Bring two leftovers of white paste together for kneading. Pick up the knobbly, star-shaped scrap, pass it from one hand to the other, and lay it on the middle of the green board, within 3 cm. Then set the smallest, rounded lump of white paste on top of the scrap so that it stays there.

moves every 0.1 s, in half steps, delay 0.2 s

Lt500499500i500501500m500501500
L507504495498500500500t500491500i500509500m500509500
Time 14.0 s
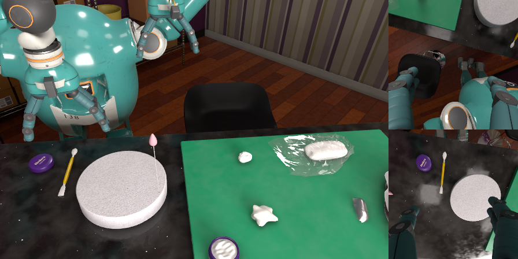C538 R436600373500600500596500528126t500425646i512574647m488574647e363553380 L484586441500600500404500471126t500575645i512426647m488426647e523543502

L517512488494498501500t500488500i500512500m500512500
L534526475488496503500t500489500i500511500m500511500
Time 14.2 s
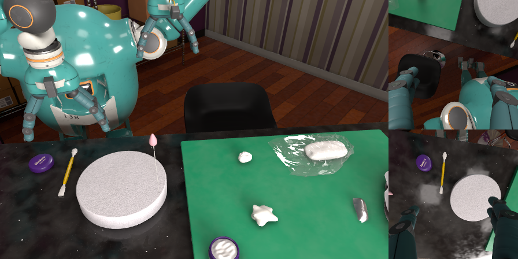C538 R436600373500600500596500528126t500425646i512574647m488574647e363553380 L484586441500600500404500471126t500574646i512427647m488427647e523543502

L554542463482496502500t500492500i500511500m500511500
L564550456480496502500t500493500i500511500m500511500
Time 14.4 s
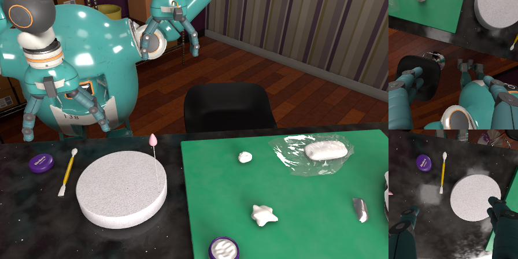C538 R436600373500600500596500528126t500425646i512574647m488574647e363553380 L486587439500600498404499471116t500567646i512434647m488434647e524544502

L565550454478494502500t500494500i500511500m500511500
L563550454478494502500t500494500i500511500m500511500e575652445
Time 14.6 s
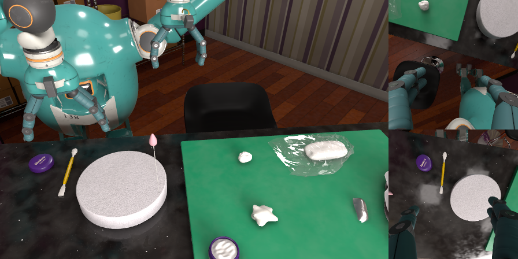C538 R436600373500600500596500528126t500425646i512574647m488574647e363553380 L493593434498599490405495469101t500560646i512442647m488442647e530551501

L567554450478494502500t500494500i500511500m500511500e555656449
L571556444478492500500t500493500i500511500m500511500e531632469
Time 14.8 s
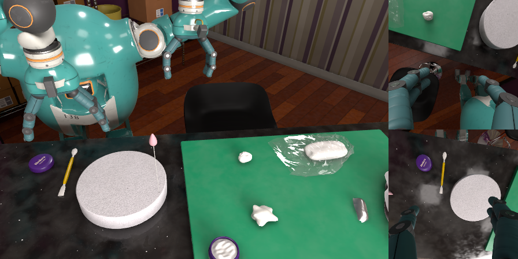C538 R436600373500600500596500528126t500425646i512574647m488574647e363553380 L499598429497598482406492468090t500556646i512449647m488449647e539564497

L564550436482492498500t500492500i500511500m500511500
L553540429488492495500t500491500i500512500m500512500
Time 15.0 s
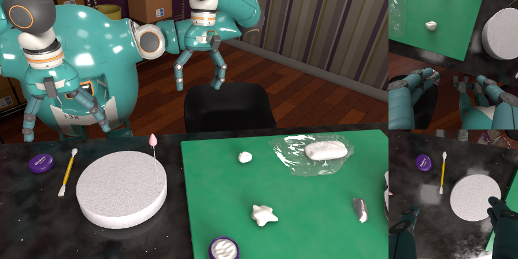C538 R436600372500600500596500528126t500425646i512574647m488574647e363553380 L507604423496596474407487467080t500553646i512456647m488456647e545581491

L539530427495494491500t500491500i500512500m500512500e499480488
L528520432499494490500t500491500i500512500m500512500e498480460
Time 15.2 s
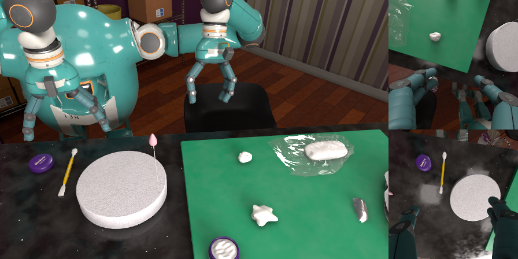C538 R436599373500600500596500528126t500425646i512574647m488574647e363553380 L513609416497595468408486465069t500548646i512462647m488462647e547591489

L525516430503492492500t500490500i500513500m500513500e500504434
L526518418505492490500t500489500i500513500m500513500e496518411
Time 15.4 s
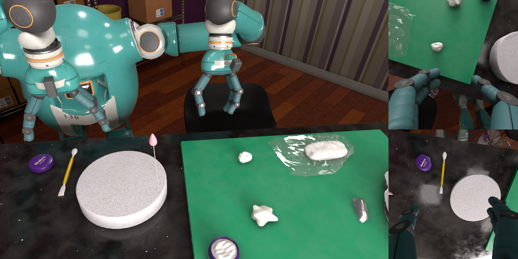C538 R436600373500600500596500528126t500425646i512574647m488574647e363553380 L517612408501594467408488463056t500542646i512469647m488469647e547590488

L527524406507490489500t500488500i500512500m500512500e489514401
L525522400505490486500t500487499i500506499m500506499e483498406
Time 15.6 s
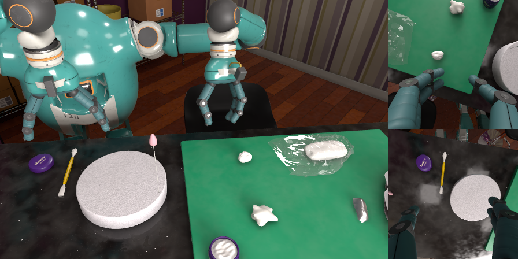C538 R436600373500600500596500528126t500425646i512574647m488574647e363553380 L519614400505595469409491460042t500536646i512477647m488477647e547590481

L528524398505490486500t500487499i500505499m500505499e477500407
L530524398505490488500t500487500e470498409
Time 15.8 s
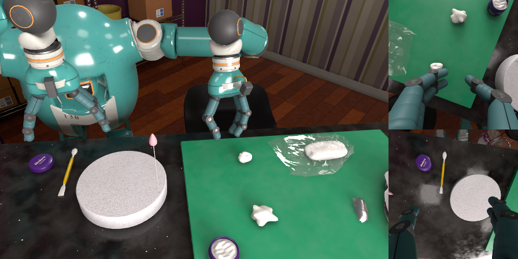C538 R436600373500600500596500528126t500425646i512574647m488574647e363553380 L521616392508595471409495458031t500531646i512482647m488482647e546592470

L532526398507490489500t500494498i500507498m500507498e464498410
L531524402505490488500t500497500i500501500m500501500
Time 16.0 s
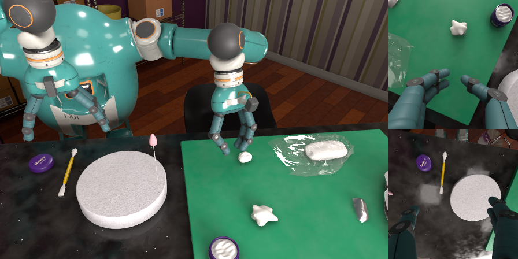C538 R436599373500600500596500528126t500425646i512574647m488574647e363553380 L524619379515596475411502454018t500521645i512486646m488486646e543592460

L526522412505492488500t500494498i500503499m500503499
L520516436503494490500t500486495i500508497m500508497
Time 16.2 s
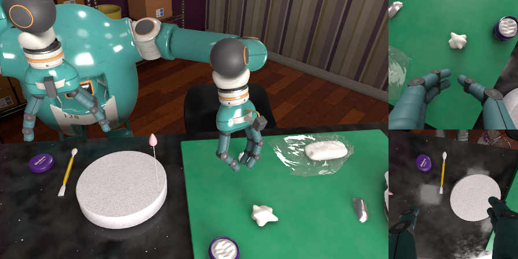C538 R436600373500600500596500528126t500425646i512574647m488574647e363553380 L528621368520595478413507451010t500516645i512489646m488489646e539591450

L514510461501496494500t500499500i500501500m500501500
L510506483t500504502i500496502m500496502
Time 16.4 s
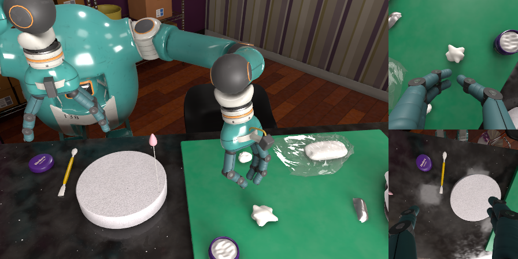C538 R436600372500600500596500528126t500425646i512574647m488574647e363553380 L529623361524595480414511449009t500515645i512489646m488489646e534592441

Lt500506503
hold
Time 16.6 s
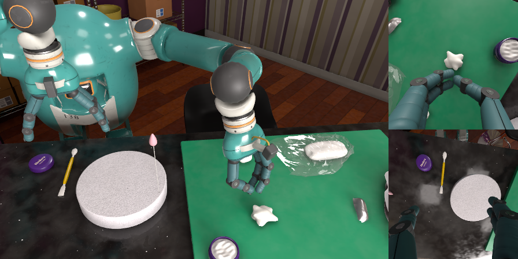C538 R436600373500600500596500528126t500425646i512574647m488574647e363553380 L531624356526595481416513448000t500510643i512493645m488493645e531592437

hold
L500500500i500499500m500499500
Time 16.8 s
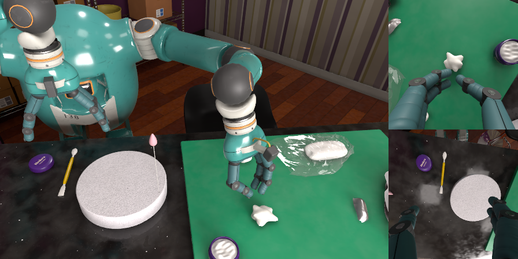C538 R436600373500600500596500528126t500425646i512574647m488574647e363553380 L531624355527595481416513448008t500514645i512488647m488488647e531592436

Rt500501500i500499500m500499500
R502500502500498500500t500509500i500491500m500491500 L504502496
R504502504500496500500t500512500i500488500m500488500 L513504489
R509504507498492500500t500511500i500489500m500489500 L528508477
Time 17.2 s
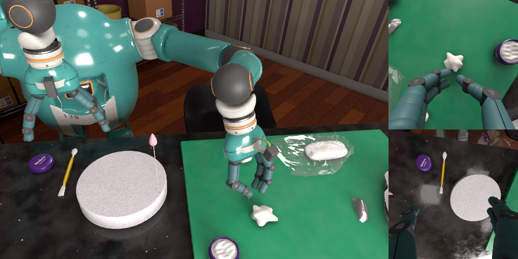C538 R436600373500600500596500528126t500425646i512573647m488573647e363553380 L531624355527594481416513448009t500514645i512487647m488487647e531592436

R513506509498486498500t500508499i500490499m500490499 L542512464
R517506514498484498500t500506500i500489500m500489500 L550516454498500498500
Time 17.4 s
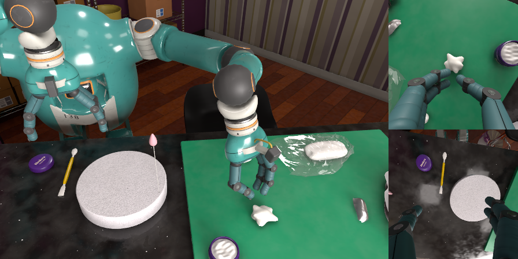C538 R436600373500600500596500529115t500433646i512565647m488565647e364553380 L532625354527595481416513448010t500514645i512487647m488487647e531592436

R517506516498482498500t500506500i500489500m500489500 L555516451
R517506516498482498500t500506500i500488500m500488500 L550520458
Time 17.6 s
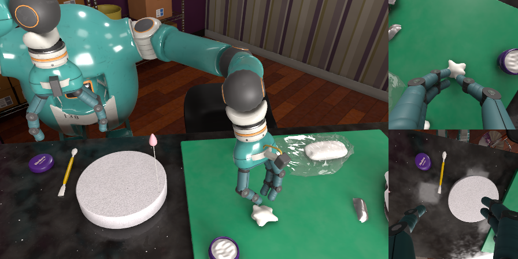C538 R438600374500600499594500534103t500439646i512559647m488559647e364554380 L537626351526595481416513448010t500514645i512487647m488487647e529592433

R517506516498482498500t500507500i500489500m500489500 L539528468
R519506516498482498500t500508500i500489500m500489500 L522530480
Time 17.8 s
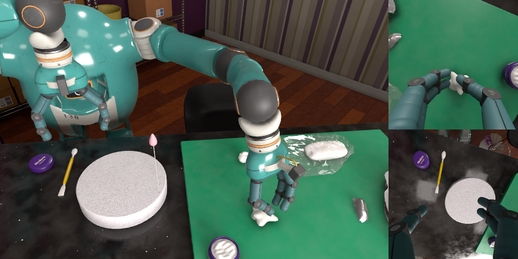C538 R440601376501600499592500540093t500442646i512552647m488552647e366554380 L543627345527594481416513448010t500514645i512487647m488487647e525592429

R519506516498480498500t500509500i500495500m500495500 L509530493
R519508516498480498500t500509500i500495500m500495500 L496524504
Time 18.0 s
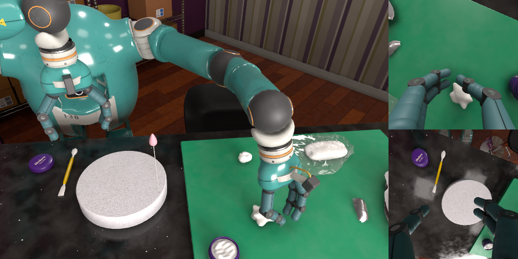C538 R441602377502600498589499546082t500446646i512545647m488545647e367555380 L547630342527594481416514448010t500514645i512487647m488487647e522591426

R519508516498482498500t500509500 L485516511
R517506516498482498500t500499500 L474504518500502500500
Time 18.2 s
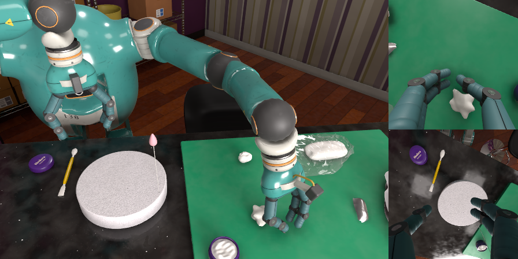C538 R444602379503600498585499552072t500451646i512540647m488540647e368555380 L548633341527594480416514448010t500514645i512487647m488487647e521593425

R517506516498482498500t500510498i500489498m500489498 L466500525502504502500
R519506516498482498500t500503499i500497499m500497499 L455500532504512504500
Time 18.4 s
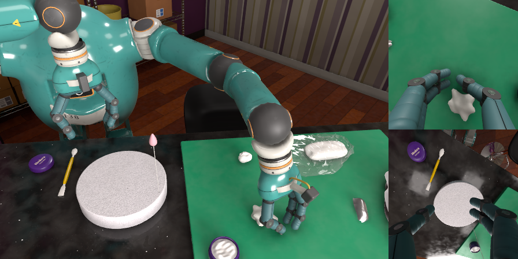C538 R446603380504600497581499558065t500457646i512538647m488538647e370556380 L546635341528594480416514448010t500514645i512487647m488487647e523594426

R519508514498482498500t500514498i500492499m500492499e512496505 L446500537505518507500
R519508514496482498500t500499501i500505501m500505501e512498505 L442500543507524509500
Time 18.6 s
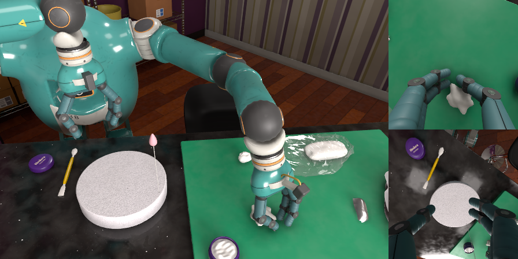C538 R447604382505600497577498564061t500458646i512535646m488535646e371556380 L543635344527594480415514449009t500514645i512487647m488487647e525595429

R517506516496482498500 L439500549509526509500
R517506516498482498500t500495501 L441500553511528509500
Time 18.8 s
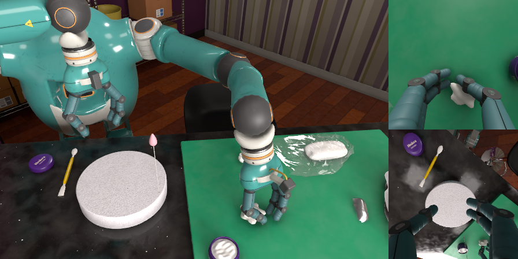C538 R449605384506600496573498569051t500464645i512532646m488532646e373556381 L537636348524595480412513455009t500514645i512487647m488487647e529596433

R519506516498480498500i500503500m500503500 L443498553511528511500
R519508516498482498500 L447500555511528509500
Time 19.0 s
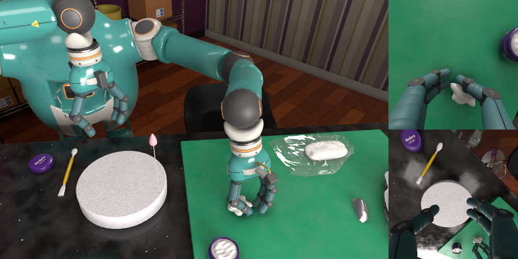C538 R451605385507600495568499574054t500463645i512535647m488535647e374557381 L531636354519596481407511464009t500514645i512487647m488487647e531597437

R519508516498482498500 L448500559511530509500
R517506516498482498500 L452500562511530507500
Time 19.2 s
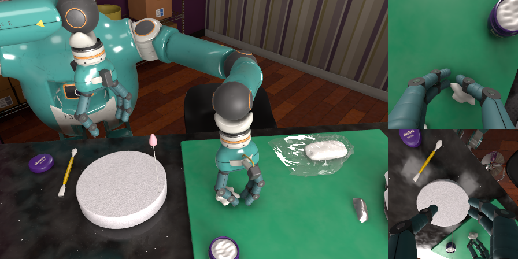C538 R453606387508600495562499578058t500462646i512537647m488537647e375557381 L524636359514598483404509474009t500514645i512487647m488487647e534597440

R517506516498482498500 L456500564511528507500
R517506516498482498500 L460500567511528507500
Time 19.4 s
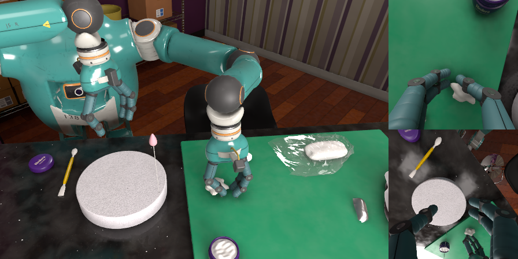C538 R455607389509599495557499582059t500462646i512537647m488537647e377558381 L519636366510599486401507486009t500514645i512487647m488487647e536597443

R519508514498480498500 L461500569511528507500
R519508514498482498500 L468500567512526505500e515478534
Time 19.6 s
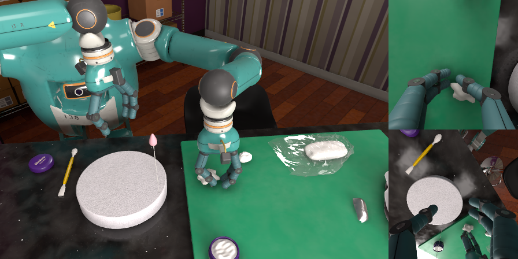C538 R457607390510599495551499586059t500462646i512537647m488537647e378558381 L514636373506599489400506496009t500514645i512487647m488487647e538597447

R517506514498484498500 L472500566514524503500e515474536
R513504511498486498500 L479500554510518503500
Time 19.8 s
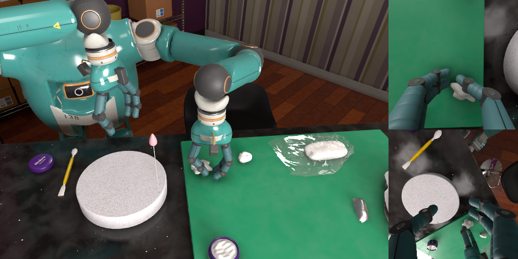C538 R459608392511599495545499589059t500462646i512537647m488537647e380559382 L510636381503600492400503507009t500514645i512487647m488487647e540597451

R509504509498490498500 L484500539508512503500
L492502521506506503500
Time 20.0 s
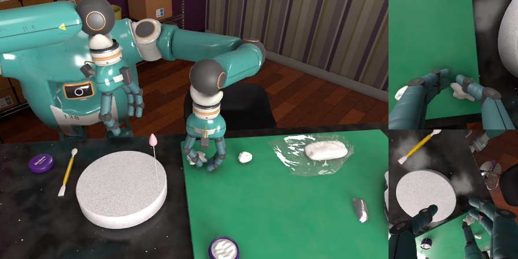C538 R461609393512599495539500592059t500462646i512537647m488537647e382560382 L507636388501600497401502516009t500514645i512487647m488487647e541594454

R502500500500498500500
L500500500
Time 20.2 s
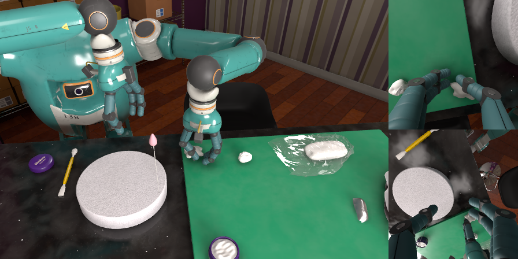C538 R462609394513599495536500593059t500462646i512537647m488537647e382560382 L505636392501600498402501520009t500514645i512487647m488487647e542593456

hold
hold
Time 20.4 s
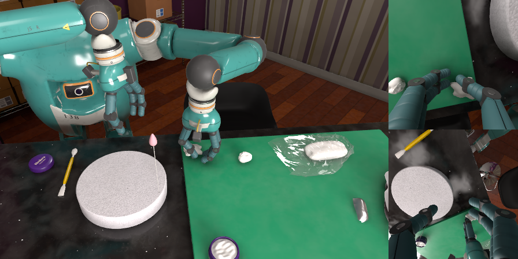C538 R462609394513599495535500594059t500462646i512537647m488537647e382560382 L505636394500600500402500522009t500514645i512487647m488487647e542593457

R506502503t500501500 L500492498
R514506503i500499500m500499500 L500480496
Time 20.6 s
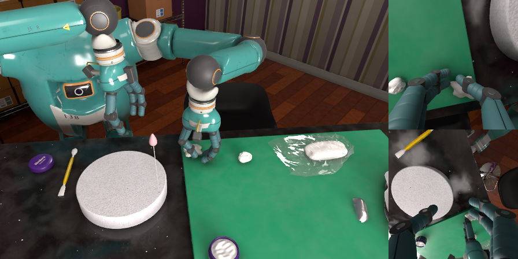C538 R462609394513599495534500594059t500462646i512537647m488537647e383560382 L505636394500600500402500522009t500514645i512487647m488487647e542593457

R528510505 L504466496500500502500
R540514506e537502515 L512454499499498506500t500505500i500496500m500496500e503474508
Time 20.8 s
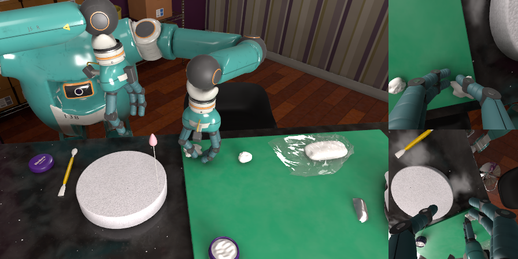C538 R463609395513599495534500594059t500462646i512537647m488537647e383560382 L505635393500600500402500522009t500514645i512487647m488487647e542593456

R547516508 L525450514499490514500t500513500i500487500m500487500e509468533
R551516511 L537452532498484520500t500520500i500479500m500479500e516470562
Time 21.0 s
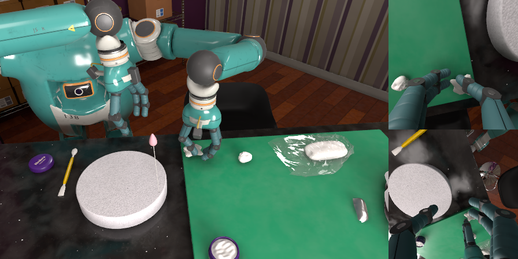C538 R464610395513599495535500594058t500462646i512537647m488537647e386561383 L505633393500600500402500522009t500514645i512487647m488487647e542592456

R553518511 L548458545498482526500t500524500i500475500m500475500
R553518509 L555458551499480528500
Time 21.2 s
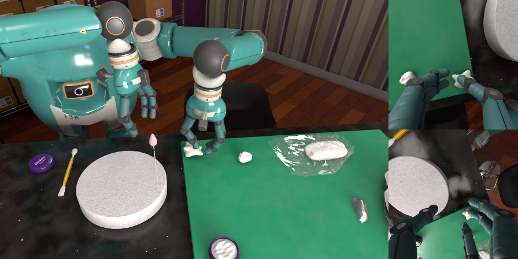C538 R469612395513599495535500594058t500462646i512537647m488537647e390561385 L506628393497600500402497520014t500516645i512485647m488485647e542588459

R551520509 L555462555499480530500t500510500
R551518509 L555460555499478530500
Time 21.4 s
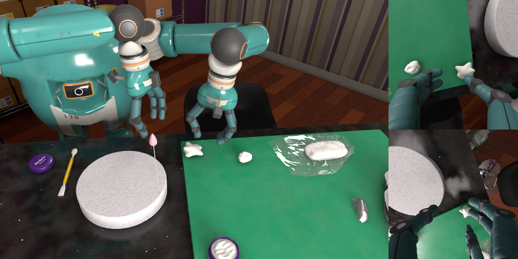C538 R476614397513599495535500594058t500462646i512537647m488537647e396563388 L512622398486599498402486512047t500533645i512468647m488468647e544585467

R553516509 L555460553499478530500
R553518509 L555460553497478530500
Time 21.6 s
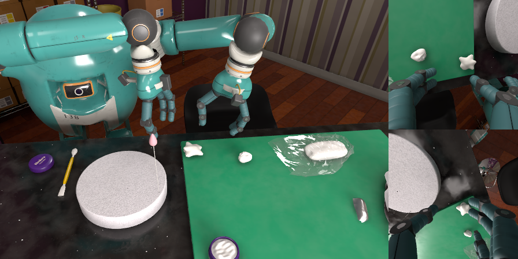C538 R480616397513599495534500594058t500462646i512537647m488537647e401565391 L516619403478598498403478506063t500541645i512461647m488461647e545582477

R553518509 L555460555497478528500
R551518509 L555460555499480528500
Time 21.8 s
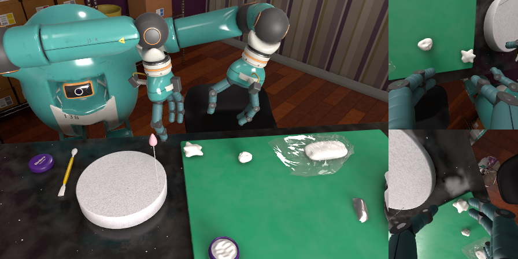C538 R487618399513599495535500594058t500462646i512537647m488537647e406567394 L523613410465593494407464497067t500543645i512459647m488459647e545577486

R549516509 L551462551499480528500
R545516508 L548466547500482526500
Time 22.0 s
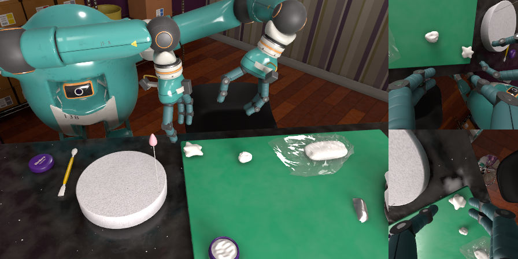C538 R493620399513599495534500594058t500462646i512537647m488537647e412569399 L529609416456589490412455489067t500543645i512458647m488458647e542571494

R533512507500500500500 L535474535498486520500
R522508504 L522484524499492512500
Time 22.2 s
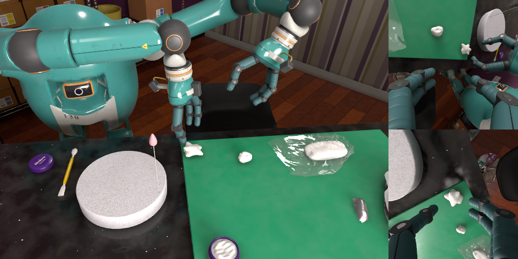C538 R499621400513599495534500594058t500462646i512537647m488537647e417571405 L535605421447584486418445483067t500543645i512458647m488458647e540567499

L509494511
L504498502
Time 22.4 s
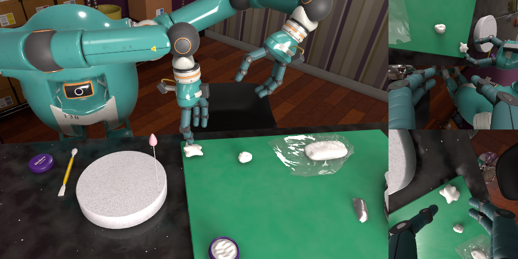C538 R503623401513599495534500594058t500462646i512537647m488537647e421574410 L539602425441579482424439479067t500543645i512458647m488458647e539565502

L500500500
hold
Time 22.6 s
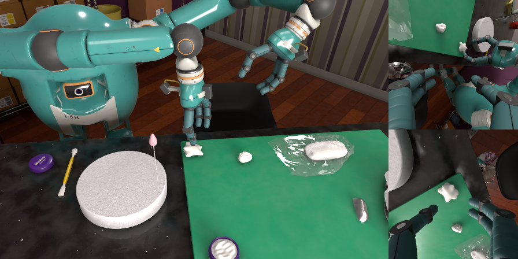C538 R504623401513599495534500594058t500462646i512537647m488537647e423574412 L540601427440578481425437478067t500543645i512458647m488458647e538565502

hold
R500502500500496500500
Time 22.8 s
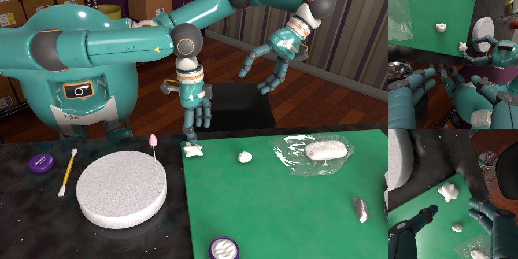C538 R504623401513599495534500594058t500462646i512537647m488537647e423574412 L540601427440578481425437478067t500543645i512458647m488458647e538565502

R498504500500490500500
R496506500502482502500
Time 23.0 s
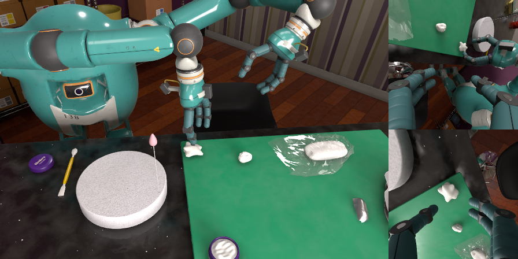C538 R504623401513599495534500594058t500462646i512537647m488537647e423574412 L540601427440578482425437478067t500543645i512458647m488458647e538565502

R496508498502476504500
R494512499502470504500
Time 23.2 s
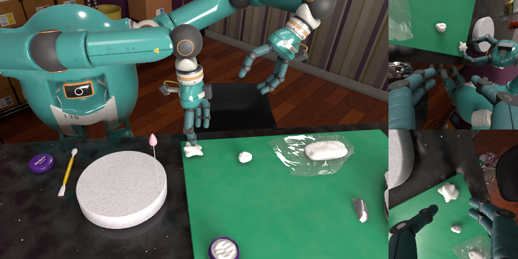C538 R504624401513599496531500595058t500462646i512537647m488537647e422574411 L540601427440578482425437478067t500543645i512458647m488458647e538565502

R494514499502466504500
R492514497502466504500
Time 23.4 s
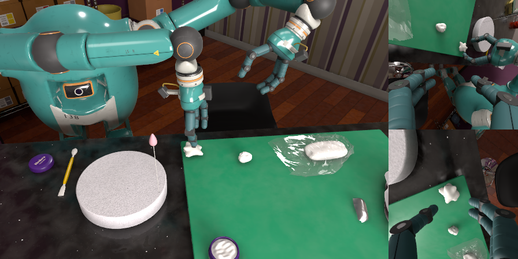C538 R503625401512599498520500598058t500462646i512537647m488537647e423575412 L540601427440578482425437478067t500543645i512458647m488458647e538565502

R494514499502466504500
R494512497502468504500
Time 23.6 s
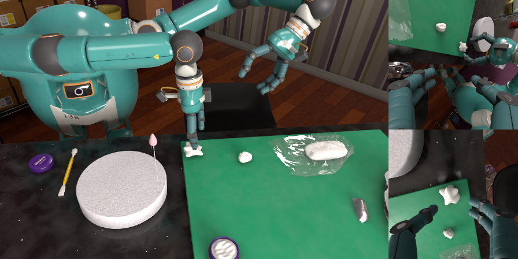C538 R502626401510599500507499600058t500462646i512537647m488537647e423577411 L540601427440578482425437478067t500543645i512458647m488458647e538565502

R494514499502470504500
R496520500502478502500
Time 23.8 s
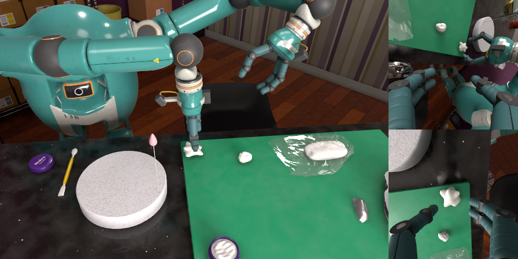C538 R502628401509600502495499600058t500462646i512537647m488537647e423578411 L540601427440578482425437478067t500543645i512458647m488458647e538565502

R498526500500486500500e499504492
R498528500500492500500e499506492
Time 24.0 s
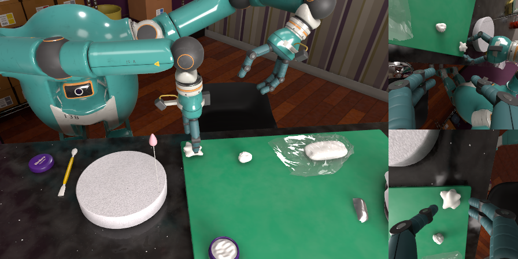C538 R501629401507600503484498599058t500462646i512537647m488537647e424579412 L540601427440578482425437478067t500543645i512458647m488458647e538565502

R498526498t500504500i500496500m500496500e499510494 Le502504500
R500522500t500512500i500488500m500488500e501512494
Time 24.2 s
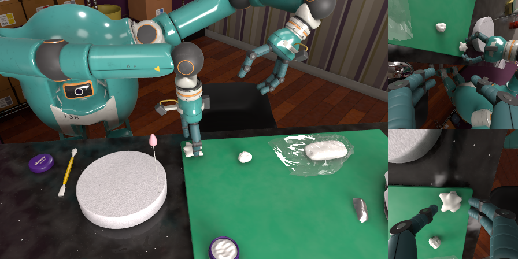C538 R501632401507600504481498598058t500462646i512537647m488537647e424580411 L540601427440578482425437478067t500543645i512458647m488458647e538565502

R500516500t500512500i500488500m500488500
Ri500492500m500492500
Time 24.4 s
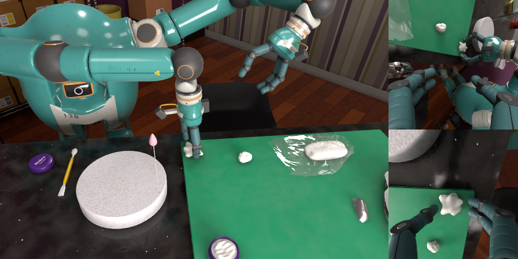C538 R501635401507600504479498598054t500464646i512535647m488535647e423581411 L540601427440578482425438478067t500543645i512458647m488458647e538564503

Rt500504499i500497499m500497499
Rt500504499i500497499m500497499
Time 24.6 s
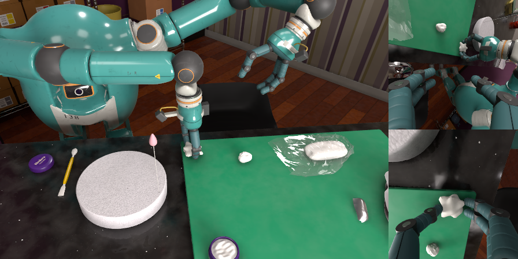C538 R501636401507600504479498598037t500473646i512527647m488527647e423582410 L540601427440578482425437478067t500543645i512458647m488458647e539565502

Rt500504499
hold
hold
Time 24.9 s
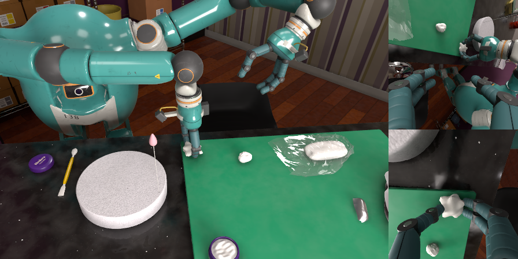C538 R501636401507600504479498598032t500476645i512525646m488524646e423582410 L540601427440578482425437478067t500543645i512458647m488458647e539565502

Ri500498500m500498500
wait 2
R500494500i500498500m500498500 L500500500500498504500
R498486500t500502500 L498500498497498508500
R496474502500500496500 L494496495495498512500
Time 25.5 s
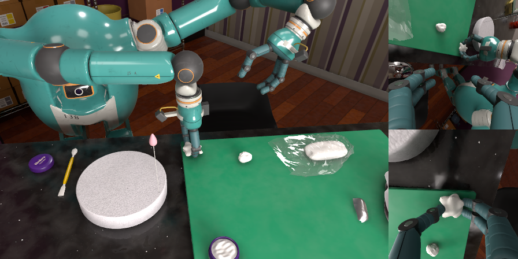C538 R501636401507600504479498598030t500477645i512524646m488523646e423582410 L540601427440578482425437478067t500543645i512458647m488458647e539565502

R494464501501500490500t500503500i500498500 L489492491495498516500
R494456497504500478500m500498500 L483490488492496519500
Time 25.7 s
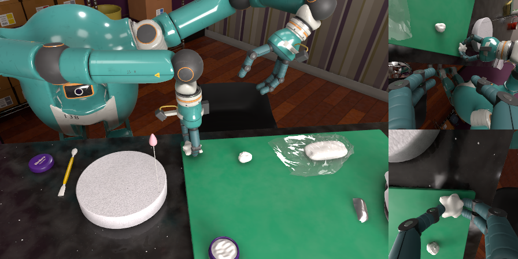C538 R501635401507600504479498598029t500477645i512523646m488523646e423581410 L540601427438576481427435478067t500543645i512458647m488458647e539565502

R494456497507500471500t500503499 L479490486492496519500
R492456497509498465500i500497499m500497499 L477488484492496519500
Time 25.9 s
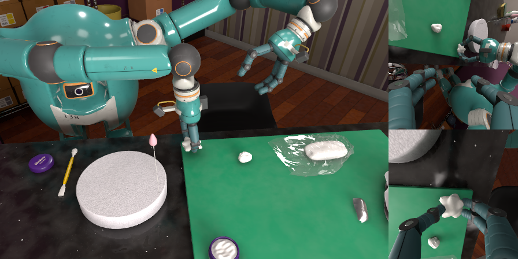C538 R500631401510599504479498598029t500477645i512523646m488523646e420579406 L539600426434572479431431478067t500543645i512458647m488458647e539565502

R492456499510498463500t500503499e428492431 L477488484492496519500
R492456499510500463500e425496439 L479488484492496521500
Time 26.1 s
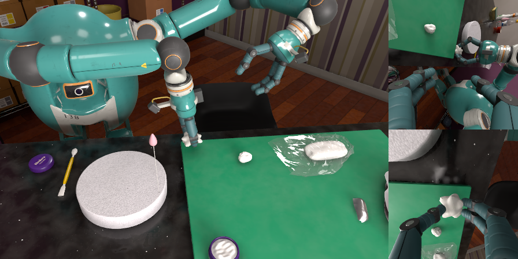C538 R500628401518598505479498598028t500478645i512523646m488522646e413576398 L537599425431568476435427479067t500543645i512458647m488458647e539565503

R492456501510500463500i500498500m500498500e433504447 L479488486492496521500
R490458499510498463500e432514451 L477488484492496519500
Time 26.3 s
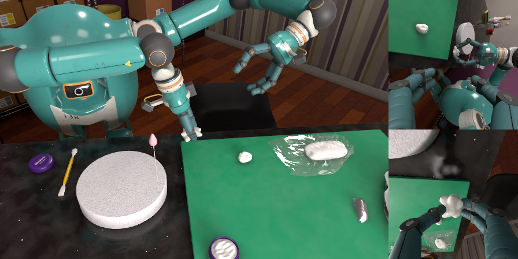C538 R499622401534594509478498598026t500479645i512522646m488521646e406576391 L534597422425561473443420481067t500543645i512458647m488458647e539566503

R490454499510498463500e434516458 L477486484492494519500
R488460499510498463500e439522462 L475490484492494521500
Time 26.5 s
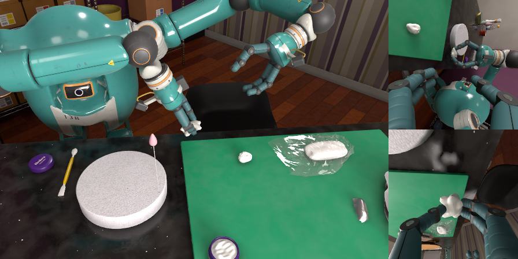C538 R499617401546588512478498598025t500479645i512521646m488521646e398576385 L531596421421554470450416482067t500543645i512458647m488458647e539566503

R490458499510498463500e443522469 L477488484490496519500
R490460499510500463500t500501500m500499500 L475486484490496519500
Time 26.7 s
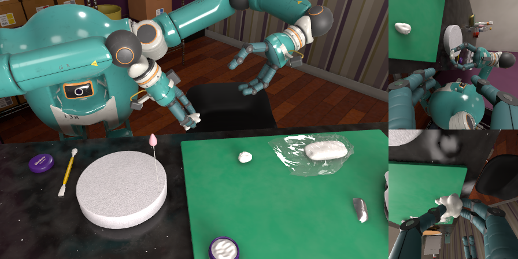C538 R498612401558580515477498597025t500479645i512521646m488521646e391577380 L529594419418547467456412484067t500543645i512458647m488458647e539566503

R492460499510500461500i500499500 L474486481492496521500
R492462499510500463500m500500501 L474488481494496522500
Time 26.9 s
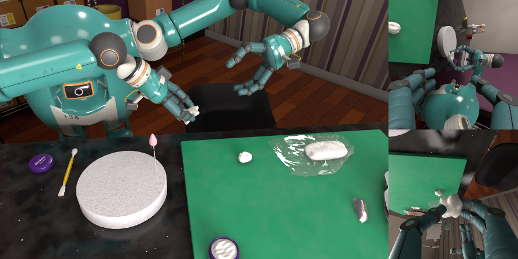C538 R497607401568571518477498597025t500479645i512521646m488521646e385580377 L526593417416540464463408486067t500543645i512458647m488458647e539566503

R492458499508498463500 L474486479492496519500
R490458501508498463500 L472486481492496519500
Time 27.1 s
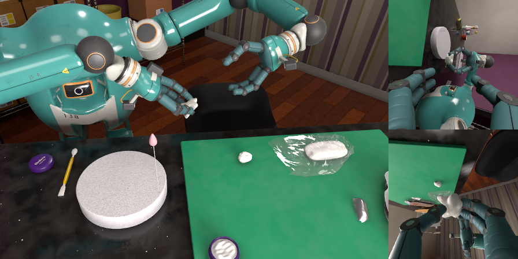C538 R496603401578559520477498597025t500479645i512521646m488521646e379583374 L523591415413532462470405488067t500543645i512458647m488458647e539565504

R490460501510500463500m500499499 L472486481492496519500
R492460499510500461500 L472486481492496519500
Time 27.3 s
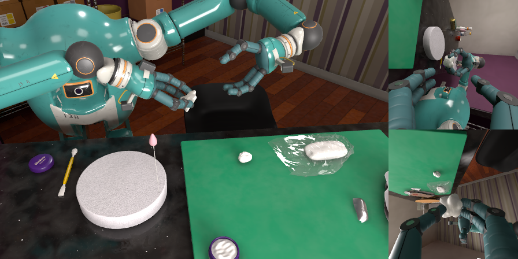C538 R496598401585547522476499597025t500479645i512521646m488521647e375587372 L520589413412524460478403490067t500543645i512458647m488458647e539566503

R492462499510498463500 L474486481492496519500
R494464499508498463500 L474486481492496519500
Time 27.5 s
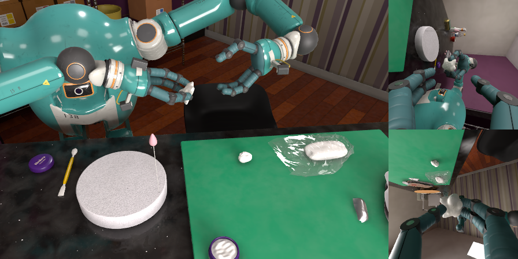C538 R494593402591535523475499597025t500479645i512521646m488521647e371591371 L517588411411517458485401493067t500543645i512458647m488458647e539566503

R494464501507500467500e488542499 L474488481492496519500
R496474502506500474500e494532499 L481492486495496514500
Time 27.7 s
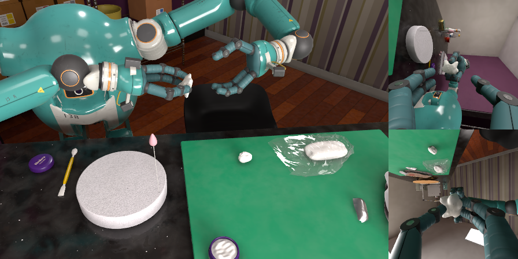C538 R494589402595521525475499597025t500479645i512521646m488521646e369597371 L514586409411509456492400495067t500543645i512458647m488458647e539566503

R496482500504500482500 L489494493495498510500
L494494497
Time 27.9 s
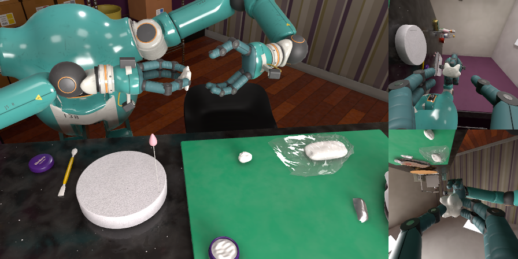C538 R493586402596511525475500597025t500479645i512521646m488521646e368601371 L512585407411503455498400497067t500543645i512458647m488458647e539567503

R500498500
L500500500
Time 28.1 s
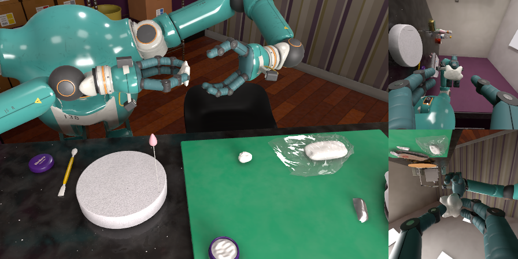C538 R493583402597502525475500597025t500479645i512521646m488521646e367604371 L510584406411499454502400499067t500543645i512458647m488458647e539568503

hold
hold
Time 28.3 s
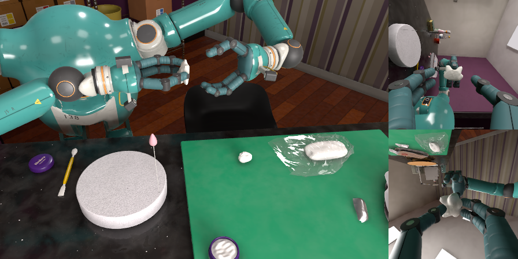C538 R493582402597500525475500597025t500479645i512521646m488521646e367604371 L510583406411497454504400500067t500543645i512458647m488458647e539568503

hold
L496500498496500498500
L490500497490502497500
L480500494482506496500
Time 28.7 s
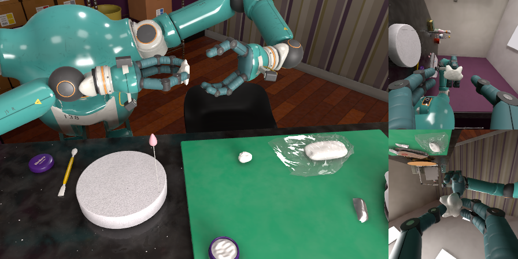C538 R493582402597500525475500597025t500479645i512521646m488521646e367604371 L510583406411497454503400500067t500543645i512458647m488458647e539568503

L475500492476506494500
L469498489478506494500
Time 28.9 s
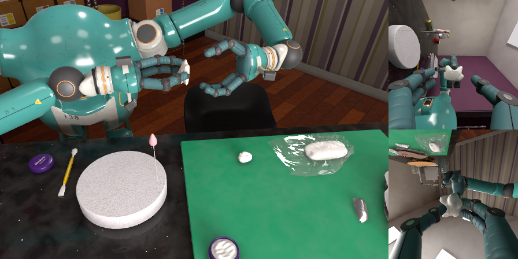C538 R493582402597500525475500597025t500479645i512521646m488521646e367604371 L508583405411496455502400505067t500543645i512458647m488458647e540568502

L467498489482504496500
L469498491490502497500
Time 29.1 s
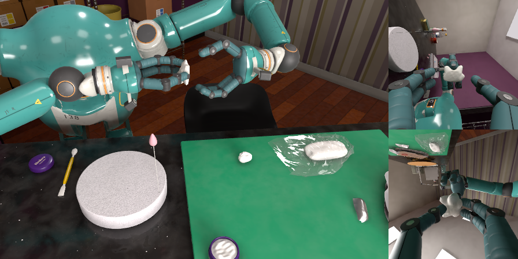C538 R493582402597500525475500597025t500479645i512521646m488521646e367604371 L505583404410494458500401514067t500543645i512458647m488458647e540569501

L471498493t500496500i500504500m500504500
L476498494498500500500t500488500i500512500m500512500
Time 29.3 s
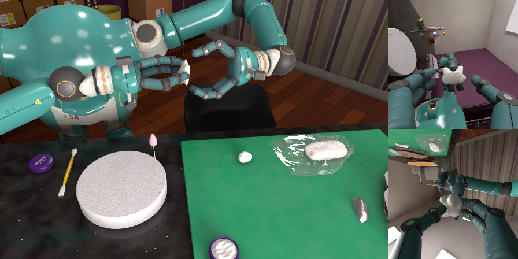C538 R493582402597500525475500597025t500479645i512521646m488521646e367604371 L501583403409492459499402520067t500543645i512458647m488458647e541570499

L486498497t500488500i500512500m500512500
L494500499t500499500i500501500m500501500
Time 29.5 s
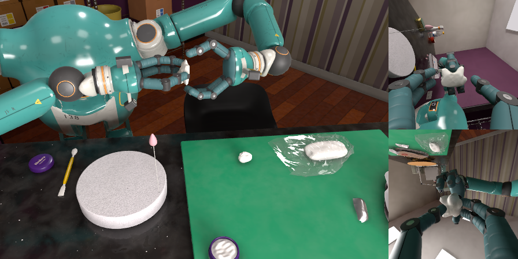C538 R493582402597500525475500597025t500479645i512521646m488521646e367604371 L499583403409493460499402520066t500542645i512459647m488459647e541570499

Lt500496499i500503499m500503499
Lt500499500i500501500m500501500
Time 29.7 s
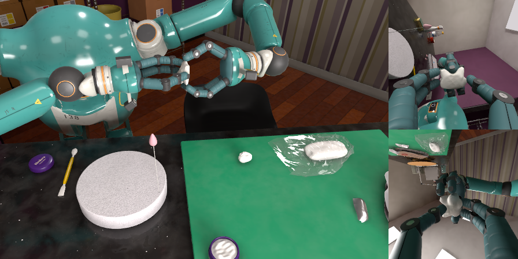C538 R493582402597500525475500597025t500479645i512521646m488521646e367604371 L497582402409492460499402521047t500533646i512468647m488468647e541571499

Lt500495500i500504500m500504500
Lt500497500i500503500
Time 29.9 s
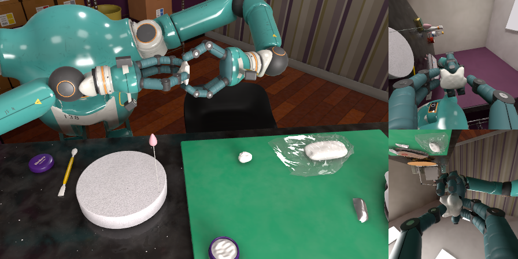C538 R493582402597500525475500597025t500479645i512521646m488521646e367604371 L497583402409492460499402521050t500534645i512467647m488467647e541570499

Lt500497500m500503500
Lt500497500i500503500m500503500
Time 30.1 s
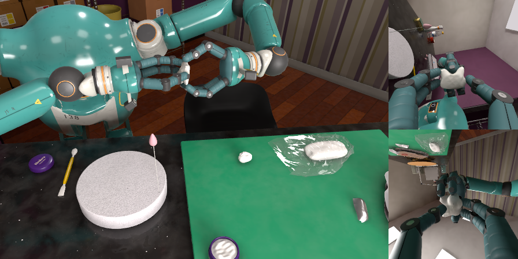C538 R493582402597500525475500597025t500479645i512521646m488521646e367604371 L497583402409492459499402521044t500531645i512470647m488469647e541570499

hold
Lt500497499i500503499m500503499
Lt500497499m500503499
Rt500500501 Li500503500
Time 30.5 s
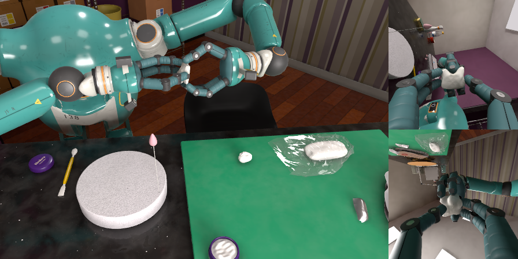C538 R493582402597500525475500597025t500479645i512521646m488521646e367604371 L497583402409492459499402521039t500528645i512473646m488472646e541570499

Rt500496500i500503500m500503500 Li500502500
Rt500490500i500509500m500510500 Lt500498500m500502500
Rt500486500i500513500m500514500
Ri500511500 Lt500498500m500502500
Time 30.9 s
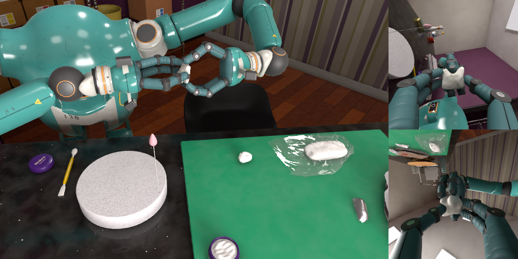C538 R493582402597500525475500597025t500479646i512521646m488521646e367604371 L497583402409492459499402521037t500527645i512473646m488472646e541570499

Li500502500m500503500
Lt500498500
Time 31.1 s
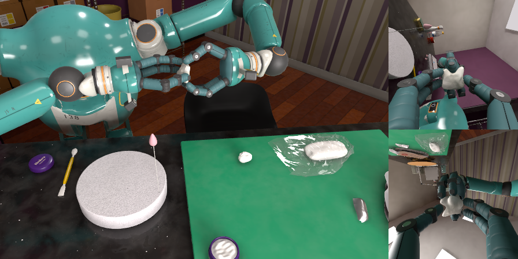C538 R493582402597500525475500597041t500470646i512528647m488529646e367604371 L497583402409492459499402521036t500527645i512474646m488473646e541570499

hold
Lt500498500i500502500
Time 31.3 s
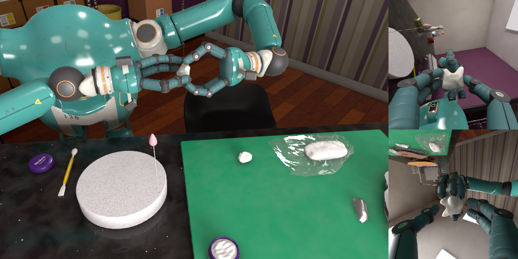C538 R493582402597500525475500597052t500465646i512534647m488534646e367604371 L497583402409492459499402521035t500526645i512474646m488473646e541570499

Lm500502500
Li500501500
R494500499 L506500501
R488498497 L516502499502500498500
R474496494 L531510495505498490500
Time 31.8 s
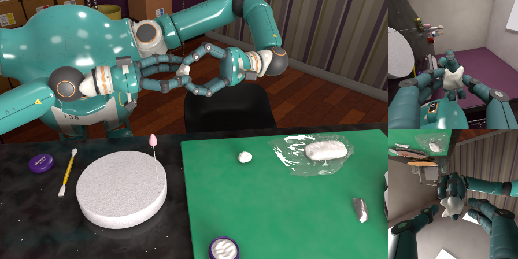C538 R493582402597500525475500597054t500464646i512535647m488535646e367604371 L497583402409492459499402521033t500525645i512476646m488474647e541570499

R463490492t500496500i500504500m500504500 L545516486506496482500
R457484490t500492500i500508500m500508500 L557522475508494475500
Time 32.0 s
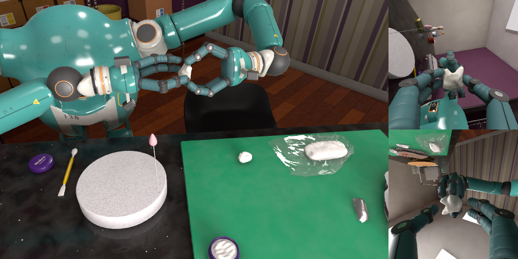C538 R491582401597500525475500597054t500464646i512535647m488535646e366604371 L499583402409493459498402520033t500525645i512476646m488475647e541571499

R461482490t500492500 L559528467511494469500m500501500
R471484493 L562532464511492465500t500500501
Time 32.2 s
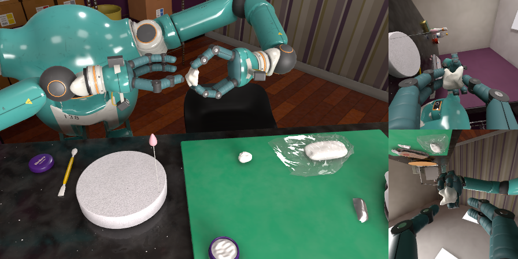C538 R488581401597500525475500597055t500464646i512535647m488536646e362604370 L504585401409500458492402518033t500525645i512476646m488475647e542571498

R480488494 L564532462511490465500t500500501
R490494499 L564530464511490465500t500499500
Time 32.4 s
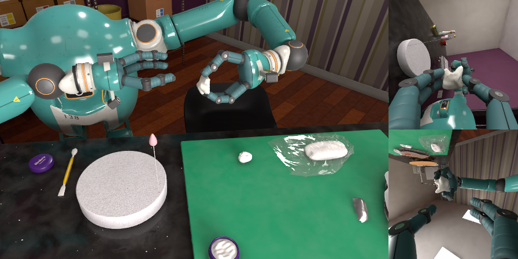C538 R483579400597500525475500597066t500458646i512541647m488541646e358602369 L510588398411512456481403514033t500525645i512476646m488475647e543573495

L564532462511492465500
L564532462512492463500m500502500
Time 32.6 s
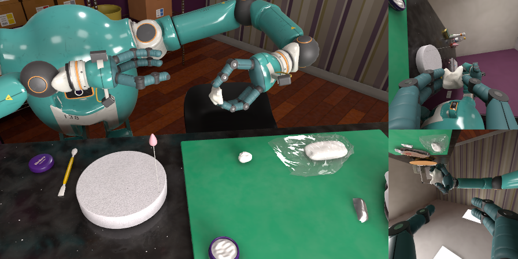C538 R481578399597500525475500597069t500456646i512542647m488542646e355601369 L517592393415525454468406510033t500526646i512476646m488475647e544575492

L562534462513492463500
L562534462513490463500e501508448
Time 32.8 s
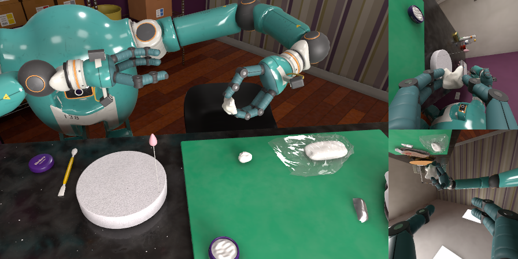C538 R480577399597500525475500597070t500456646i512542647m488542646e355601369 L522594390419534453458409506033t500525646i512476646m488475647e545578487

L560534461511490465500e497500451
L562534464511492465500e495502447
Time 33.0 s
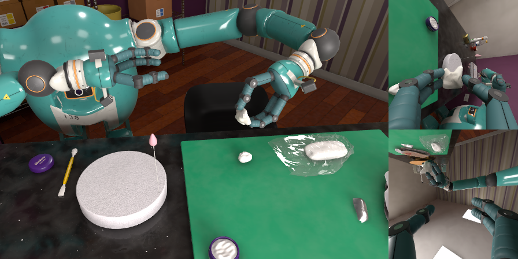C538 R481577399597500525475500597070t500456646i512542647m488542646e355601369 L531599385427550453443418500032t500525646i512476646m488475647e545580482

L562536462512492463500
L560534461512490463500
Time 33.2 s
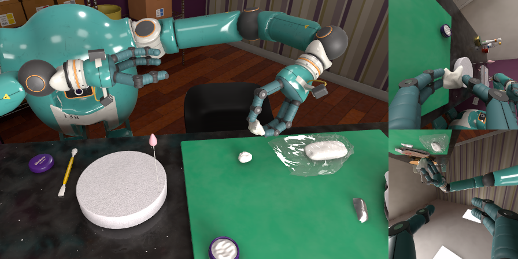C538 R481577399597500525475500597070t500456646i512542647m488542646e355600369 L537603381436561453433426494032t500525646i512476646m488475647e545580476

L560536461513490463500
L562536462513492463500
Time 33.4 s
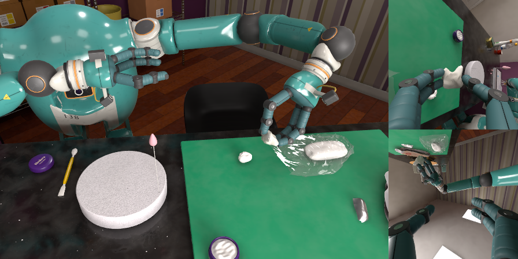C538 R481578399597500525475500597070t500456646i512542647m488542646e355600369 L543606378443568454427433491032t500525646i512476646m488475647e544581470

L562536462512492463500
L560536461512490463500
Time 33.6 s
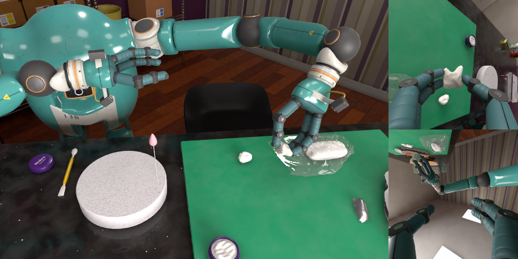C538 R481577399597500525475500597070t500456646i512542647m488542646e355600369 L551611373458579456417447484032t500525646i512476646m488476647e543581464

R500500500 L560538461512490463500
L554540465512492463500
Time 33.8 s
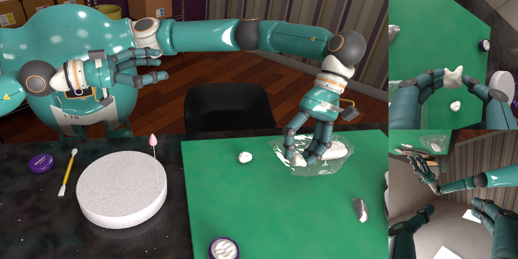C538 R481577399597500525475500597070t500456646i512542647m488542646e355600369 L556614369467585458412456481032t500525646i512476646m488476647e541581457

L545544470512492463500
L528550481511492467500
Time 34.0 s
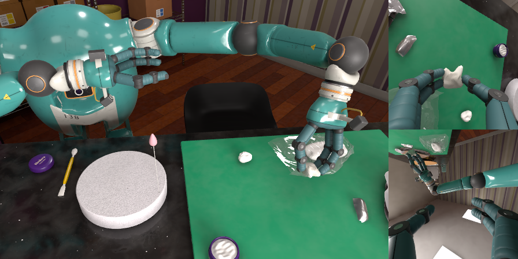C538 R481577399597500525475500597070t500456646i512542647m488542646e355600369 L565619364483591462407472475032t500525646i512476646m488476647e538581450

L513554491509494473500
L504548496506496480500
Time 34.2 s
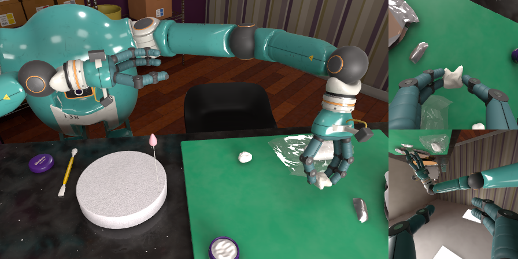C538 R481578399597500525475500597070t500456646i512542647m488542646e355600369 L570623361497594465405486472032t500525646i512476646m488476647e536582446

L500536498503496488500
L500526500t500503500i500497501m500497500
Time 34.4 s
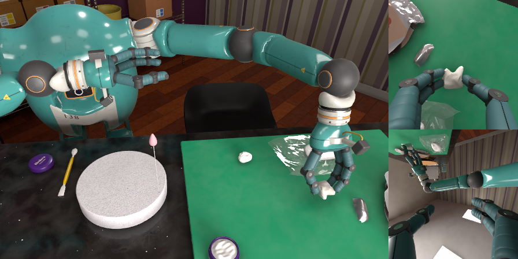C538 R481578399597500525475500597070t500456646i512542647m488542646e355600369 L572628360505595468405495470032t500525646i512476646m488476647e536583446

L500516502t500510500i500490501m500490500
Lt500514500i500486500m500486500
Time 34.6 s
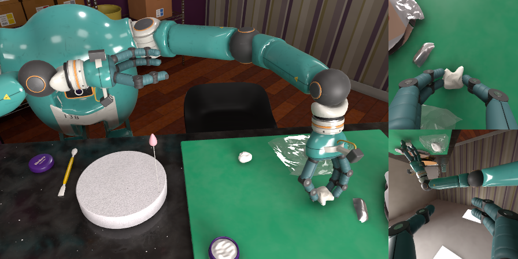C538 R481578399597500525475500597070t500456646i512542647m488542646e355600369 L572633360512595470405502468032t500525646i512476646m488476647e537585447

Lt500512500
hold
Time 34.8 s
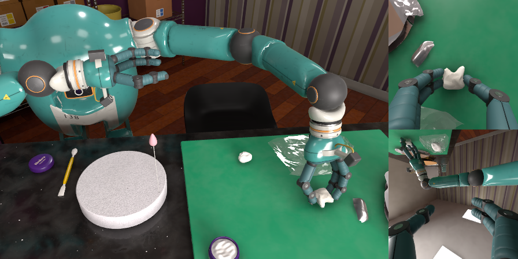C538 R481578399597500525475500597070t500456646i512542647m488542646e355600369 L572635360513595470405503468035t500527646i512474647m488474647e537585447

Li500497500
hold
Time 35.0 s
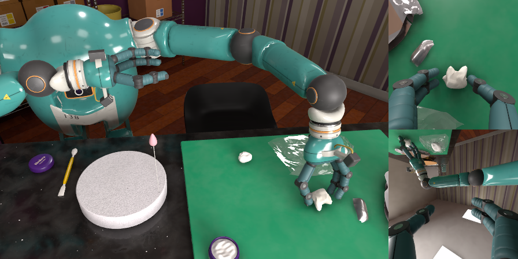C538 R481578399597500525475500597070t500456646i512542647m488542646e355600369 L572635360513595470405503468056t500537646i512464647m488464647e537585447

hold
L500490498m500499500
L498478500
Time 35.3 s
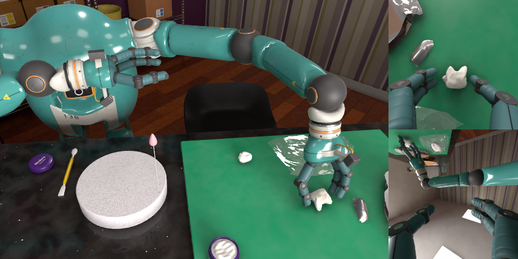C538 R481578399597500525475500597070t500456646i512542647m488542646e355600369 L572635360513595470405503468061t500540646i512461647m488462647e537585447

L491458507
L482444516502502500500
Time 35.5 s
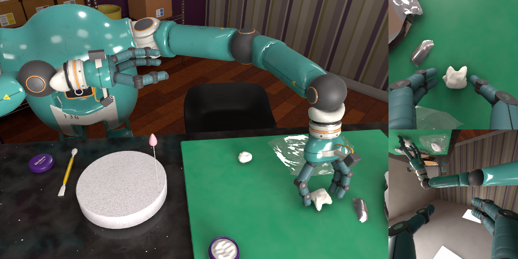C538 R481578399597500525475500597070t500456646i512542647m488542646e355600369 L572635360513595470405503468062t500540646i512461647m488461647e537585447

L463442531504504500500
L445454547504504500500t500496500i500504500m500504500
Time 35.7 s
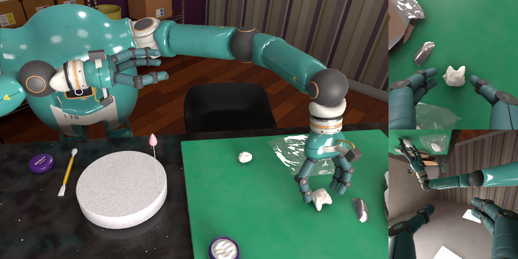C538 R481578399597500525475500597070t500456646i512542647m488542646e355600369 L572632360513595470405503468062t500540646i512461647m488461647e537583448

L430476560504504500500t500497500i500502500m500502500
L421494569506506503500t500496499i500503499m500503499
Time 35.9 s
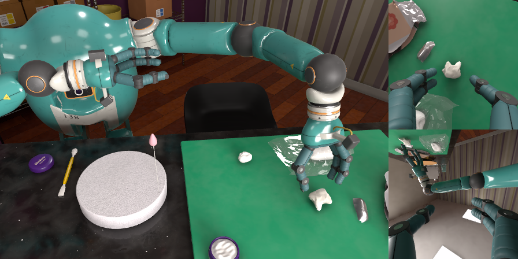C538 R481578399597500525475500597070t500456646i512542647m488542646e355600369 L568624363512595471405503469062t500540646i512461647m488461647e538580451

L415506572508506503500t500499500i500501500m500501500
L413512572508504503500t500496500i500503500m500503500
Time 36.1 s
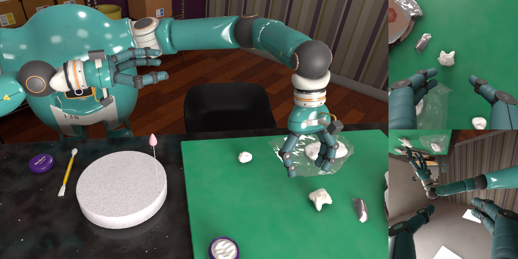C538 R481578399597500525475500597070t500456646i512542647m488542646e355600369 L561621370513595472405504470058t500538646i512463647m488463647e541578459

L417512569506504501500t500499500i500502500
L424510565506506503500t500497500i500503500m500503500
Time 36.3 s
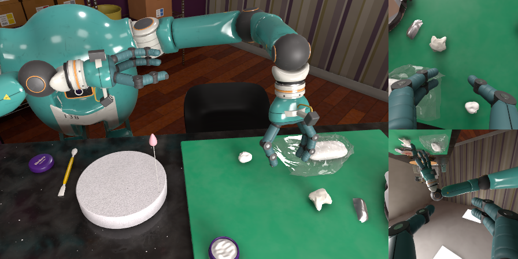C538 R481578399597500525475500597070t500456646i512542647m488542646e355600369 L552621378511596474404504473055t500536645i512464646m488464646e543577467

L441508549t500501500i500501500m500501500
L463508531504502502500
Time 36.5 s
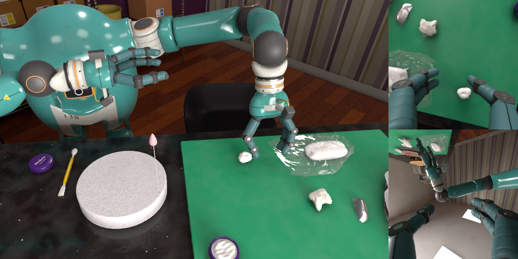C538 R481578399597500525475500597070t500456646i512542647m488542646e355600369 L543623385511596475404505474052t500535646i512466647m488465647e544576474

L483504514t500501500
hold
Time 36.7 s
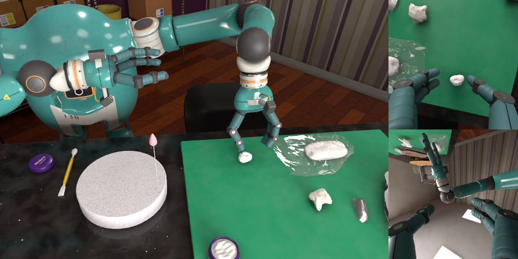C538 R481577399597500525475500597070t500456646i512542647m488542646e355600369 L537623390510597476403504476051t500534646i512466647m488466647e544575478

L500500500
hold
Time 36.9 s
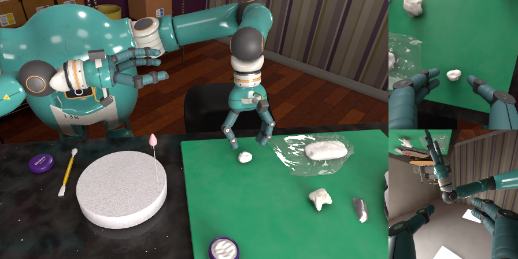C538 R481578399597500525475500597070t500456646i512542647m488542646e355600369 L534624393510597477403504476051t500535646i512467647m488466647e544574479

L500502500
L498510500500496500500
L498518502500494500500
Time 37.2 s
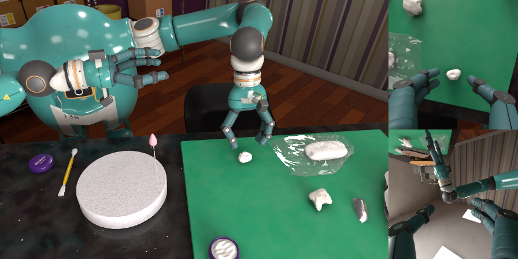C538 R481578399597500525475500597070t500456646i512542647m488542646e355600369 L534624393510597477403504476052t500535646i512467647m488466647e544574479

L500530502500492500500e500500502
L502540502500490500500e500500502
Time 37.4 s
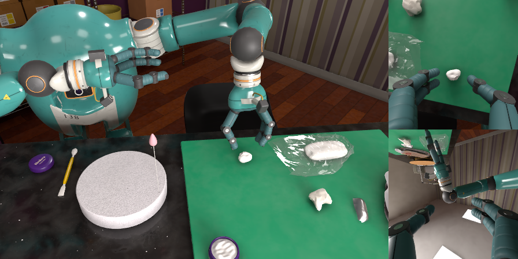C538 R481578399597500525475500597070t500456646i512542647m488542646e355600369 L534625393510597478403504475052t500535646i512467647m488466647e544575479

L500538500
L500534500t500496500i500504500m500504500
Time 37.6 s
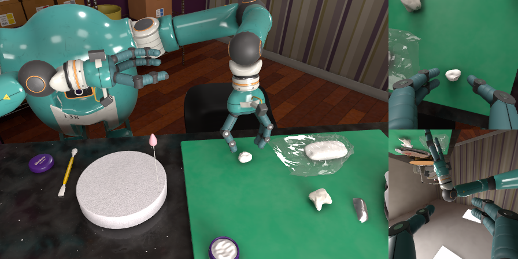C538 R481578399597500525475500597070t500456646i512542647m488542646e355600369 L534628393511597478404504472052t500535646i512467647m488466647e544575480

L500526500t500488500i500512500m500512500
L500516502t500488500i500512500m500512500
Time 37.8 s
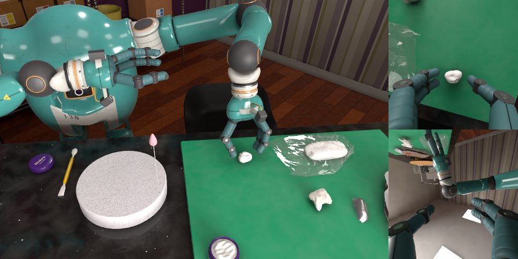C538 R481578399597500525475500597070t500456646i512542647m488542646e355601369 L534632393511597478405504470052t500535646i512467647m488466647e544575480

L500506500t500499500i500501500m500501500
L500502500t500499500i500501500m500501500
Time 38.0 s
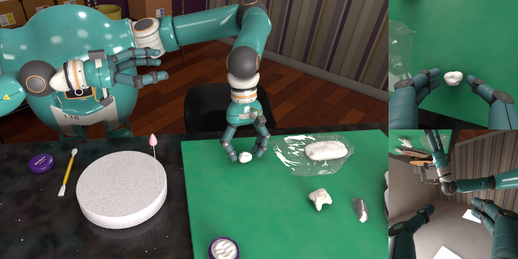C538 R481577399597500525475500597070t500456646i512542647m488542646e355601369 L534635393511597478405504470043t500531646i512471647m488470647e544576480

Lt500498500i500501500m500501500
hold
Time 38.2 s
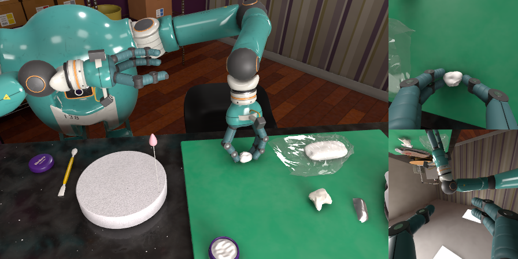C538 R481577399597500525475500597070t500456646i512542647m488542646e355601369 L534636394511597478405504470032t500525646i512476647m488476647e544576480

hold
Lm500502500
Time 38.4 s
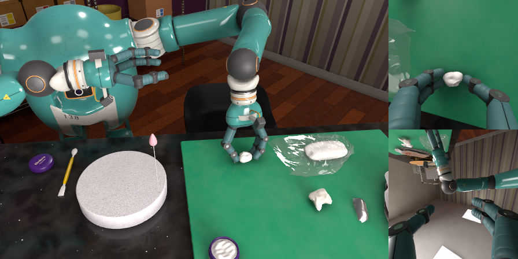C538 R481577399597500525475500597070t500456646i512542647m488542646e355601369 L534636393511597478405504470033t500526646i512476647m488475647e544576480

Li500501500
hold
Lt500499500
L500494500i500501500m500502500
L500484498
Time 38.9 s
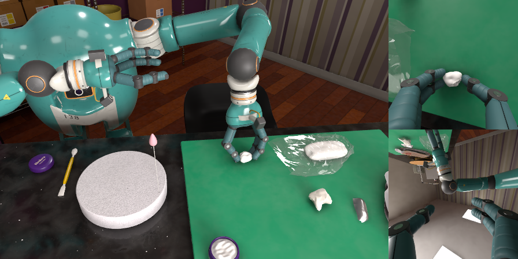C538 R481578399597500525475500597070t500456646i512542647m488542646e355601369 L534636394511597478405504470030t500524646i512478647m488477647e544576480

L509466491t500499500
L520452482498500500500i500501500
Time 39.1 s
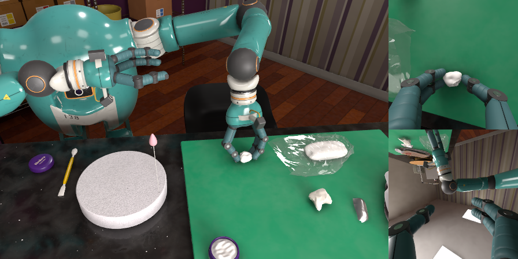C538 R481578399597500525475500597070t500456646i512542647m488542646e355601369 L534636394511597478405504470029t500523646i512478647m488477647e544576480

L539446466t500498500
L557452451496500502500m500502500
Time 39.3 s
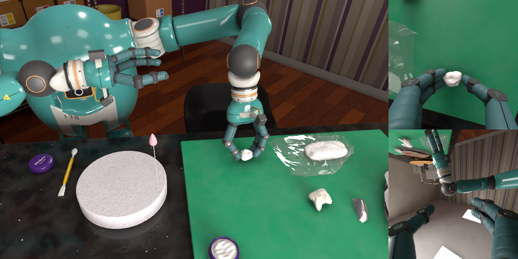C538 R481578399597500525475500597070t500456646i512542647m488542646e355601369 L534634393511597478405504470028t500523646i512478647m488478647e544575479

L568468438496500502500t500498499i500501500
L577488433496500502500
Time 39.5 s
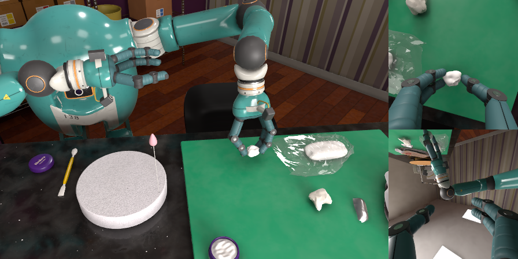C538 R481577399597500525475500597070t500456646i512542647m488542646e355601369 L538627389511597477405504470027t500523646i512479646m488478647e544575477

L581500429494500499500
L581504427494500499500t500499500e483510428
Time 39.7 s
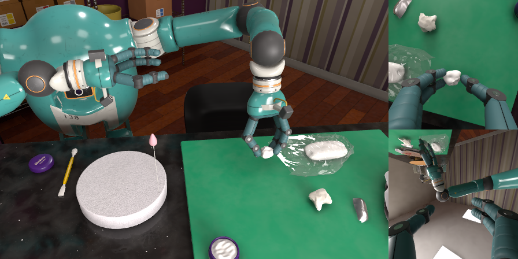C538 R481577399597500525475500597070t500456646i512542647m488542646e355601369 L545623383510597476405502470026t500522646i512479646m488478647e543576471

L579506429494502499500m500502499
L574506435494502499500
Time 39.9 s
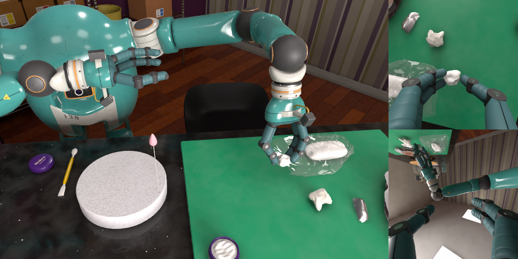C538 R481578399597500525475500597070t500456646i512542647m488542646e355601369 L554622375509596474405501470025t500521645i512480646m488478647e542577464

L557508451
L537504467
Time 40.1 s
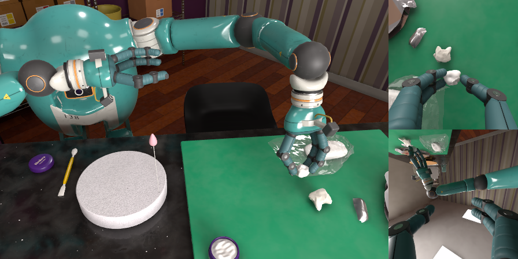C538 R481577399597500525475500597070t500456646i512542647m488542646e355600369 L560623369509596473405500470025t500521645i512480646m488479647e540578456

L518500484
hold
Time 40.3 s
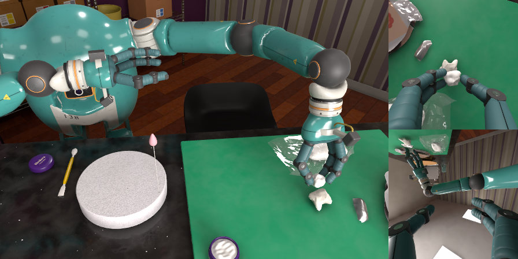C538 R481578399597500525475500597070t500456646i512542647m488542646e355600369 L569624362508596472404499471025t500521645i512480646m488479647e536580447

hold
L502500500498498500500
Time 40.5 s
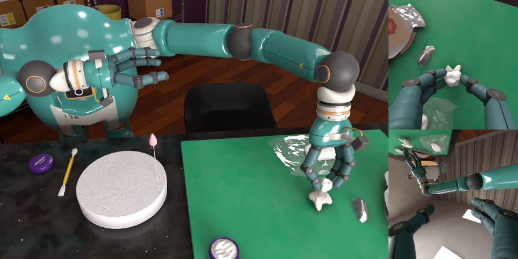C538 R481578399597500525475500597070t500456646i512542647m488542646e355600369 L571624360508595471404500471024t500521645i512480646m488480646e534580443

hold
hold
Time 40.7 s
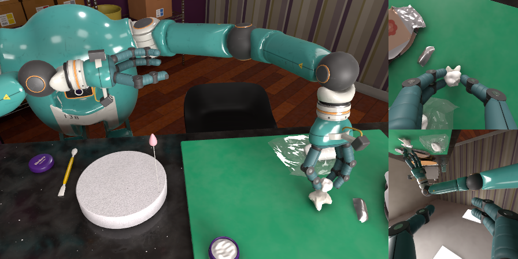C538 R481578399597500525475500597070t500456646i512542647m488542646e355600369 L571624359509595471404500471024t500521645i512480646m488480646e534580443

L500504500
L500510502
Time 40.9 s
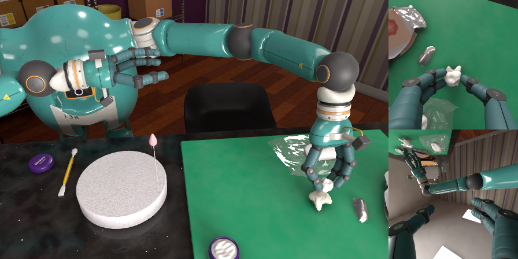C538 R481578399597500525475500597070t500456646i512542647m488542646e355600369 L571624359509595471405500470024t500521645i512480646m488480646e535581444

L500518502
L500522502
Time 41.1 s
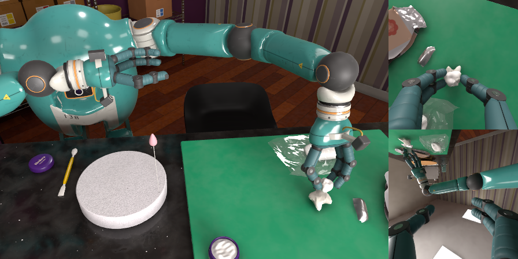C538 R481578399597500525475500597070t500456646i512542647m488542646e355600369 L571624359509595471405500470024t500521645i512480646m488480646e535581444

L500522500
L500520500
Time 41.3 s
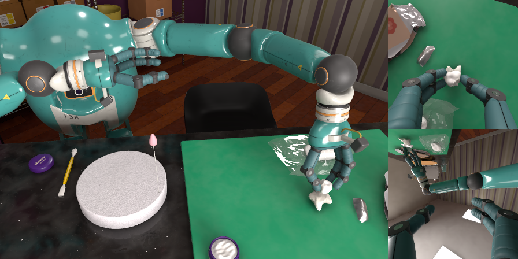C538 R481578399597500525475500597070t500456646i512542647m488542646e355600369 L571625360509595470405500470024t500521645i512480646m488480646e535581445

L500516500
L502512500
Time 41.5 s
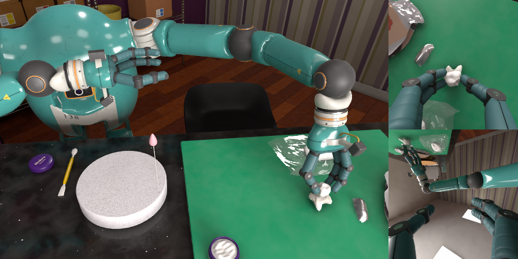C538 R481578399597500525475500597070t500456646i512542647m488542646e355600369 L571628360509595471405500470024t500521645i512480646m488480646e536582445

L500508500
L500508500
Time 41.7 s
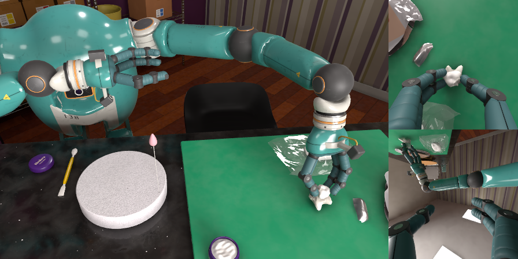C538 R481578399597500525475500597070t500456646i512542647m488542646e355600369 L571630360509595471405500470024t500521645i512480646m488480646e536583445

L500504500t500503500i500497500m500497500
Lt500509500i500491500m500491500
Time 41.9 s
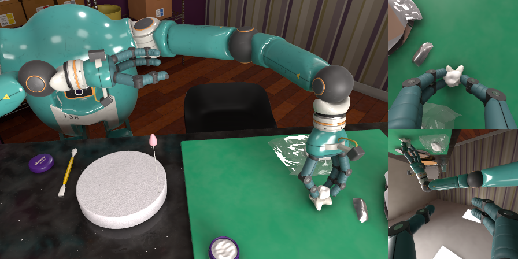C538 R481577399597500525475500597070t500456646i512542647m488542646e355600369 L571631360509595471405500470024t500521645i512480646m488480646e536584446

Lt500512500i500488500m500488500
Lt500510500i500490500m500489500
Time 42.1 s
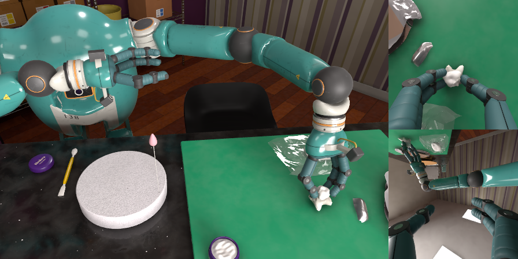C538 R481578399597500525475500597070t500456646i512542647m488542646e355600369 L571631360509595470405500470025t500522645i512479646m488479646e536584446

Lm500494500
Li500497500
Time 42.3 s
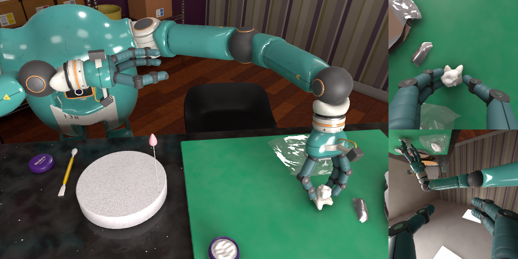C538 R481578399597500525475500597070t500456646i512542647m488542646e355600369 L571631360509595471405500470039t500529646i512473647m488473646e536584446

hold
hold
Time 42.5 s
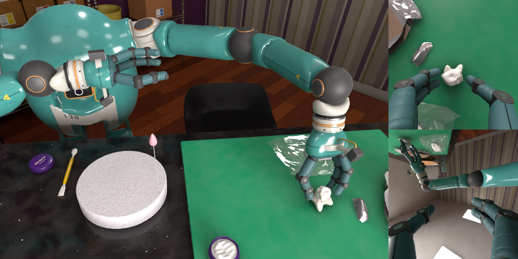C538 R481578399597500525475500597070t500456646i512542647m488542646e355600369 L571631360509595471405500470047t500533645i512469647m488468646e536584446

hold
L500492500
L500480502
L496464504
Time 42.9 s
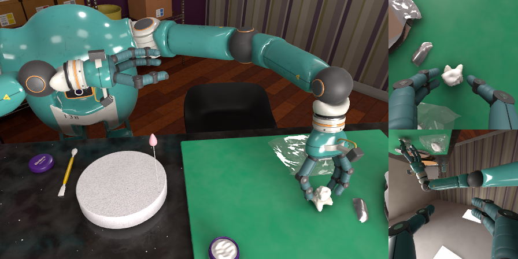C538 R481578399597500525475500597070t500456646i512542647m488542646e355600369 L571631360509595471405500470050t500534645i512467647m488467646e536584446

L491450511t500504500i500496500m500495500
L475442528t500510500i500490500m500490500
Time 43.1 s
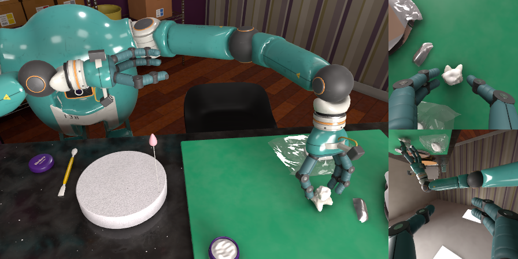C538 R481578399597500525475500597070t500456646i512542647m488542646e355600369 L571629360509595471405500470050t500534645i512467647m488467646e536583446

L461438547
L452438558
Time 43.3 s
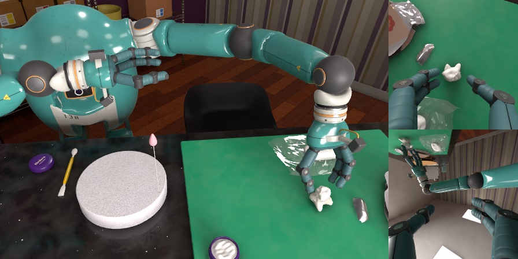C538 R481578399597500525475500597070t500456646i512542647m488542646e355600369 L570624361509595470405500470052t500535645i512466647m488466646e536581447

L450442560
L460456546
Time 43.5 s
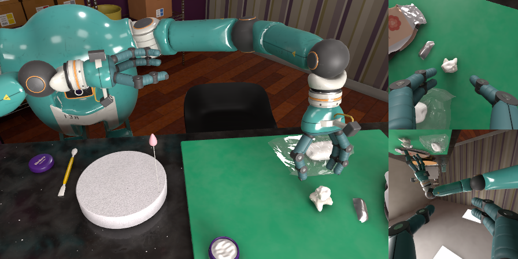C538 R481578399597500525475500597070t500456646i512542647m488542646e355600369 L566618366509595470405500470065t500542646i512460647m488460646e539578453

L475472530
L489488515
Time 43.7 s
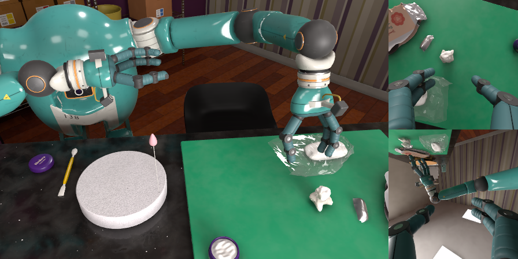C538 R481577399597500525475500597070t500456646i512542647m488542646e355600369 L561611372510595470405500470069t500544645i512457647m488458646e541575461

hold
hold
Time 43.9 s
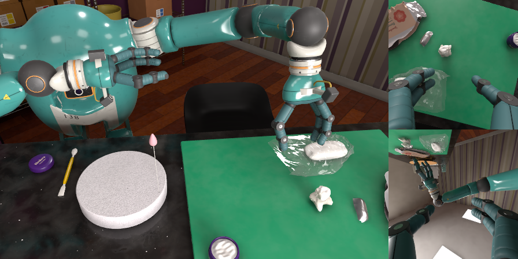C538 R481577399597500525475500597070t500456646i512542647m488542646e355600369 L558608376510595470405500470069t500544645i512457646m488457646e541574464

L500500498500502500500
hold
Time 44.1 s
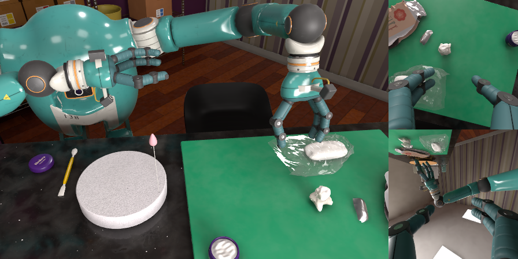C538 R481578399597500525475500597070t500456646i512542647m488542646e355600369 L558608376509595470405500470069t500544645i512457646m488457646e542573465

hold
hold
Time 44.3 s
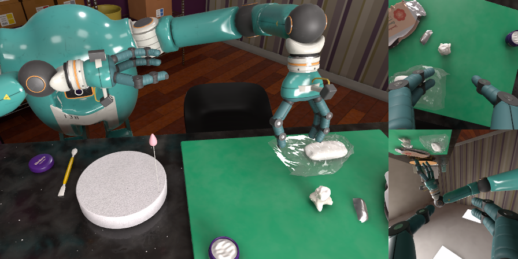C538 R481578399597500525475500597070t500456646i512542647m488542646e355600369 L558608376509595470405500470069t500544645i512457646m488457646e542573465

hold
hold
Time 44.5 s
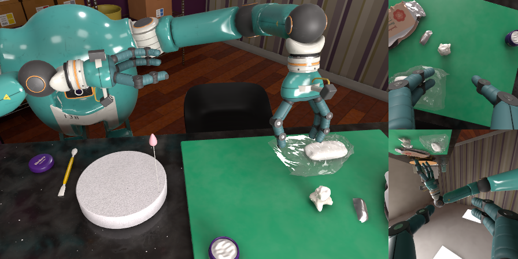C538 R481578399597500525475500597070t500456646i512542647m488542646e355600369 L558607376509595470404500471069t500544645i512457646m488457646e541573465

hold
hold
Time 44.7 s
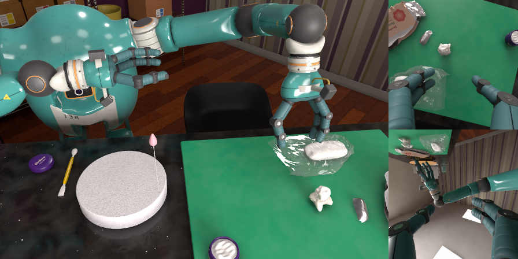C538 R481578399597500525475500597070t500456646i512542647m488542646e355600369 L558607376509595470404500471069t500544645i512457646m488457646e541573465

hold
hold
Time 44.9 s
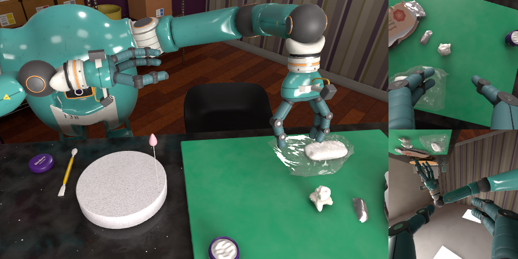C538 R481578399597500525475500597070t500456646i512542647m488542646e355600369 L558608376509595470404500471069t500544645i512457646m488457646e541573465

hold
hold
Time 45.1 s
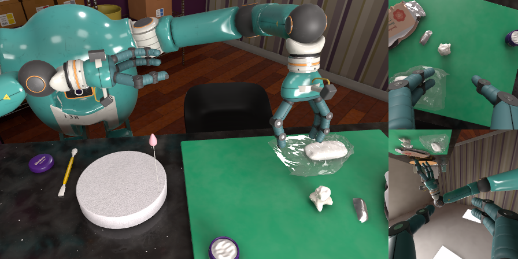C538 R481578399597500525475500597070t500456646i512542647m488542646e355600369 L558608376509595470404500471069t500544645i512457646m488457646e541573465

done
